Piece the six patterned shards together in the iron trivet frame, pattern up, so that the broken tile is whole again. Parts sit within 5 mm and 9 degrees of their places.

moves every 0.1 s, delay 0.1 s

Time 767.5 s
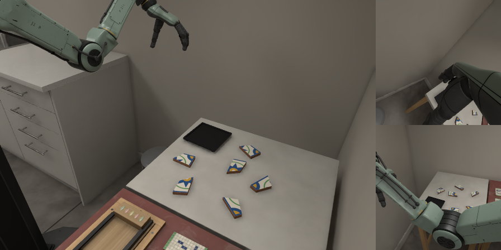C532 R485575532500600500600500493115t519487648i527625649m505626650r484626645e417569471

hold
B505500500
B515500500
B526500500
B528500500
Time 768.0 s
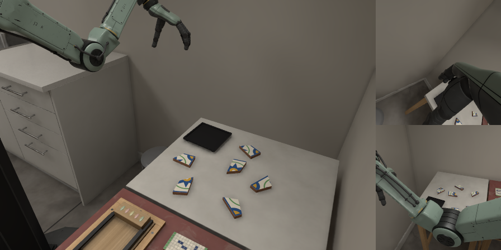C532 R488575532501600500600499494115t519487648i527625649m505626650r484626645e420569471

B520500500
hold
hold
hold
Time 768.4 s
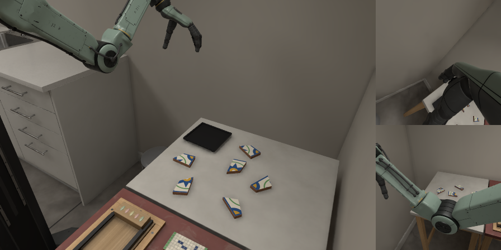C532 R497576531499600500600501493115t519487648i527625649m505626650r484626645e429569470

hold
hold
hold
hold
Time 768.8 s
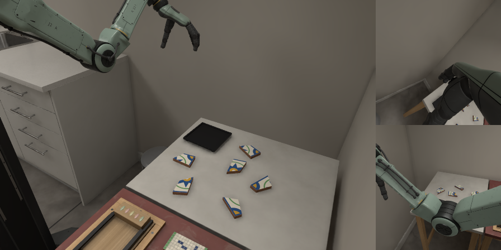C532 R496575532500600500600500493115t519487648i527625649m505626650r484626645e428569470

hold
hold
hold
hold
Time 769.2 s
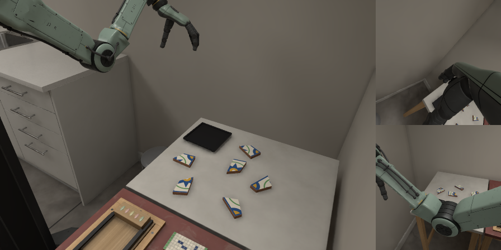C532 R495575532500600500600500494115t519487648i527625649m505626650r484626645e428569470

Ri498500500m500485500r500494501
Ri495500500m500453488r500468498
Ri494500499m502435460r501431472
Ri495500499m503450444r503434442
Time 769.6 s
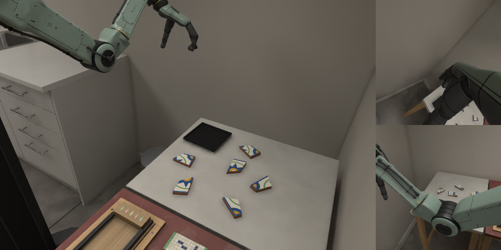C532 R495575532500600500600500493100t519487648i524625649m505588643r483601645e428569470

Rm503478457r505466444
Rm501495481r501492469
Rm500499495r500498491
Rr500500495
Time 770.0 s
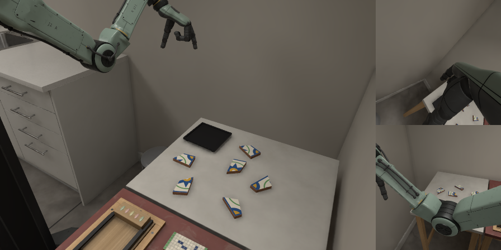C532 R496575532500600500600500493083t520487648i520625648m508552591r486548584e428569470

hold
hold
hold
R502503492t500503501i500490502
R505508482500499500500t500507501i500486502
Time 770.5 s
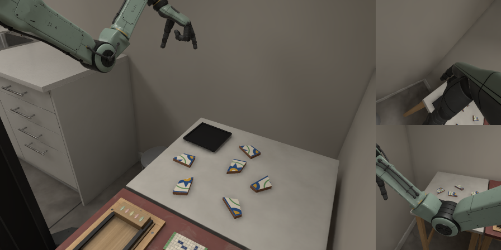C532 R496575532500600500600500494083t520487647i520625648m508552590r486549580e428569470

R510513469500498500500t500509501i500486501
R513517459500498500500t500510500i500489500
R516521451500498500500t500510500i500490500
R517523446500497500500t500510500i500490500
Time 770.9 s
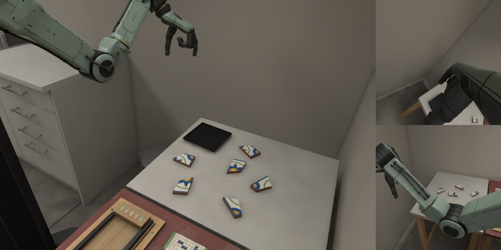C532 R499581519500600500600500496064t520497649i520607650m508552590r486549580e429576461

R517524445500497500500t500510500i500490500
R517524445500498500500t500511500i500489500
R517524445500498500500t500511500i500495500
R517524445499497500500t500511500i500496500
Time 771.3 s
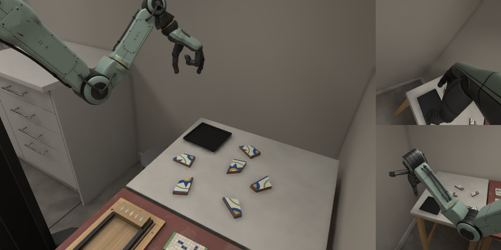C532 R507591495500600500600500500044t520510649i520594650m508552590r486549580e428587444

R517524445499497500500t500501500i500497500
R517523445500498500500t500509499i501486498m500500497r500500497
R517523445500498500500t500501500i500499500m500500499r500500499
R517524445500497499500i499502500m500500501
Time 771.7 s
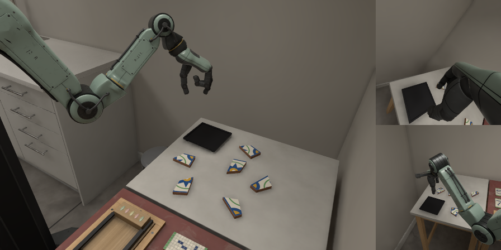C532 R515602471500600500600500504031t520519649i520586650m508552589r486549579e425594428

R517524445500497499500t500500501i499506501r500500501
R516524445500498500500t500502500r500500501
R517524445499498500500t500502500
R517524445499497499500
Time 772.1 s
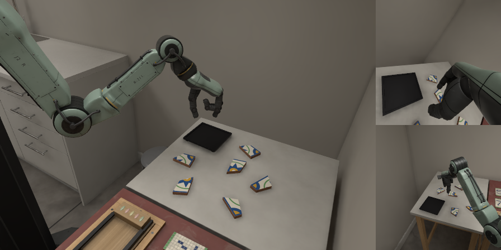C532 R522612446500600501600500509030t520522649i520589650m508552590r486548579e421597416

R517524445500497499500
R517523445500498499500
R517523445500498499500
R517523446499498499500
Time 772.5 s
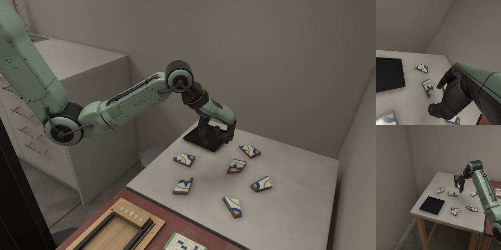C532 R530623422500600501599500513029t520522649i520589650m508552590r486548580e421598407

R517523446499498499500
R517523446500497500500
R515521452
R513517460499498499500
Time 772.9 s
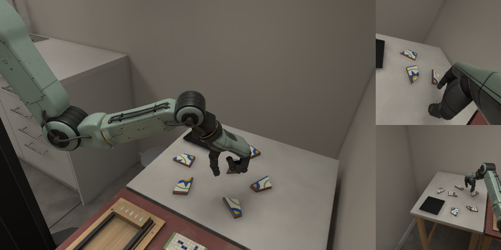C532 R537633398500600501598500518029t520522649i520589650m508552590r486548580e426596399

R509511473
R505506484
R502503493
hold
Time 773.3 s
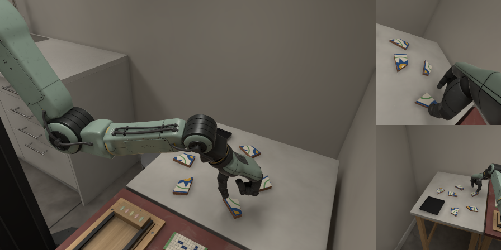C532 R541639384500600500598500520029t520522649i520589650m508552590r486548580e430594394

hold
hold
hold
R499511501
R498522502
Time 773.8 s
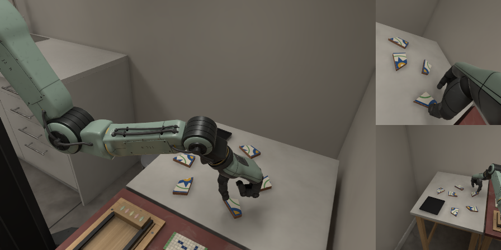C532 R541639384501600500598499519029t520522649i520589650m508552590r486548580e430594394

R498526501
R500523500
R500517500
R500509500
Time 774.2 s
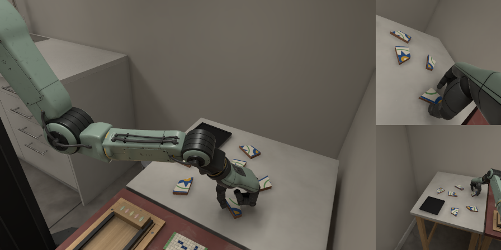C532 R541650384500600500598500520029t520522649i520589650m508552590r486548580e429594395

hold
R499503500
hold
hold
Rt500504500i500496500
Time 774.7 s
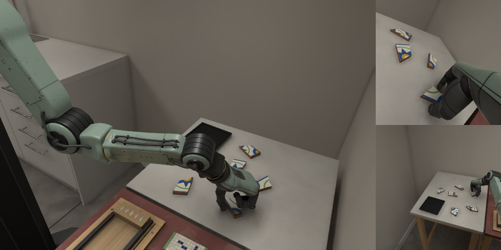C532 R541651384501600500598499519030t520522649i520589650m508552590r486548580e429594395

Rt500505500i500495500
R500502500t500506500i500494500
Ri500494500
Rt500506500i501494500
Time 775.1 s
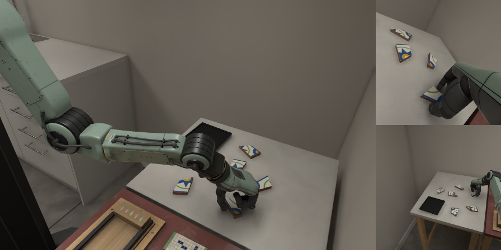C532 R541651384501600500598499519024t520525649i520585650m508552590r486548580e429595395

Rt500506500i501493500
Rt500506500i501493500
Rt500507499i500493499
Rt500504499i500496499
Rt501508498i501493498m500500498r500500498
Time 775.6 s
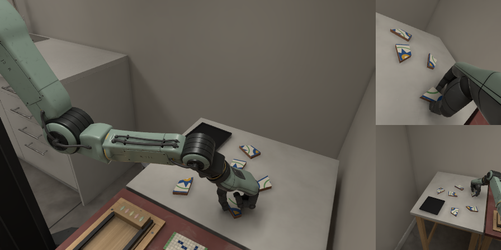C532 R541651384501600500598499519018t519529649i520579651m508552590r486548580e429594395

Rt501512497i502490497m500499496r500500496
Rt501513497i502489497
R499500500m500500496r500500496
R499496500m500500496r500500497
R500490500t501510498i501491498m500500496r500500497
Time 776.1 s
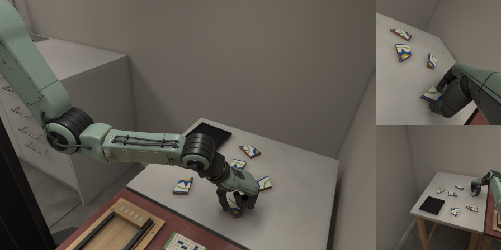C532 R541651384501600500598499519016t520530649i521578650m508552585r486549575e428595395

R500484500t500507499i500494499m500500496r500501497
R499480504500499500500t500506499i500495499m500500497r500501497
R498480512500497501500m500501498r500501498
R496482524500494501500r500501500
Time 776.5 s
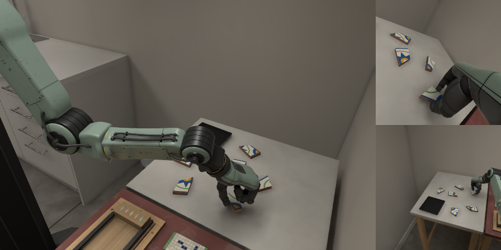C532 R541646385501600500598499520016t519530649i520578650m508552581r486549572e428595395

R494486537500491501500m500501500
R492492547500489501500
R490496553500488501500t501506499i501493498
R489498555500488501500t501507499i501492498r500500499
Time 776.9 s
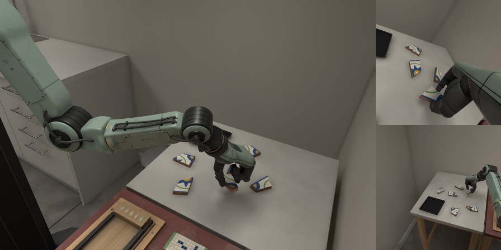C532 R538639400500600499595500532017t519530649i520579650m508553580r486550571e427595399

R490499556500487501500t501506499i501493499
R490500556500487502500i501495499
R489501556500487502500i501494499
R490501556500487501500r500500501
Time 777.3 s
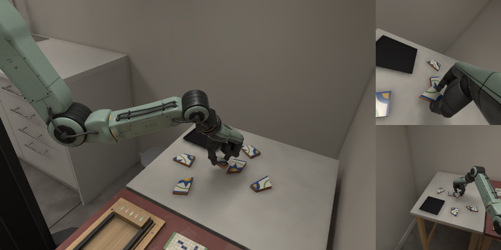C532 R533639425498600498587503550017t520530649i521578650m508553580r486550570e426596406

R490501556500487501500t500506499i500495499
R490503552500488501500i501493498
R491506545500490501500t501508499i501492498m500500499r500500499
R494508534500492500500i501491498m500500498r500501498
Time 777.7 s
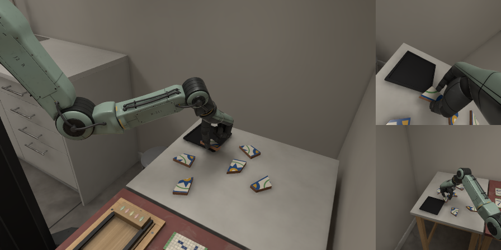C532 R529639449497600496575505565017t519530649i520578650m508553580r486550571e427595412

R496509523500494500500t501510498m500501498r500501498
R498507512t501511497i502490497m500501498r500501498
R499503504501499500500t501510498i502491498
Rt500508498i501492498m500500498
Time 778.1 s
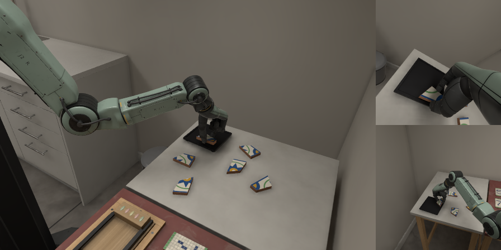C532 R527643460497600495569506572017t520530649i521578650m508554577r486551569e429594416

Rt500505499i500495499m500499500
Rm500499502r500499502
R502501499501501500500m500499503
R504503499503503501500m500500503r500499503
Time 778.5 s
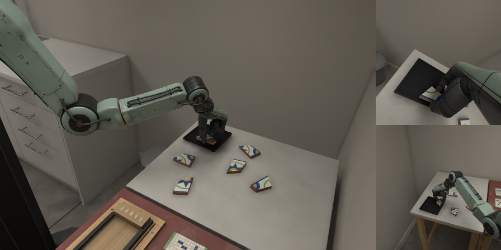C532 R527643460497600495569505572017t519530649i520578650m508553577r486551568e428595416

R504505499503503502500
R501507499
R500506500
R499506500
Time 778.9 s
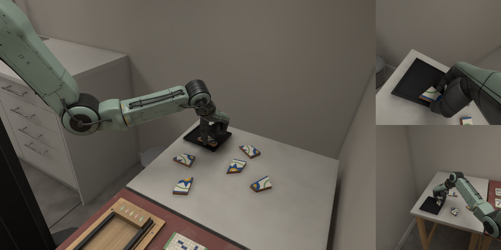C532 R528645460495600499571504570017t519530649i520578650m508553580r486550571e429594415

hold
R500501500
hold
hold
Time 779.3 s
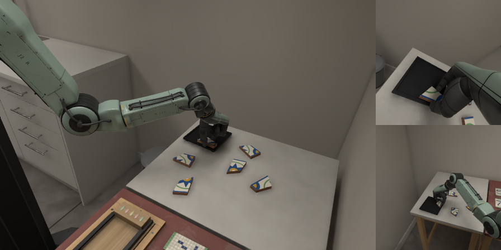C532 R528647460495600499571504570017t519530649i520578650m508553580r486550571e429594415

R500500500t501504499i501496499m500500501
R500501500t500501500i500499500
Rt500499500i500501500m500500499
R500499500m500500499
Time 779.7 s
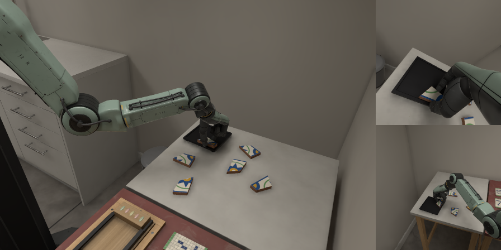C532 R528647460495600499571504570017t520529649i521579650m508553580r486550571e429594415

R500496500t500499500i500501500
R500493500t500499500
R500489500t500497500i499505500m500500503r500499502
R499487499500501500500t500494500i499508500m500501504r500499505
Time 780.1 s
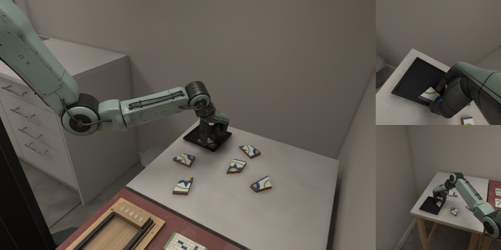C532 R528646460495600499571504570019t519528649i521580650m508553579r486550571e429594415

R498487495500505500500t500492500i499510500m500501505r500499506
R495489490500511500500t500490500i499510500m499501504r500499505
R492491483500519499500t500490500i500510500
R489494477500526499500t500489500i500510500m500500502r500500502
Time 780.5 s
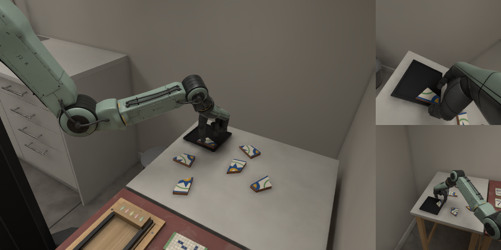C532 R527640458496600499577504564034t519520649i519591651m508554585r486549578e427595415

R487497472500531500500t500493500m500498504r500500501
R486499469499534500500t500498500
R486500469499535499500m500499502
R486500469499535499500
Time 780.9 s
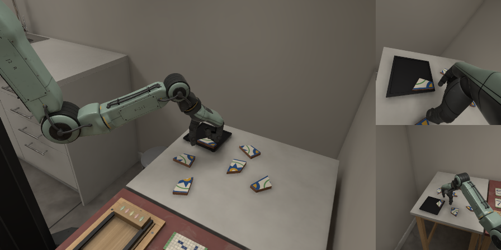C532 R521638446497600502597503523048t519510649i519601651m508552589r486548579e414600412

R485501468499535500500
R486501468498535500500
R486500469498536500500
R486501469498536500500
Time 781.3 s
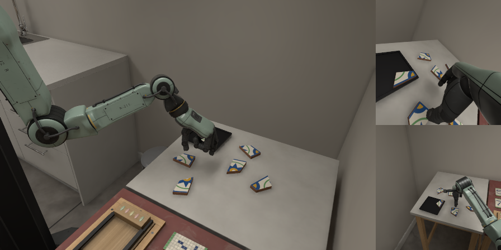C532 R515638432499600503595502470047t519511649i519601651m508552590r486548579e406602411

R486501469498535500500
R486501468498535501500
R486502468498536501500
R486505469498535501500
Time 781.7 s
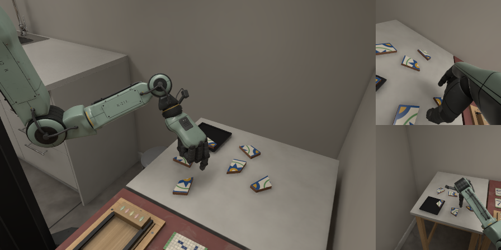C532 R509638418501600502567501425047t519511649i519601651m508552590r486548579e406602411

R488509473498531501500
R490512478498526501500
R493514484499519501500
R496514489499511501500
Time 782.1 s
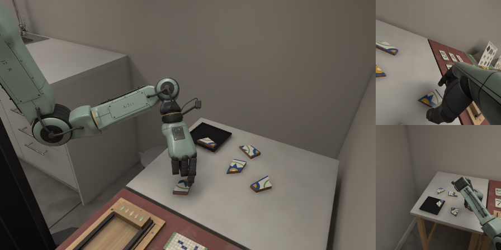C532 R503642407501600500525500403047t519511649i519601651m508552590r486548579e410601412

R498508495499505501500
hold
hold
R500505501
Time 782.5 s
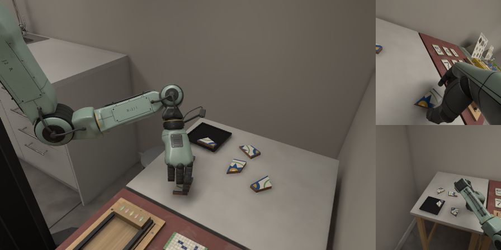C532 R502645404500600499514499401047t519511649i519601651m508552590r486548579e411601411

R500509501
R500511501
R500510500
R500509500
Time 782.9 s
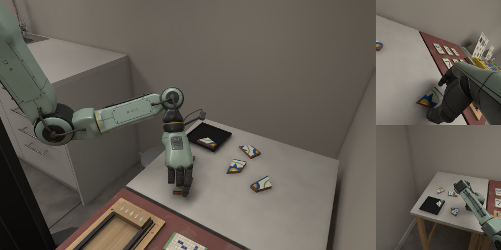C532 R502649404500600499515499401047t519511649i519601651m508552590r486548579e411601412

R500506500
R500503500
hold
hold
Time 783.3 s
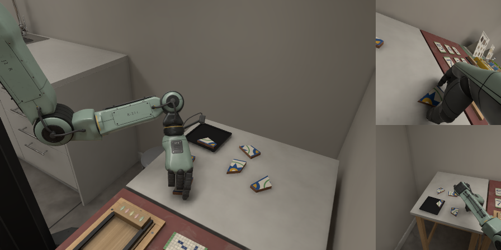C532 R502651404500600499515499401047t519511649i519601651m508552590r486548579e411601411

Rt500503500i500499500
Rt500505500i500497500
hold
Rt500505500
Rt500505500i500497500
hold
Rt500504500i500496500
Rt500504500i500496500
Rt500504500i500495500
Rt500504500i500494500
Rt500504500i500493500
Rt501504500i501493500
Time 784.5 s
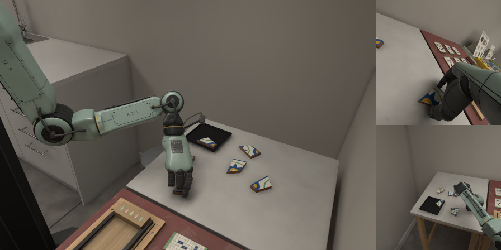C532 R502651404500600499515499401036t519518649i519593651m508552590r486548579e411601411

Rt501502499i501496499
Rt501506499i501493498m500500498r500500499
Rt501510499i501490498m500500496r500500496
Rt501511499i501490499
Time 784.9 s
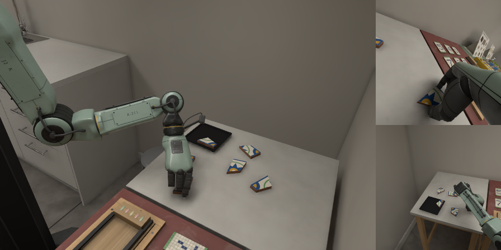C532 R502651404500600499515499401034t519518648i520590650m508552588r486548579e411601411

R500499500i501490499m500500496r500500496
R500494500m500500496r500500497
R500488500t501511499m500500496r500500497
R500484500m500500496r500501497
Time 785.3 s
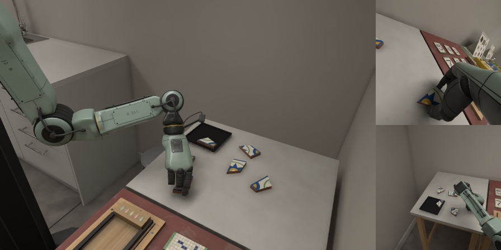C532 R502650404500600499515499401033t519519649i519590650m508552583r487549574e411601411

R502482505500498500500
R507480513500494500500m500500496r500501497
R512482524500489500500
R518487536500483500500m500501497r500501497
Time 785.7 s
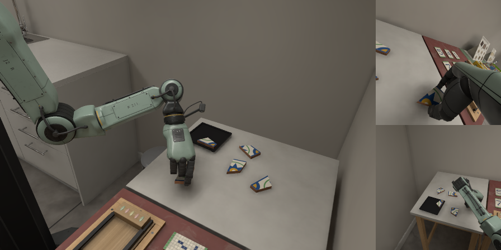C532 R504641408501600499521499402033t519519649i519590650m508552578r486550570e412600412

R522492546499479500500
R525496552499476500500
R527498556500474500500
R527499557500473500500
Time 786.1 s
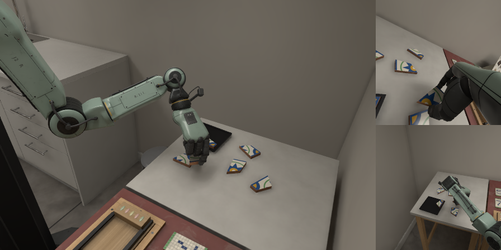C532 R514639429500600497552498415033t519519649i519590650m508553576r486551568e417599418

R527500556500473499500
R527502556500473499500
R525504553501475499500
R522506546501478498500
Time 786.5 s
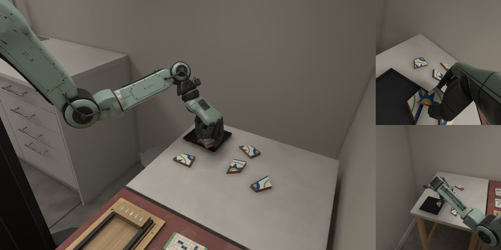C532 R526639453501600496582497442033t519519649i519590650m508553576r486551568e424595426

R517508534501483498500
R511509522501489499500
R505507512501494499500
R502503505
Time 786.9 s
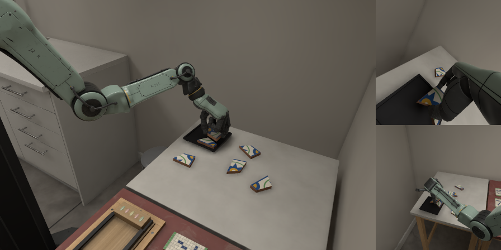C532 R533643467503600496592496462033t519519649i519590650m508553576r486551568e429592431

hold
R500500499501500500500
hold
hold
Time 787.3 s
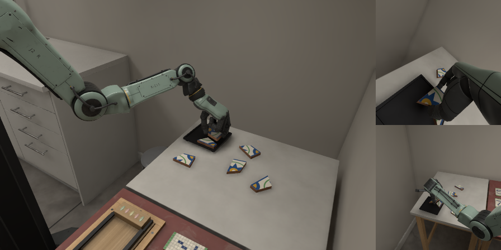C532 R533643468504600497593496463033t519519649i519590650m508553576r486551568e429592431

R501503499501500500500
R502506499
R501507499501500500500
R501506500
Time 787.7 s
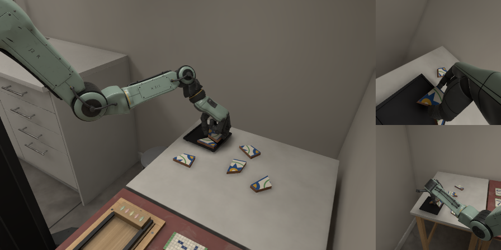C532 R534645467503600498593496463033t519519649i519590650m508553576r486551568e429592430

R500506500
R500504500
hold
hold
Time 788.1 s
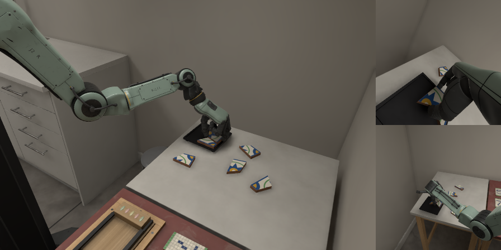C532 R534647467503600499593496463033t519519649i519590650m508553576r486551568e429592430

R500500500
hold
Rt500508499i501492499m500501500r500501500
R500500500t500503500i500497500m500501500
Rt500499500i500501500m500499500r500499500
Rm500499500r500499500
R500499500t500499500i500501500
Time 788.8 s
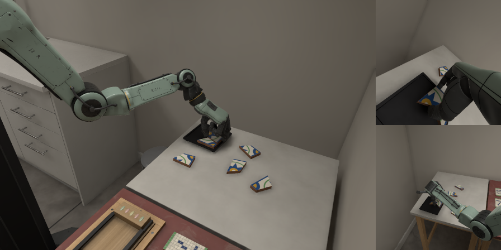C532 R534647467503600499593496463035t519518649i519591650m508554576r486551568e429592430

R500496500t500499500
R500493500t500497500i500503500
R500490499t500495500i500507500m500500504r500499503
R500488498t500497500m500500507r500499506
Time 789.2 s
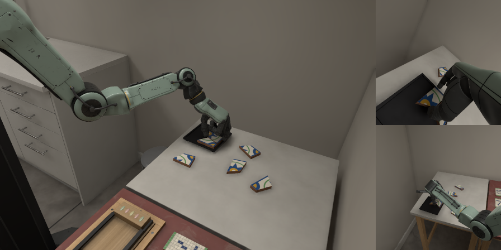C532 R534646468504600499593496463037t519516649i519592650m508553576r486550568e429592430

R503487492m500498509r500498507
R507488483500501501500m500500507r500499507
R513491470500503501500m500500506r500500506
R518494459500504501500
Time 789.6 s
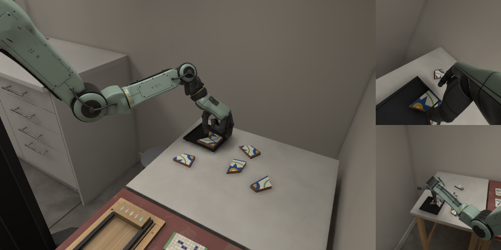C532 R535640464503600499592497462043t519513649i519598650m508552586r487548576e429592429

R521498451500505501500r500500502
R522502448501505501500
R520508453501505501500
R517512460500504500500m500500501
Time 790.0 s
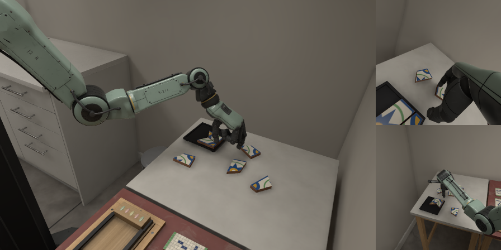C532 R544639443501600500590499456043t519513649i519598650m508552589r487548580e434591423

R512514472499503500500
R507513483
R503507493
R500503498
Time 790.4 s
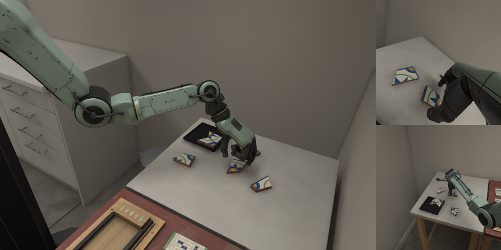C532 R550645430500600500588500452043t519513649i519598650m508552590r487548580e438590419

hold
R499500500500501500500
hold
hold
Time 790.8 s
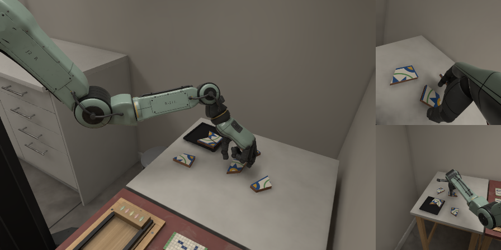C532 R550646429500600500587499451043t519513649i519598650m508552590r487548580e438590418

R501504501t500502500i500499500
R501508502t500501500
R500510501t501505500i501495500m500500499r500500499
R499511500t500501500i500499500m500501500r500500501
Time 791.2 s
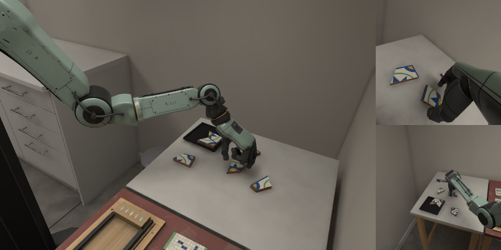C532 R550647430500600499587499451042t519514649i519598650m508552590r487548580e438589419

R500509500i500499500r500500501
R500506500t500504500i500495500m500500499r500500499
R500503500t500501500i500499500m500499500r500500499
Rt500503500i500497500
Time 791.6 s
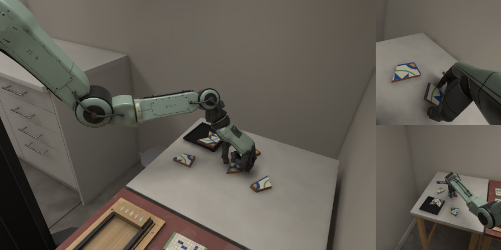C532 R550651430500600500587500451038t519517649i520594650m508553589r487548580e438589419

Rt500499500i500501500m500500501r500500501
hold
Rt500501500i500498500
Rt500505500i500495500
hold
R500501500t500505500i500494500
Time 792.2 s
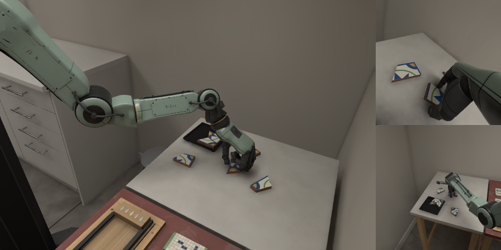C532 R550651430501600500587499451032t519520649i519591650m508552590r487548580e438589419

Rt500504500i500494500
Rt500504500i500494500
Rt500504500i501493500
R499501500t500504500i501493500
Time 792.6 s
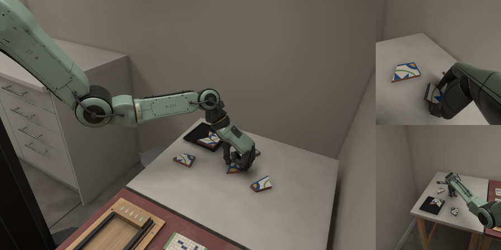C532 R550651430501600500587499451026t520525649i519586650m508552590r487548580e438589419

Rt500501499i500496499
Rt500505499i500493498m500500498r500500498
Rt500509498i501490497m500499496r500500496
Rt501511498i502489498
R500500500t501511498m500500496r500500496
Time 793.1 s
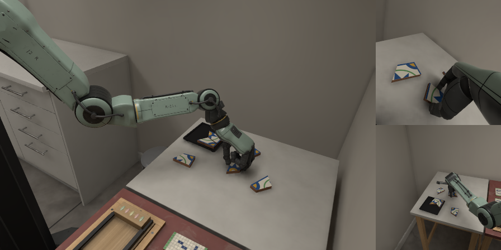C532 R550651430501600499587499451024t519525649i520583650m508552588r487548578e438589419

R500496500i501490498m500500496r500500497
R500491500m500500496r500500497
R501486500m500500496r500501497
R500483501500499500500
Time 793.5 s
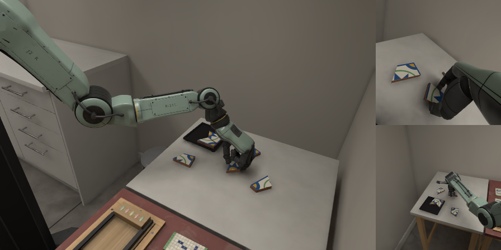C532 R550650430500600500587499451023t520526648i520583650m508552583r487548573e438590419

R496480506500495500500m500500496r500501497
R492481514500489500500
R486484524500482500500m500501497r500501497
R481489533500476500500
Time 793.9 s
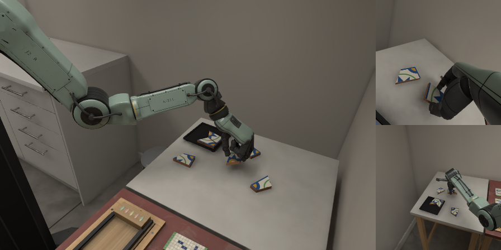C532 R548642433501600499591499458023t520526648i520583650m508552578r487550570e435591419

R478494539500472500500
R476497543501469500500m500501499r500501499
R474499545501467501500
R474500545501467501500
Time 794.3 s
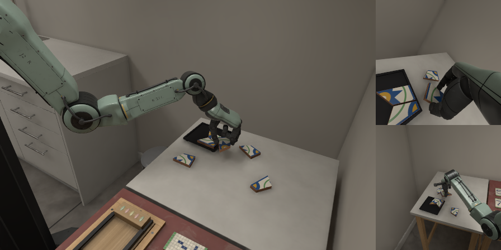C532 R539638450501600499600499499024t520526648i520583650m508553576r486551568e427595418

R474502545501467500500
R476503544501468500500
R478506539501471501500
R482508532501476501500
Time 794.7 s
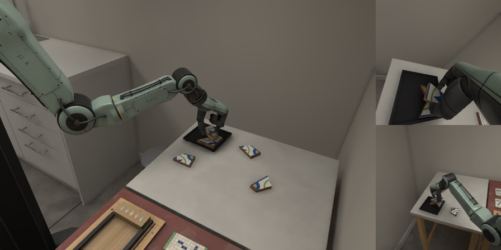C532 R527639469501600499588499547024t520526648i520583650m508554576r486551567e423596419

R488509523501483501500
R492509515501489501500
R496506507501495500500
hold
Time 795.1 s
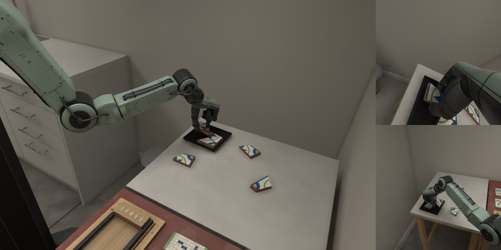C532 R521643480501600500572500569024t520526648i520583650m508554576r486551567e424595421

hold
hold
R501503500500501501500
R501506501
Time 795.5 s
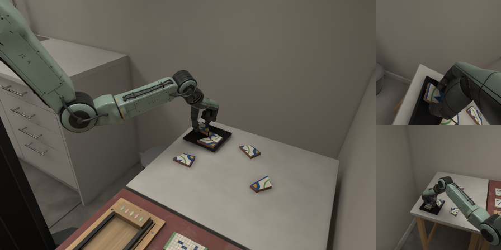C532 R521643481501600500571499570024t520526648i520583650m508554576r486551567e424596421

R500507501499501500500
R500507500
R500506500
R500504500
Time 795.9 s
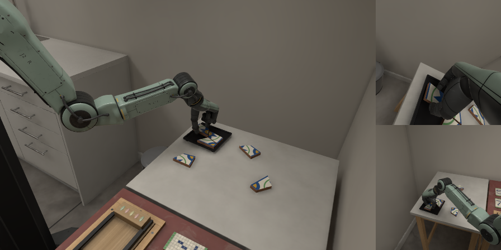C532 R521646481500600499572500569024t520526648i520583650m508554576r486551567e424595422

hold
hold
hold
R500501500t501505499i501495499
Rt500501500i500499500
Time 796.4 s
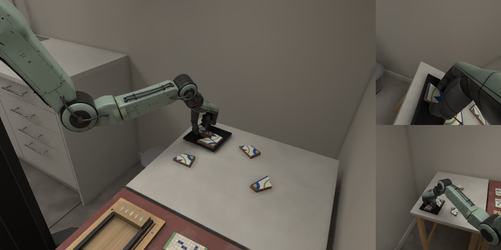C532 R521648481500600499572500569024t520526648i520583650m508554576r486551567e424595422

R500500500t500499500i500501500
R500498500
R500496500t500499500i500501500
R500493500t500499500i500501500
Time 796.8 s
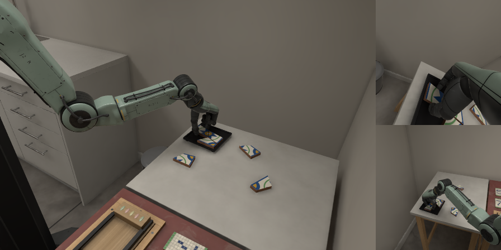C532 R521648481500600499572500569026t520524648i520585650m508554576r486551567e424595422

R500489500t500495500i500505500m500500501r500500501
R500487498t500492500i500509500m500499506r500498506
R505487491500501500500t500490500i500511500m500498509r500499506
R511488482500503500500t500489500i500511500m500499509r500499507
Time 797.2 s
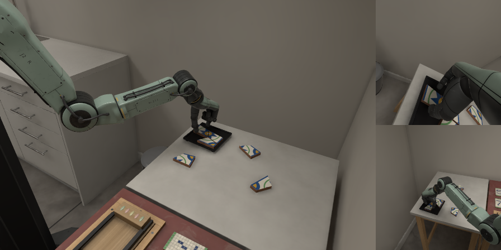C532 R521643481501600499572500569033t520520648i520591650m508553578r487551569e425595422

R518490470500505500500t500489500i500511500m500500507r500499506
R524493460500507500500t500492500i500508500r500499505
R530496452500509500500t500497500m500500503r500499503
R533498447500510500500
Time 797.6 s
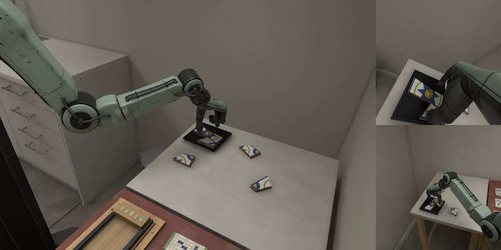C532 R529639468501600500577500564053t520506649i520605650m508552588r487549578e428595418

R533499445500510500500
R533500444500510500500
R534499444500510500500
R534500445499510499500
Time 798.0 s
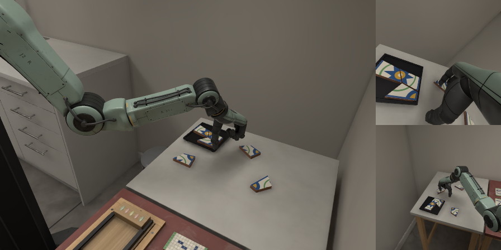C532 R543639444500600500586500551054t519506649i520606650m508552590r487548579e435592412

R533502445499510499500
R532505446499509499500
R530508452499508499500
R524511460500508499500
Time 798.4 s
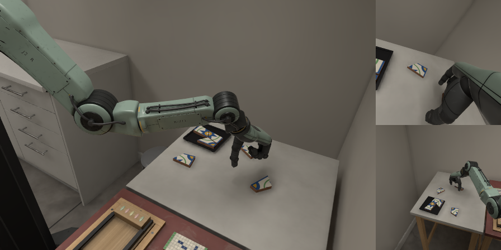C532 R558640420500600500592500538054t519506649i520606650m508552590r487548579e446585404

R517513472500506499500
R510513483499503499500
R505508494
R501503499
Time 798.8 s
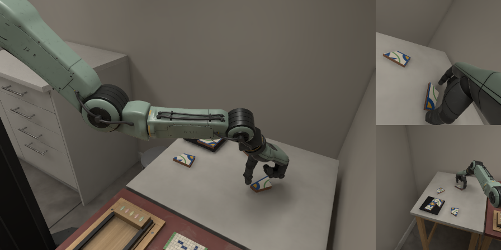C532 R566645406500600501595500530054t519506649i520606650m508552590r487548579e453580399

hold
hold
R500504501
R500509501
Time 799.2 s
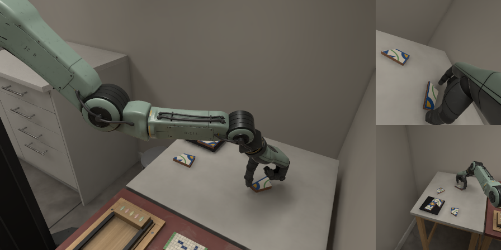C532 R566646406501600500595499530054t519506649i520606650m508552590r487548579e453580399

R500511501
R499510501500501500500
R499508500
R500506500500500500500
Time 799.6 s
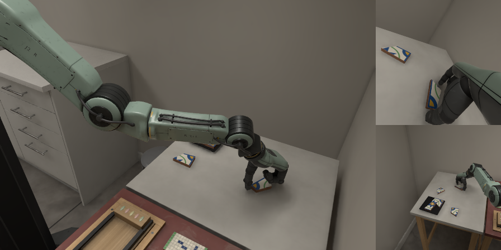C532 R566650406501600500596499530054t519506649i520606650m508552590r487548579e454579400

hold
R500501500
hold
hold
Rt500505500i500498500
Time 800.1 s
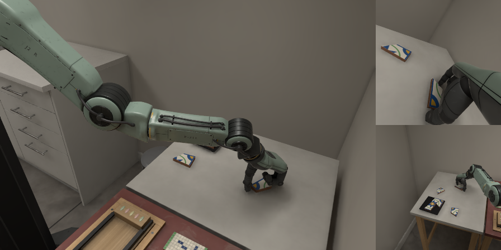C532 R566651406501600500596499530054t519506649i520606650m508552590r487548579e454579399

Rt500506500i500496500
Rt500506500
Rt500505500i500496500
Rt500505500i500496500
Rt500505500i500496500
Rt500505500i500496500
Rt500504500i500495500
Rt500499500
Rt500501500i500499500
Rt501506500i501495500m500500498r500500499
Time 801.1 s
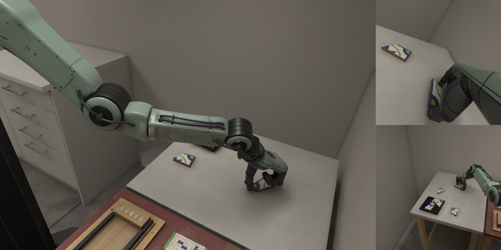C532 R566651406501600500596499530041t519515649i519599650m508552590r487548579e454579400

Rt501510499i501492499m500499496r500500496
R500499500t501511499i501490499
R500494500t501512499i501489499m500500496r500500496
R501488500m500500496r500500497
R500484500m500500496r500500497
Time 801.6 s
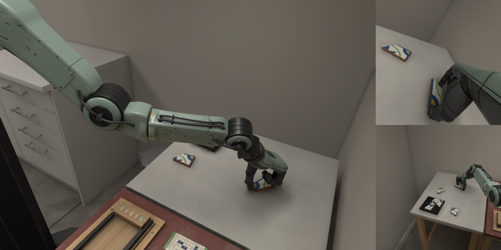C532 R566650406501600500596499530039t519516648i520597650m508551585r487548575e454579400

R498481504500502500500m500500496r500501497
R494480512500505500500
R489483523500509501500m500500496r500501497
R484487535500514501500
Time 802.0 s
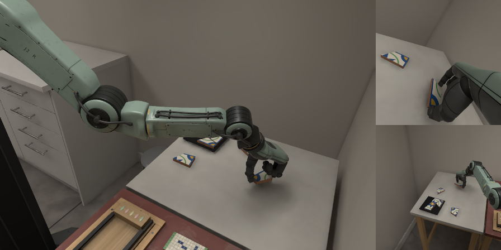C532 R565643408501600500597499526039t519517648i520597650m508552580r487549571e451582401

R480491543499517501500m500501498r500501498
R477496548499519501500
R476499550500521501500t500511499m500502499r500502499
R476500551500521501500
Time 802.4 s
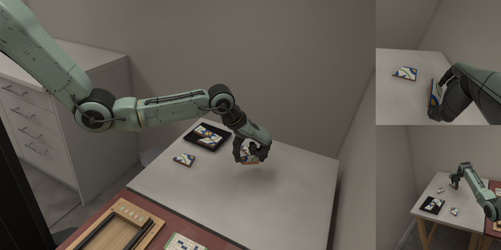C532 R557638426500600500600500501039t519517648i520597650m508552577r487550569e441588411

R476500551499521501500
R475500552499521501500
R475500553500521501500
R475500554500522501500
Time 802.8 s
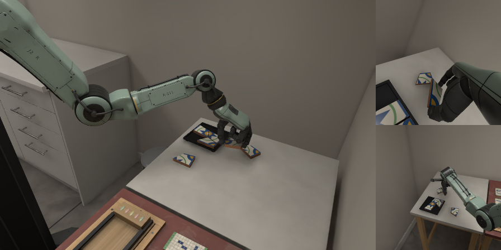C532 R546638448499600500595501469040t519517648i520597650m508554576r487552568e436590423

R475501554500522501500
R475502554500522502500
R476503551500521502500
R479505545500518501500
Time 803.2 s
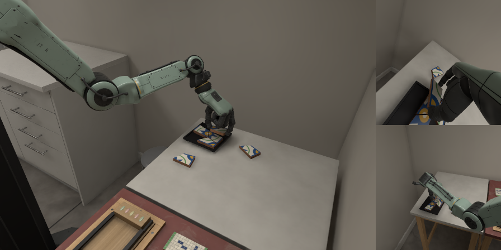C532 R535639472499600501579501439040t519517648i520597650m508554576r487552568e437584438

R483507535500514501500
R488508524500509501500
R493507513500505501500
hold
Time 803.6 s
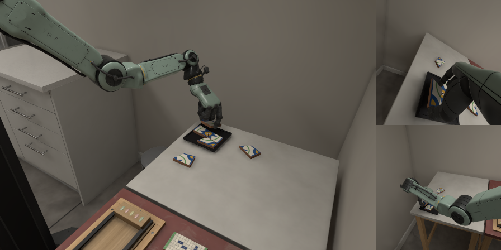C532 R527642487499600501564501423040t519517648i520597650m508554576r487552568e441576451

R500500501
R500499500501500501500
hold
hold
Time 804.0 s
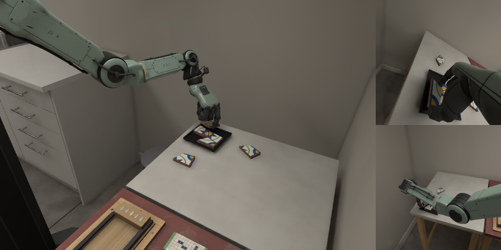C532 R526643489498600501562502422040t519517648i520597650m508554576r487552568e441574453

R501503500501501499500
R501507500502501498500
R500508499
R499507499
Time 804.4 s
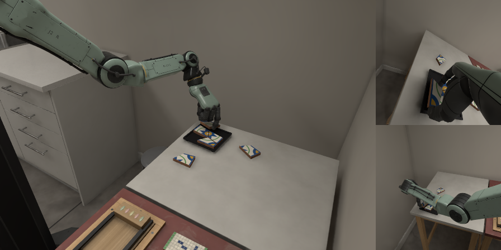C532 R527644489499600503561503421040t519517648i520597650m508554576r487552568e441575452

R500505500
R500504500
hold
R500500500
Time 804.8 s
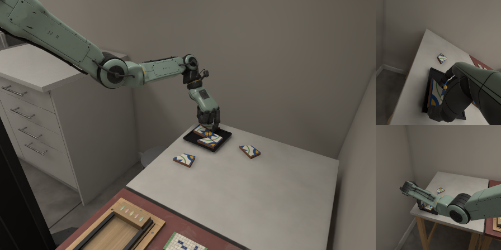C532 R527647489499600503562503421040t519517648i520597650m508554576r487552568e441575452

hold
hold
R500501500t501505500i500495500
Rt499500500i500499500
Rt500499500i500501500
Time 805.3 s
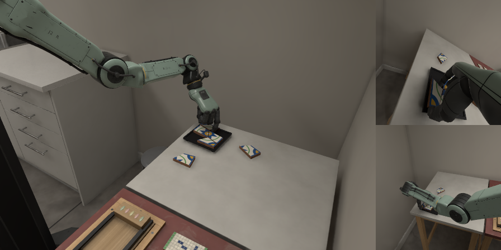C532 R527648489499600503562503421041t519516649i519598650m508554576r487552568e441574452

R500498500
R500495500t500499500i500501500
R500493500i500501500
R499490500t500495500i500505500m500499503r500499502
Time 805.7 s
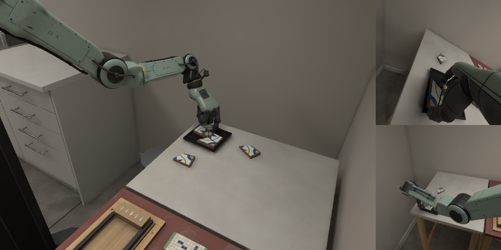C532 R527646489499600503562503421043t519515649i519599650m508554576r487552568e441575452

R499488498t500494500i500504500m500499507r500498506
R497488491500499500500m500498509r500499506
R493489483499498500500t501498500m500500507r500499507
R488491474499497500500m500500506r500499506
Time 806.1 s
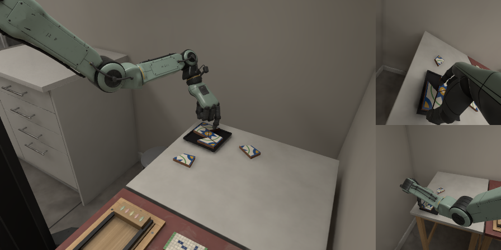C532 R526641486499600503562503422049t519509649i519603650m508552585r487550574e439577450

R485494468499496500500r500498504
R483497463499495500500r500499502
R481499457499494500500
R479501452499493500500
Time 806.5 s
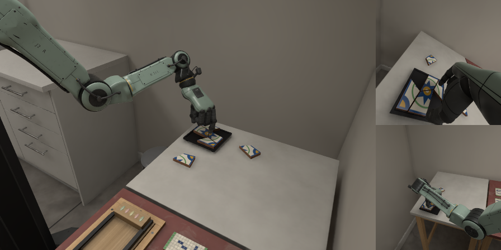C532 R519638472500600502568502426049t520509649i519603650m508552589r487548579e430588439

R477503448499493500500
R477506447499493500500
R479510452498494500500
R482513460498495499500
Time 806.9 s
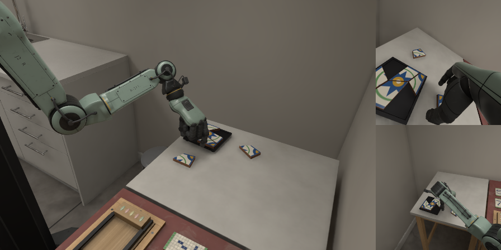C532 R509640449500600501575501434049t520509649i519603650m508552589r487548579e414599422

R487514473499496499500
R493513484499498500500
R497508493
hold
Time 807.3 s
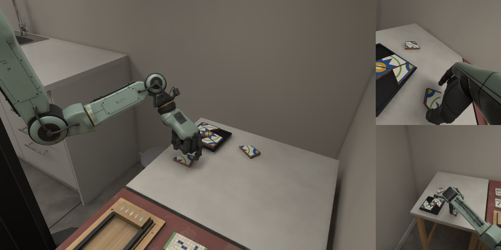C532 R505645439500600500578499438049t520509649i519603650m508552589r487548579e403602414

R500500500500500500500
hold
R500501500
R500505500
R500508500
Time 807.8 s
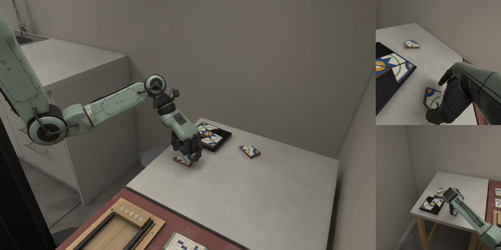C532 R504646439500600500578499438049t520509649i519603650m508552589r487548579e403602413

R500510500
R500511500
R500509500
R500506500
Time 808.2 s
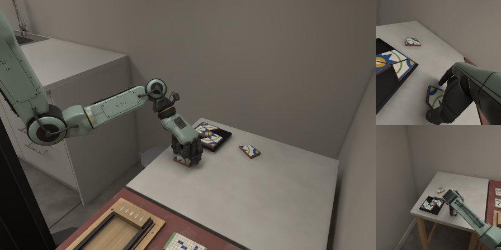C532 R505650439500600499578499438049t520509649i519603650m508552589r487548579e403602413

hold
hold
Rt500503500i500497500
Rt500506500i500495500
Ri500495500
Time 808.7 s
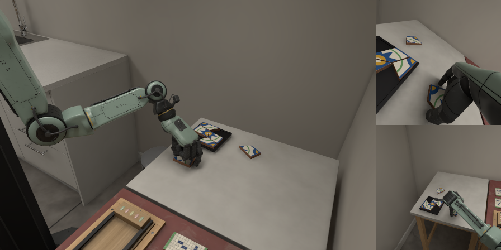C532 R505651439500600500578499438049t520509649i519603650m508552589r487548579e403602413

Rt500505500i500495500
Rt500505500i500495500
Ri500495500
Rt500504500i500495500
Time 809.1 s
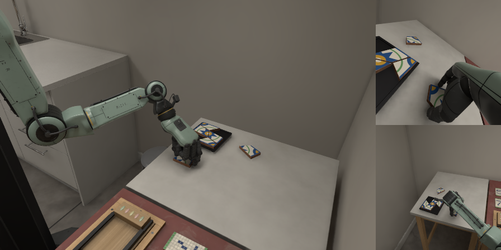C532 R505651439500600500578499438041t520515649i519597650m508552589r487548579e402602413

Rt500504500i500495500
Rt500504500i501495500
Rt500499500i501499500
Rt500504500i501496500
Rt500508499i501493499m500500497r500500497
R500500501t500511499i501490499m500500496r500500496
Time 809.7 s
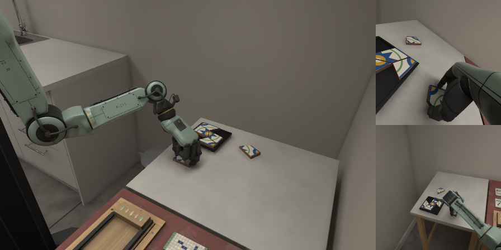C532 R505651439501600500578499438036t520517649i520593650m508552589r487548579e402602413

R500496500m500500496
R500491500t501511499i501489499m500500496r500500497
R500486500m500500496r500500497
R501482501m500500496r500500497
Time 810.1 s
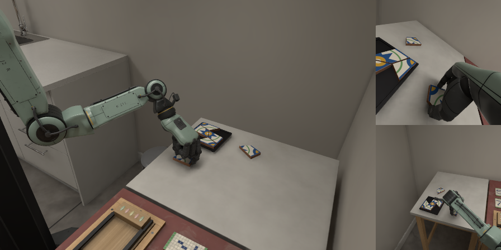C532 R504650439500600500578499438034t520519649i520591650m508552584r487548575e403602413

R506480505500501500500m500500496r500501497
R513480511500502500500
R521483518499503500500m500501497r500501497
R527484524499505499500
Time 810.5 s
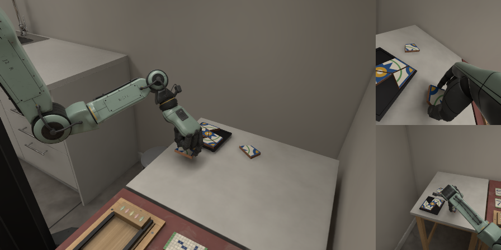C532 R507641441501600500577499437034t520519649i520591650m508552579r487549571e407601416

R532479528499505499500m500501498r500501498
R535473531500505499500
R536470531500506499500m500501499r500502499
R535470531499506499500
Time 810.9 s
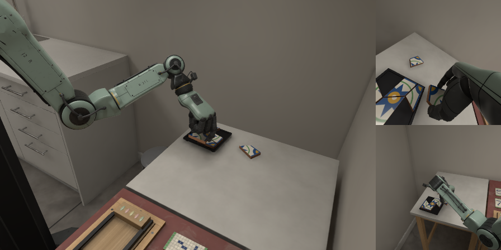C532 R521632453502600499572498431035t520519649i520591650m508553576r487550568e423595427

R535471532500506499500
R535471530500506499500
R531474527500505499500
R525478522500504499500
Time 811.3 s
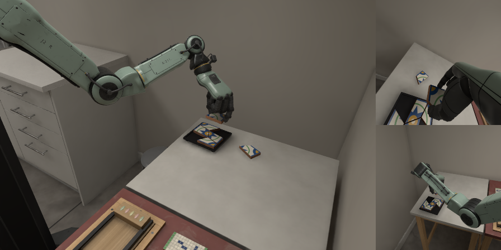C532 R537620466503600497565496424035t520519649i520591650m508554576r487552568e442580441

R516485515500503499500
R510490509
hold
hold
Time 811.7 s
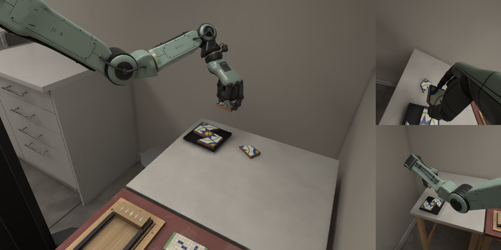C532 R545613474503600497562495421035t520519649i520591650m508554576r487552568e451569449

hold
R500500500
hold
R500504500e500505500
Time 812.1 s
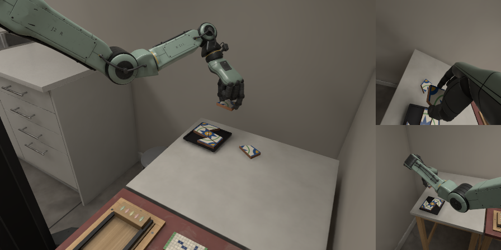C532 R545612474503600497562495421035t520519649i520591650m508554576r487552568e451569449

R500511500e500512500
R500518500e500519500
R500523500e499522500
R500527500e499523500
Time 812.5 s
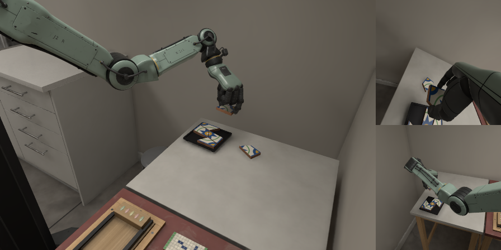C532 R545619474504600497562495421035t520519649i520591650m508554576r487552568e451574449

R500526500e499522500
R500521499e500521500
R500519499e500521500
R500520500e500521500
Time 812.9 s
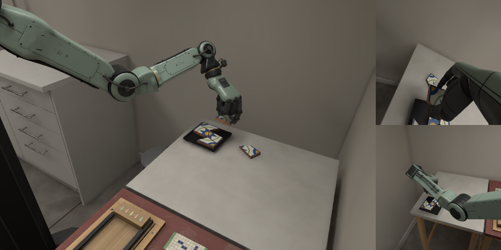C532 R545630474504600497562495421035t520519649i520591650m508554576r487552568e450584449

R500520500e500521500
R500519500e500521500
R500519500e500521500
R500516500e500521500
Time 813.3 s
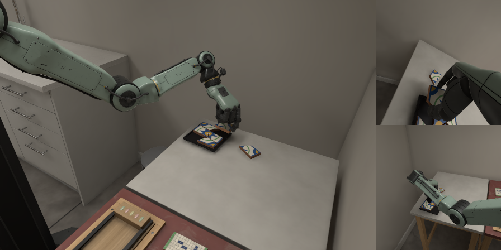C532 R545639474503600497562495421035t520519649i520591650m508554576r487552568e451593449

R500510500e500515500
hold
hold
hold
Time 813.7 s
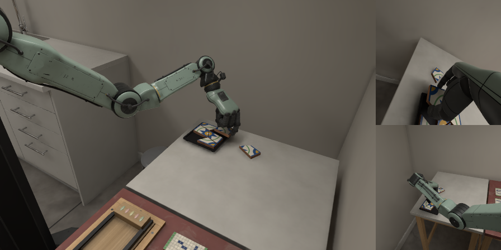C532 R545642474504600497562495421035t520519649i520591650m508554576r487552568e451599449

hold
R500504499500501500500
R500508499
R500508499
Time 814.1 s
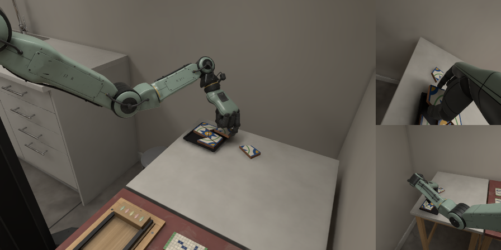C532 R545643474504600497561495421035t520519649i520591650m508554576r487552568e451599449

R500507500
R500506500
R500504500500500499500
R500502500
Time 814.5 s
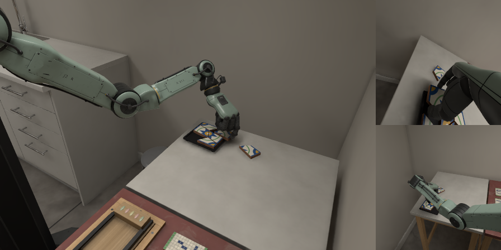C532 R545647474504600497561495421035t520519649i520591650m508554576r487552568e451599449

hold
hold
R500500500t501506500i500495500
R500501500t501500500i500499500
Rt500499500i500501500
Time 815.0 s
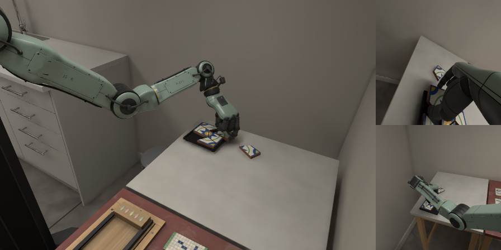C532 R545647474504600497561495421035t520519649i519592650m508554576r487552568e450600448

hold
Rt499499500i500501500
hold
Rt500496500i501504500
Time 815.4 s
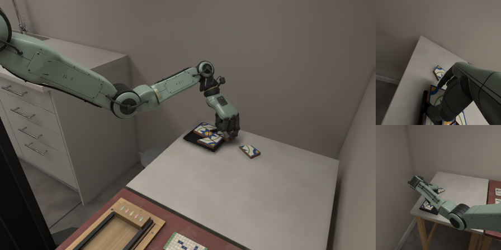C532 R545647474504600497561495421038t520517649i519593650m508554576r487552568e450600448

Ri500503500
Rt500498500i500503500m500499503r500499503
R500499500501500502500m500499506r500498505
R501497499506500506500r500498505
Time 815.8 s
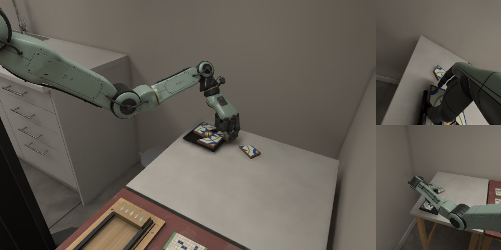C532 R545647474504600497561495421042t520514649i520596650m508554577r487552569e450600448

R502495500511500508500
R502495501510500507500t500501500m500499503r500499503
R500496503506500505500m500499505r500499504
R497498505m500500506r500499504
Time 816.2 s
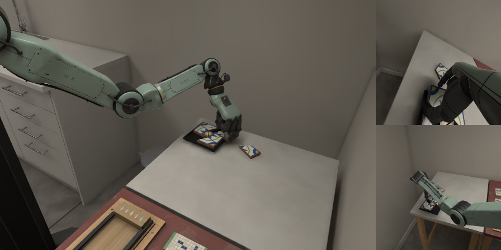C532 R545646474495600509561510421042t520514649i520597650m508553582r487549574e454598446

R495499506r500500503
R494500506r500500502
R494500505
R494500505
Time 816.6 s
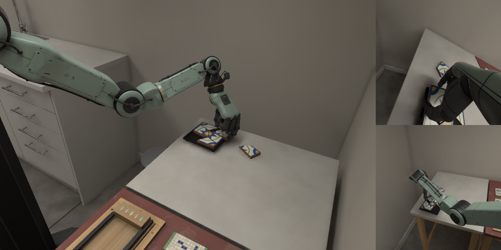C532 R544645477493599511561513421042t520514649i520597650m508553588r487549578e454598447

R494500505
R496500504
R497500503
R498500502m500500501
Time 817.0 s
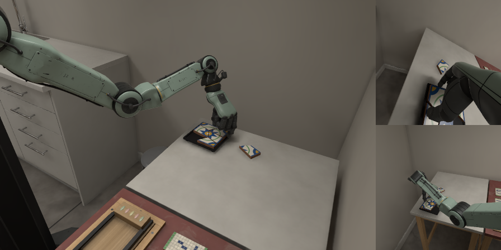C532 R541645479493599511561513421042t520514649i520597650m508553588r487549579e452598448

R498500501
Rr500500501
hold
hold
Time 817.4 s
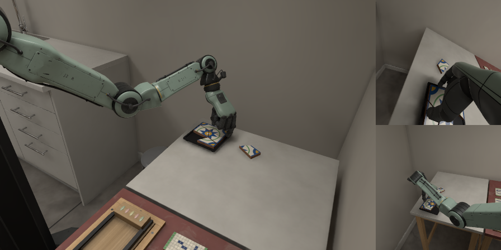C532 R541645480493599511561513421042t520514649i520597650m508553589r487549580e452599448

R501498499t500497500i500503500
R502495498t500494500i500507500
R502490499t500494500
R502487499
R506488494500502499500
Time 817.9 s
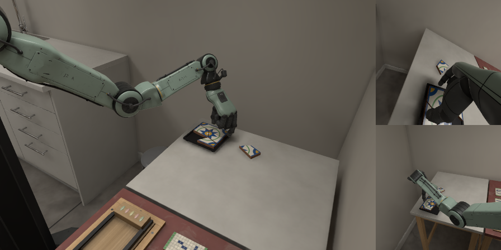C532 R541643479493599511561513421050t520509649i520603650m508553589r487549580e452598448

R511492487500505497500
R519496478500509496500
R526498471499512494500
R532500466498513492500
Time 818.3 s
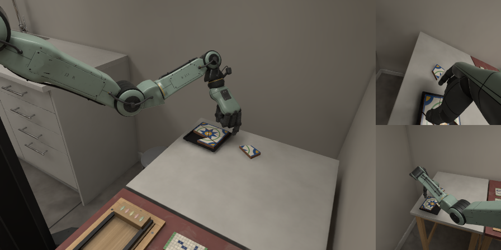C532 R546639474497599511555511417051t520508649i520604650m508553589r487549580e455596446

R534503463497514492500
R531508466497514493500
R526511472498512494500
R518513480498508495500
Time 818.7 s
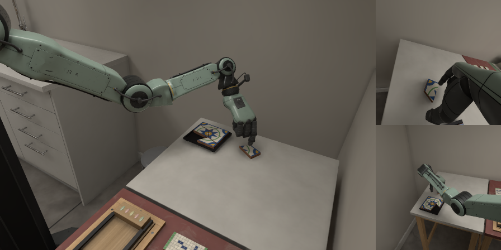C532 R561641458510599507537503407051t520508649i520604650m508553589r487549580e463589443

R511513488498505496500
R504508495
R501502499
hold
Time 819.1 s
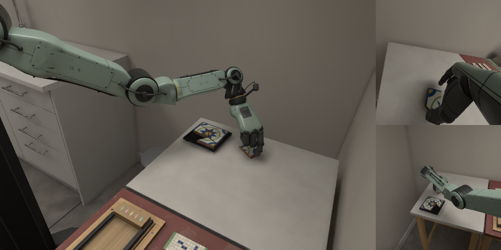C532 R567646452515599503529499404051t520508649i520604650m508553589r487549580e467584442

hold
R500504501
R501508502
R501510501
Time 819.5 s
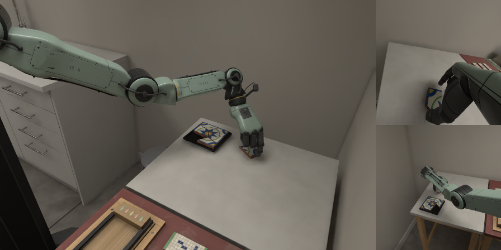C532 R567647452515599503529499404051t520508649i520604650m508553589r487549580e467584442

R500510500
R499509500
R500506500
R500503500
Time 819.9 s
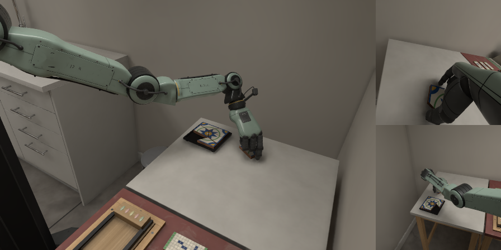C532 R567651452515599503529499404051t520508649i520604650m508553589r487549580e468583443

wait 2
Rt500504500i500498500
R500501500t500506500i500496500
hold
Rt500505500i500496500
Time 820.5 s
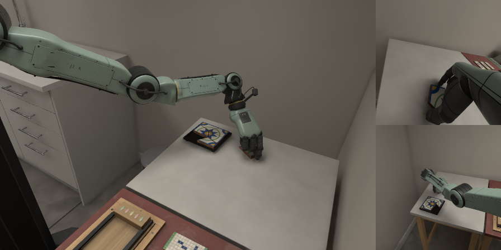C532 R567651453515599504529499404049t519510649i520602650m508553589r487549580e468582443

Rt500504500i500496500
Rt500505500i500496500
Ri500495500
Rt500505500
Rt500505500i500495500
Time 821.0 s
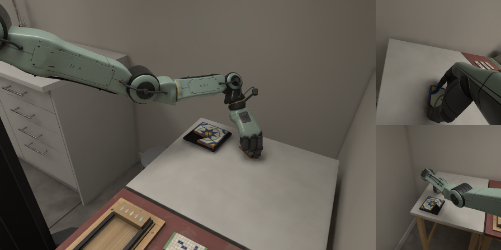C532 R567651453515599504529499404041t519514649i520595650m508553589r487549580e468582443

Ri500495500
Rt500501500i500499500
Rt500505499i500496499m500500499r500500499
Rt501509499i501492499m500500496r500500496
Rt500512499i501490499
R500498499i501491499m500500496r500500496
R500494499t500513499i501490499m500500496r500500497
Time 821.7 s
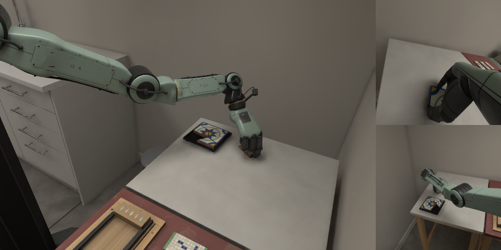C532 R567651453515599504529499404038t520515648i520592650m508553586r487549576e468582443

R500489500t501512499m500500496r500500497
R500484500m500500496r500501497
R499486500m500500496r500501497
R500493500
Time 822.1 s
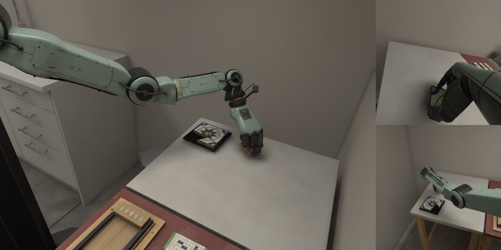C532 R567647452516599503529499404038t519516648i520592650m508553581r487549572e467584442

Rm500501497r500501497
hold
hold
R499497500m500500499r500501498
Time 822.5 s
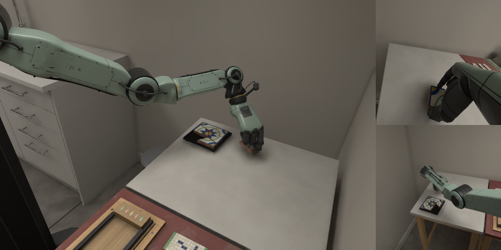C532 R567645452515599503529499404038t519516648i520592650m508554577r487550569e467584442

R499491500e500492500
R500484500e500482500
R501477500e501478500
R499475499e500480500
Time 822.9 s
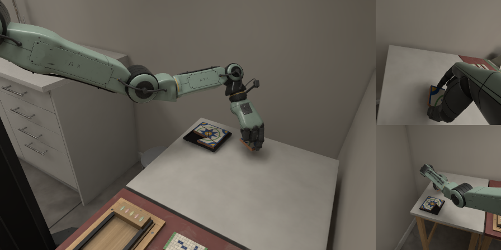C532 R567641453516599503529499404038t519516648i520592650m508554576r487551567e467580442

R500475500e500480500
R500478500e500480500
R500480500e500480500
R500482500e500480500
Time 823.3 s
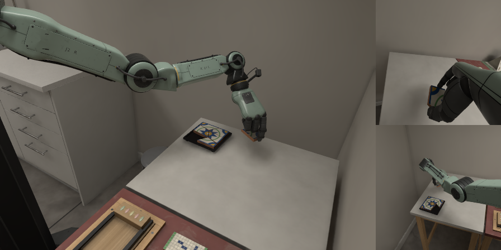C532 R567631452516599503529499404038t519516648i520592650m508554576r487551567e467571442

R500487500e501480500
R499494500e500487500
Re500496500
hold
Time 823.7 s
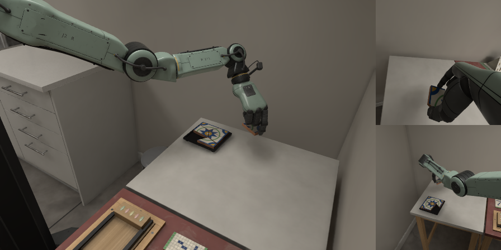C532 R567625452516599503529499404038t519516648i520592650m508554576r487551567e467563442

hold
hold
R497500501500494500500
R494501502500488500500
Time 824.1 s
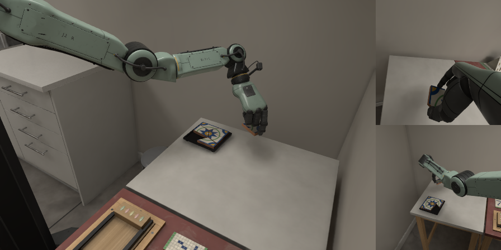C532 R567625453515599503529499404038t519516648i520592650m508554576r487551567e467564442

R490503502500484500500
R489503503500481500500
R487504504500478500500
R485504505500474499500
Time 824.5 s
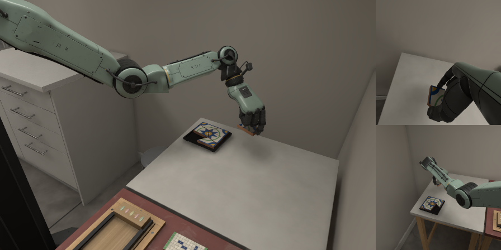C532 R563626454514599507550499414038t519516648i520592650m508554576r487551567e458578438

R483505505500470499500
R482505506500468500500
R481506506501466500500
R481506506501465499500
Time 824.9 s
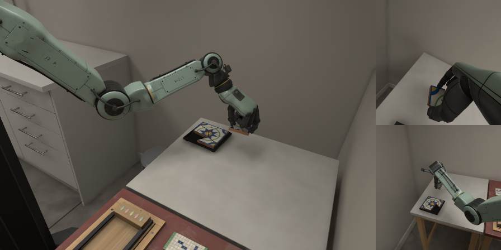C532 R556628457510599511583498444038t519516648i520592650m508554576r487551567e445592430

R481506507501464499500
R482505507501465500500
R482506507501466500500
R482506507501465500500
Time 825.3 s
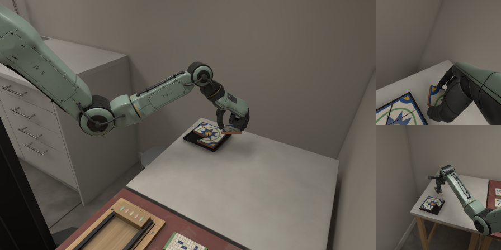C532 R547631460504599515600497494038t519516648i520592650m508554576r487551567e436600422

R482506507501465501500
R482506507501466501500
R482506508501465501500
R481506508501464501500
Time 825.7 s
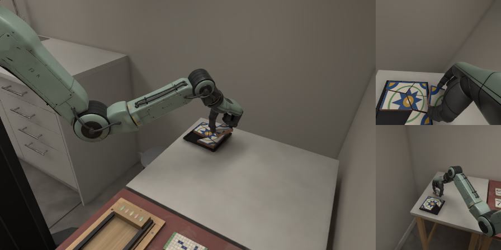C532 R539634463496599515589497546038t519516648i520592650m508554576r487551567e435601417

R480506508502463501500
R480506509502462501500
R480506509501462502500
R480505509500462502500
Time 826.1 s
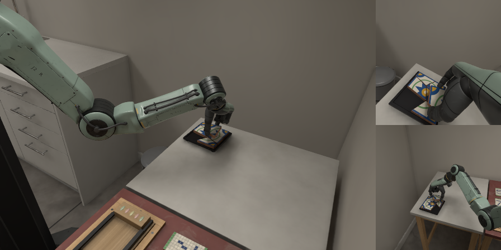C532 R529637467489599511551496586038t519516648i520592650m508554576r487551567e442597416

R479503510500462501500
R479501510501462501500
R479500510501462502500
R479501509500462502500
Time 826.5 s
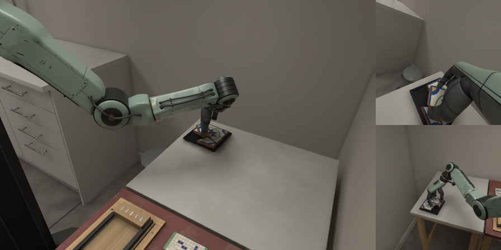C532 R521638470485599504502496600038t519516648i520592650m508554576r487551567e452590419

R480503508499466502500
R483505507499472502500
R488506506500480501500
R492506503500487501500
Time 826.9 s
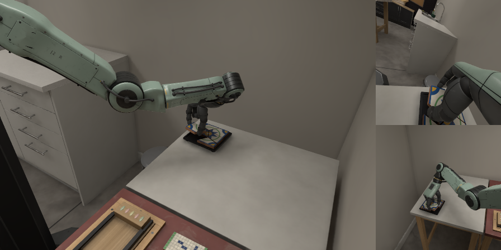C532 R512640474484599495447495585038t519516648i520592650m508554576r487551567e460580428

R496504501
R499501500
R500499500500500500500
hold
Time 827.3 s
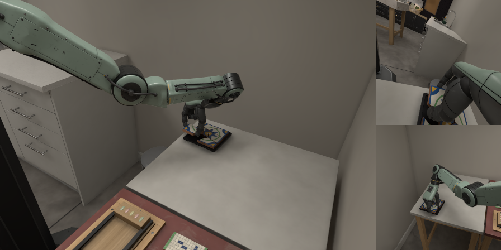C532 R510642475484598494437495578038t519516648i520592650m508554576r487551567e461578430

hold
R498503500
R496506501501500499500
R497508501
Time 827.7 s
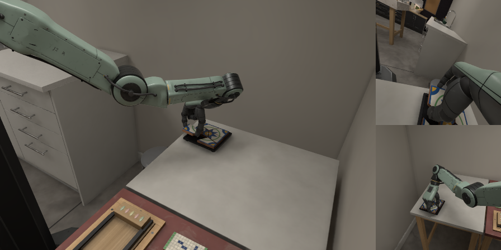C532 R509643475484599494437495578038t519516648i520592650m508554576r487551567e461578430

R499507500
R500506500
R500505500
hold
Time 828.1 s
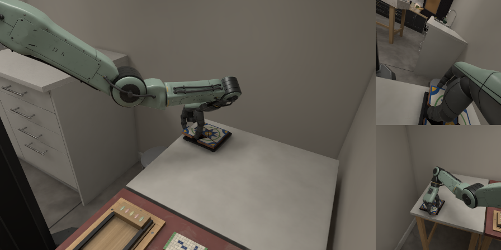C532 R509646475485599494437495578038t519516648i520592650m508554576r487551567e460579430

hold
hold
R500500500t500506500i501494500
R500501500t500501500i500499500
Rt500499500i500501500
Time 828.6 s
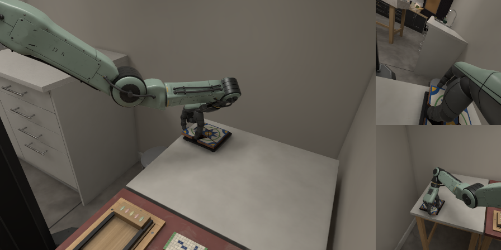C532 R509647475485599495437495578039t519516649i520593650m508554576r487551567e460579430

hold
Rt500499500
Rt500499500i500501500
Rt500495500i500504500
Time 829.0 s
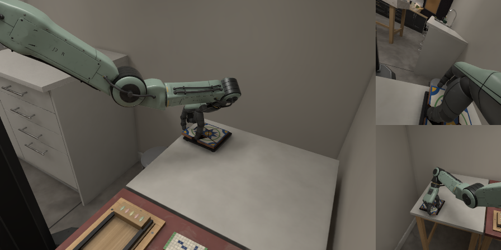C532 R509647475485599495437495578041t519514649i520594650m508554576r487551567e460579430

Rt500496500i500506500m500499506r500498505
Rt500498500m500499507r500498506
R500499500498500498500t500501500m500500507r500499506
R499497500493500494500m500500507r500499507
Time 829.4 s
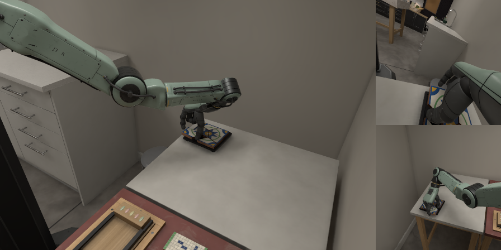C532 R509647475485599494437495578047t519511649i520600650m508553582r487549572e460579430

R498495499490500492500m500500506r500499506
R499495498491500493500t500501500r500499504
R501497496494500495500m500500502r500500502
R503499495
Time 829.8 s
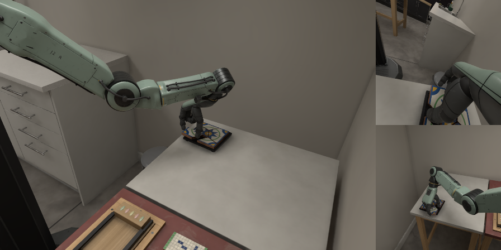C532 R509645474495598482437511577045t519512649i520600650m508553589r487548579e455583432

R505500495
R507500494
R507500494
R506500495
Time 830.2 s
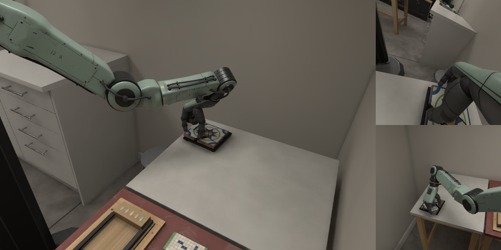C532 R511645471496598481438513577045t519512649i520600650m508553589r487548579e456583431

R506499496
R505500496
R503500497
R502500498
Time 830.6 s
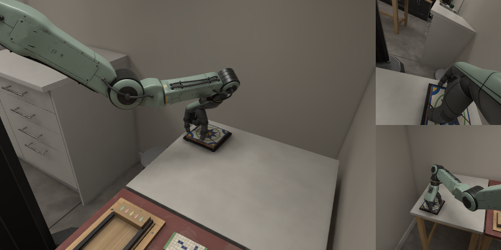C532 R513645470496598481438513577045t519512649i520600650m508553589r487548579e458581431

hold
hold
R499497501t500499500i500501500
R498494501t500496500i500504500
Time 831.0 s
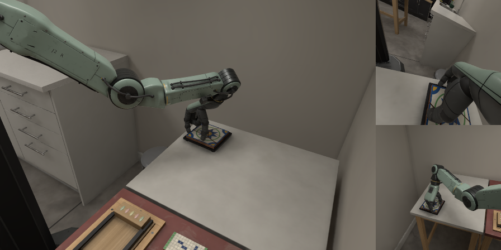C532 R514645469496598481438513577045t519512649i520600650m508553589r487548579e459580431

R498491501t500492500i500508500
R499487500500501500500t500490500i500510500
R498485499501505500500t500489500i500510500
R497483498502510500500t500489500i500510500
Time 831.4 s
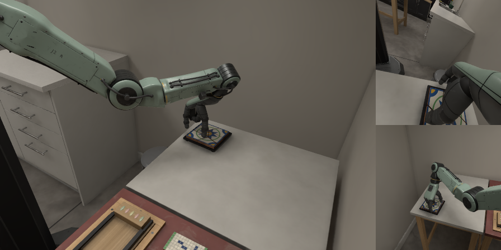C532 R513640470496598481439513578060t519503649i519610650m508553589r487548579e458581431

R496478497503515499500t500491500i500509499
R495473496504519499500
R494469495505521498500
R493467495505523497500
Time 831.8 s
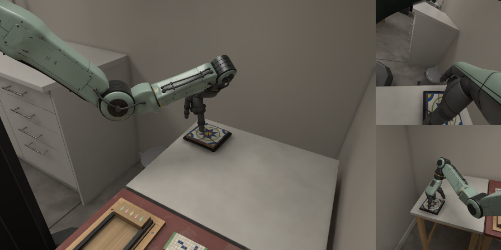C532 R511629469495599488460509591076t519492649i519621650m508553589r487548579e452588426

R492467496505523497500
R492467496505523497500
R492467496505523497500
R493474497504518497500
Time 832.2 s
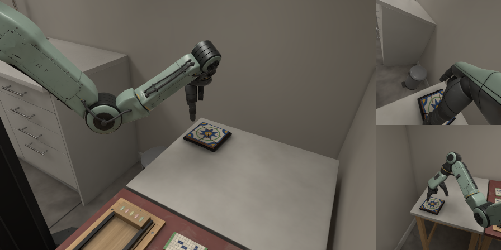C532 R508614467498600497494503600076t519492649i519621649m508553589r487548579e444596420

R496483498502512498500
R498491499501507500500
R500497500
R500500500500500500500
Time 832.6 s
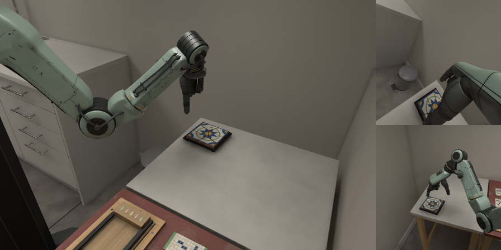C532 R506608467500600500511500599076t519492649i519621649m508553589r487548579e439599418

R500500500
hold
hold
hold
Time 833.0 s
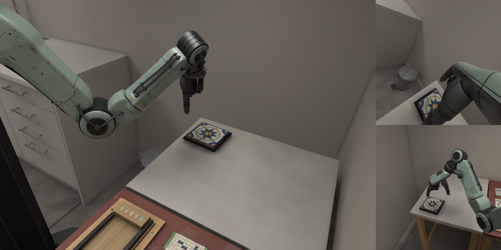C532 R506608467500600500511500599076t519492649i519621649m508553589r487548579e439599418

hold
hold
hold
hold
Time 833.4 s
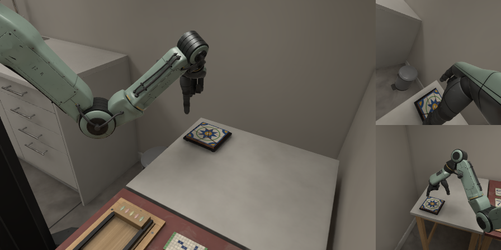C532 R506608467500600500511500599076t519492649i519621649m508553589r487548579e439599418

done
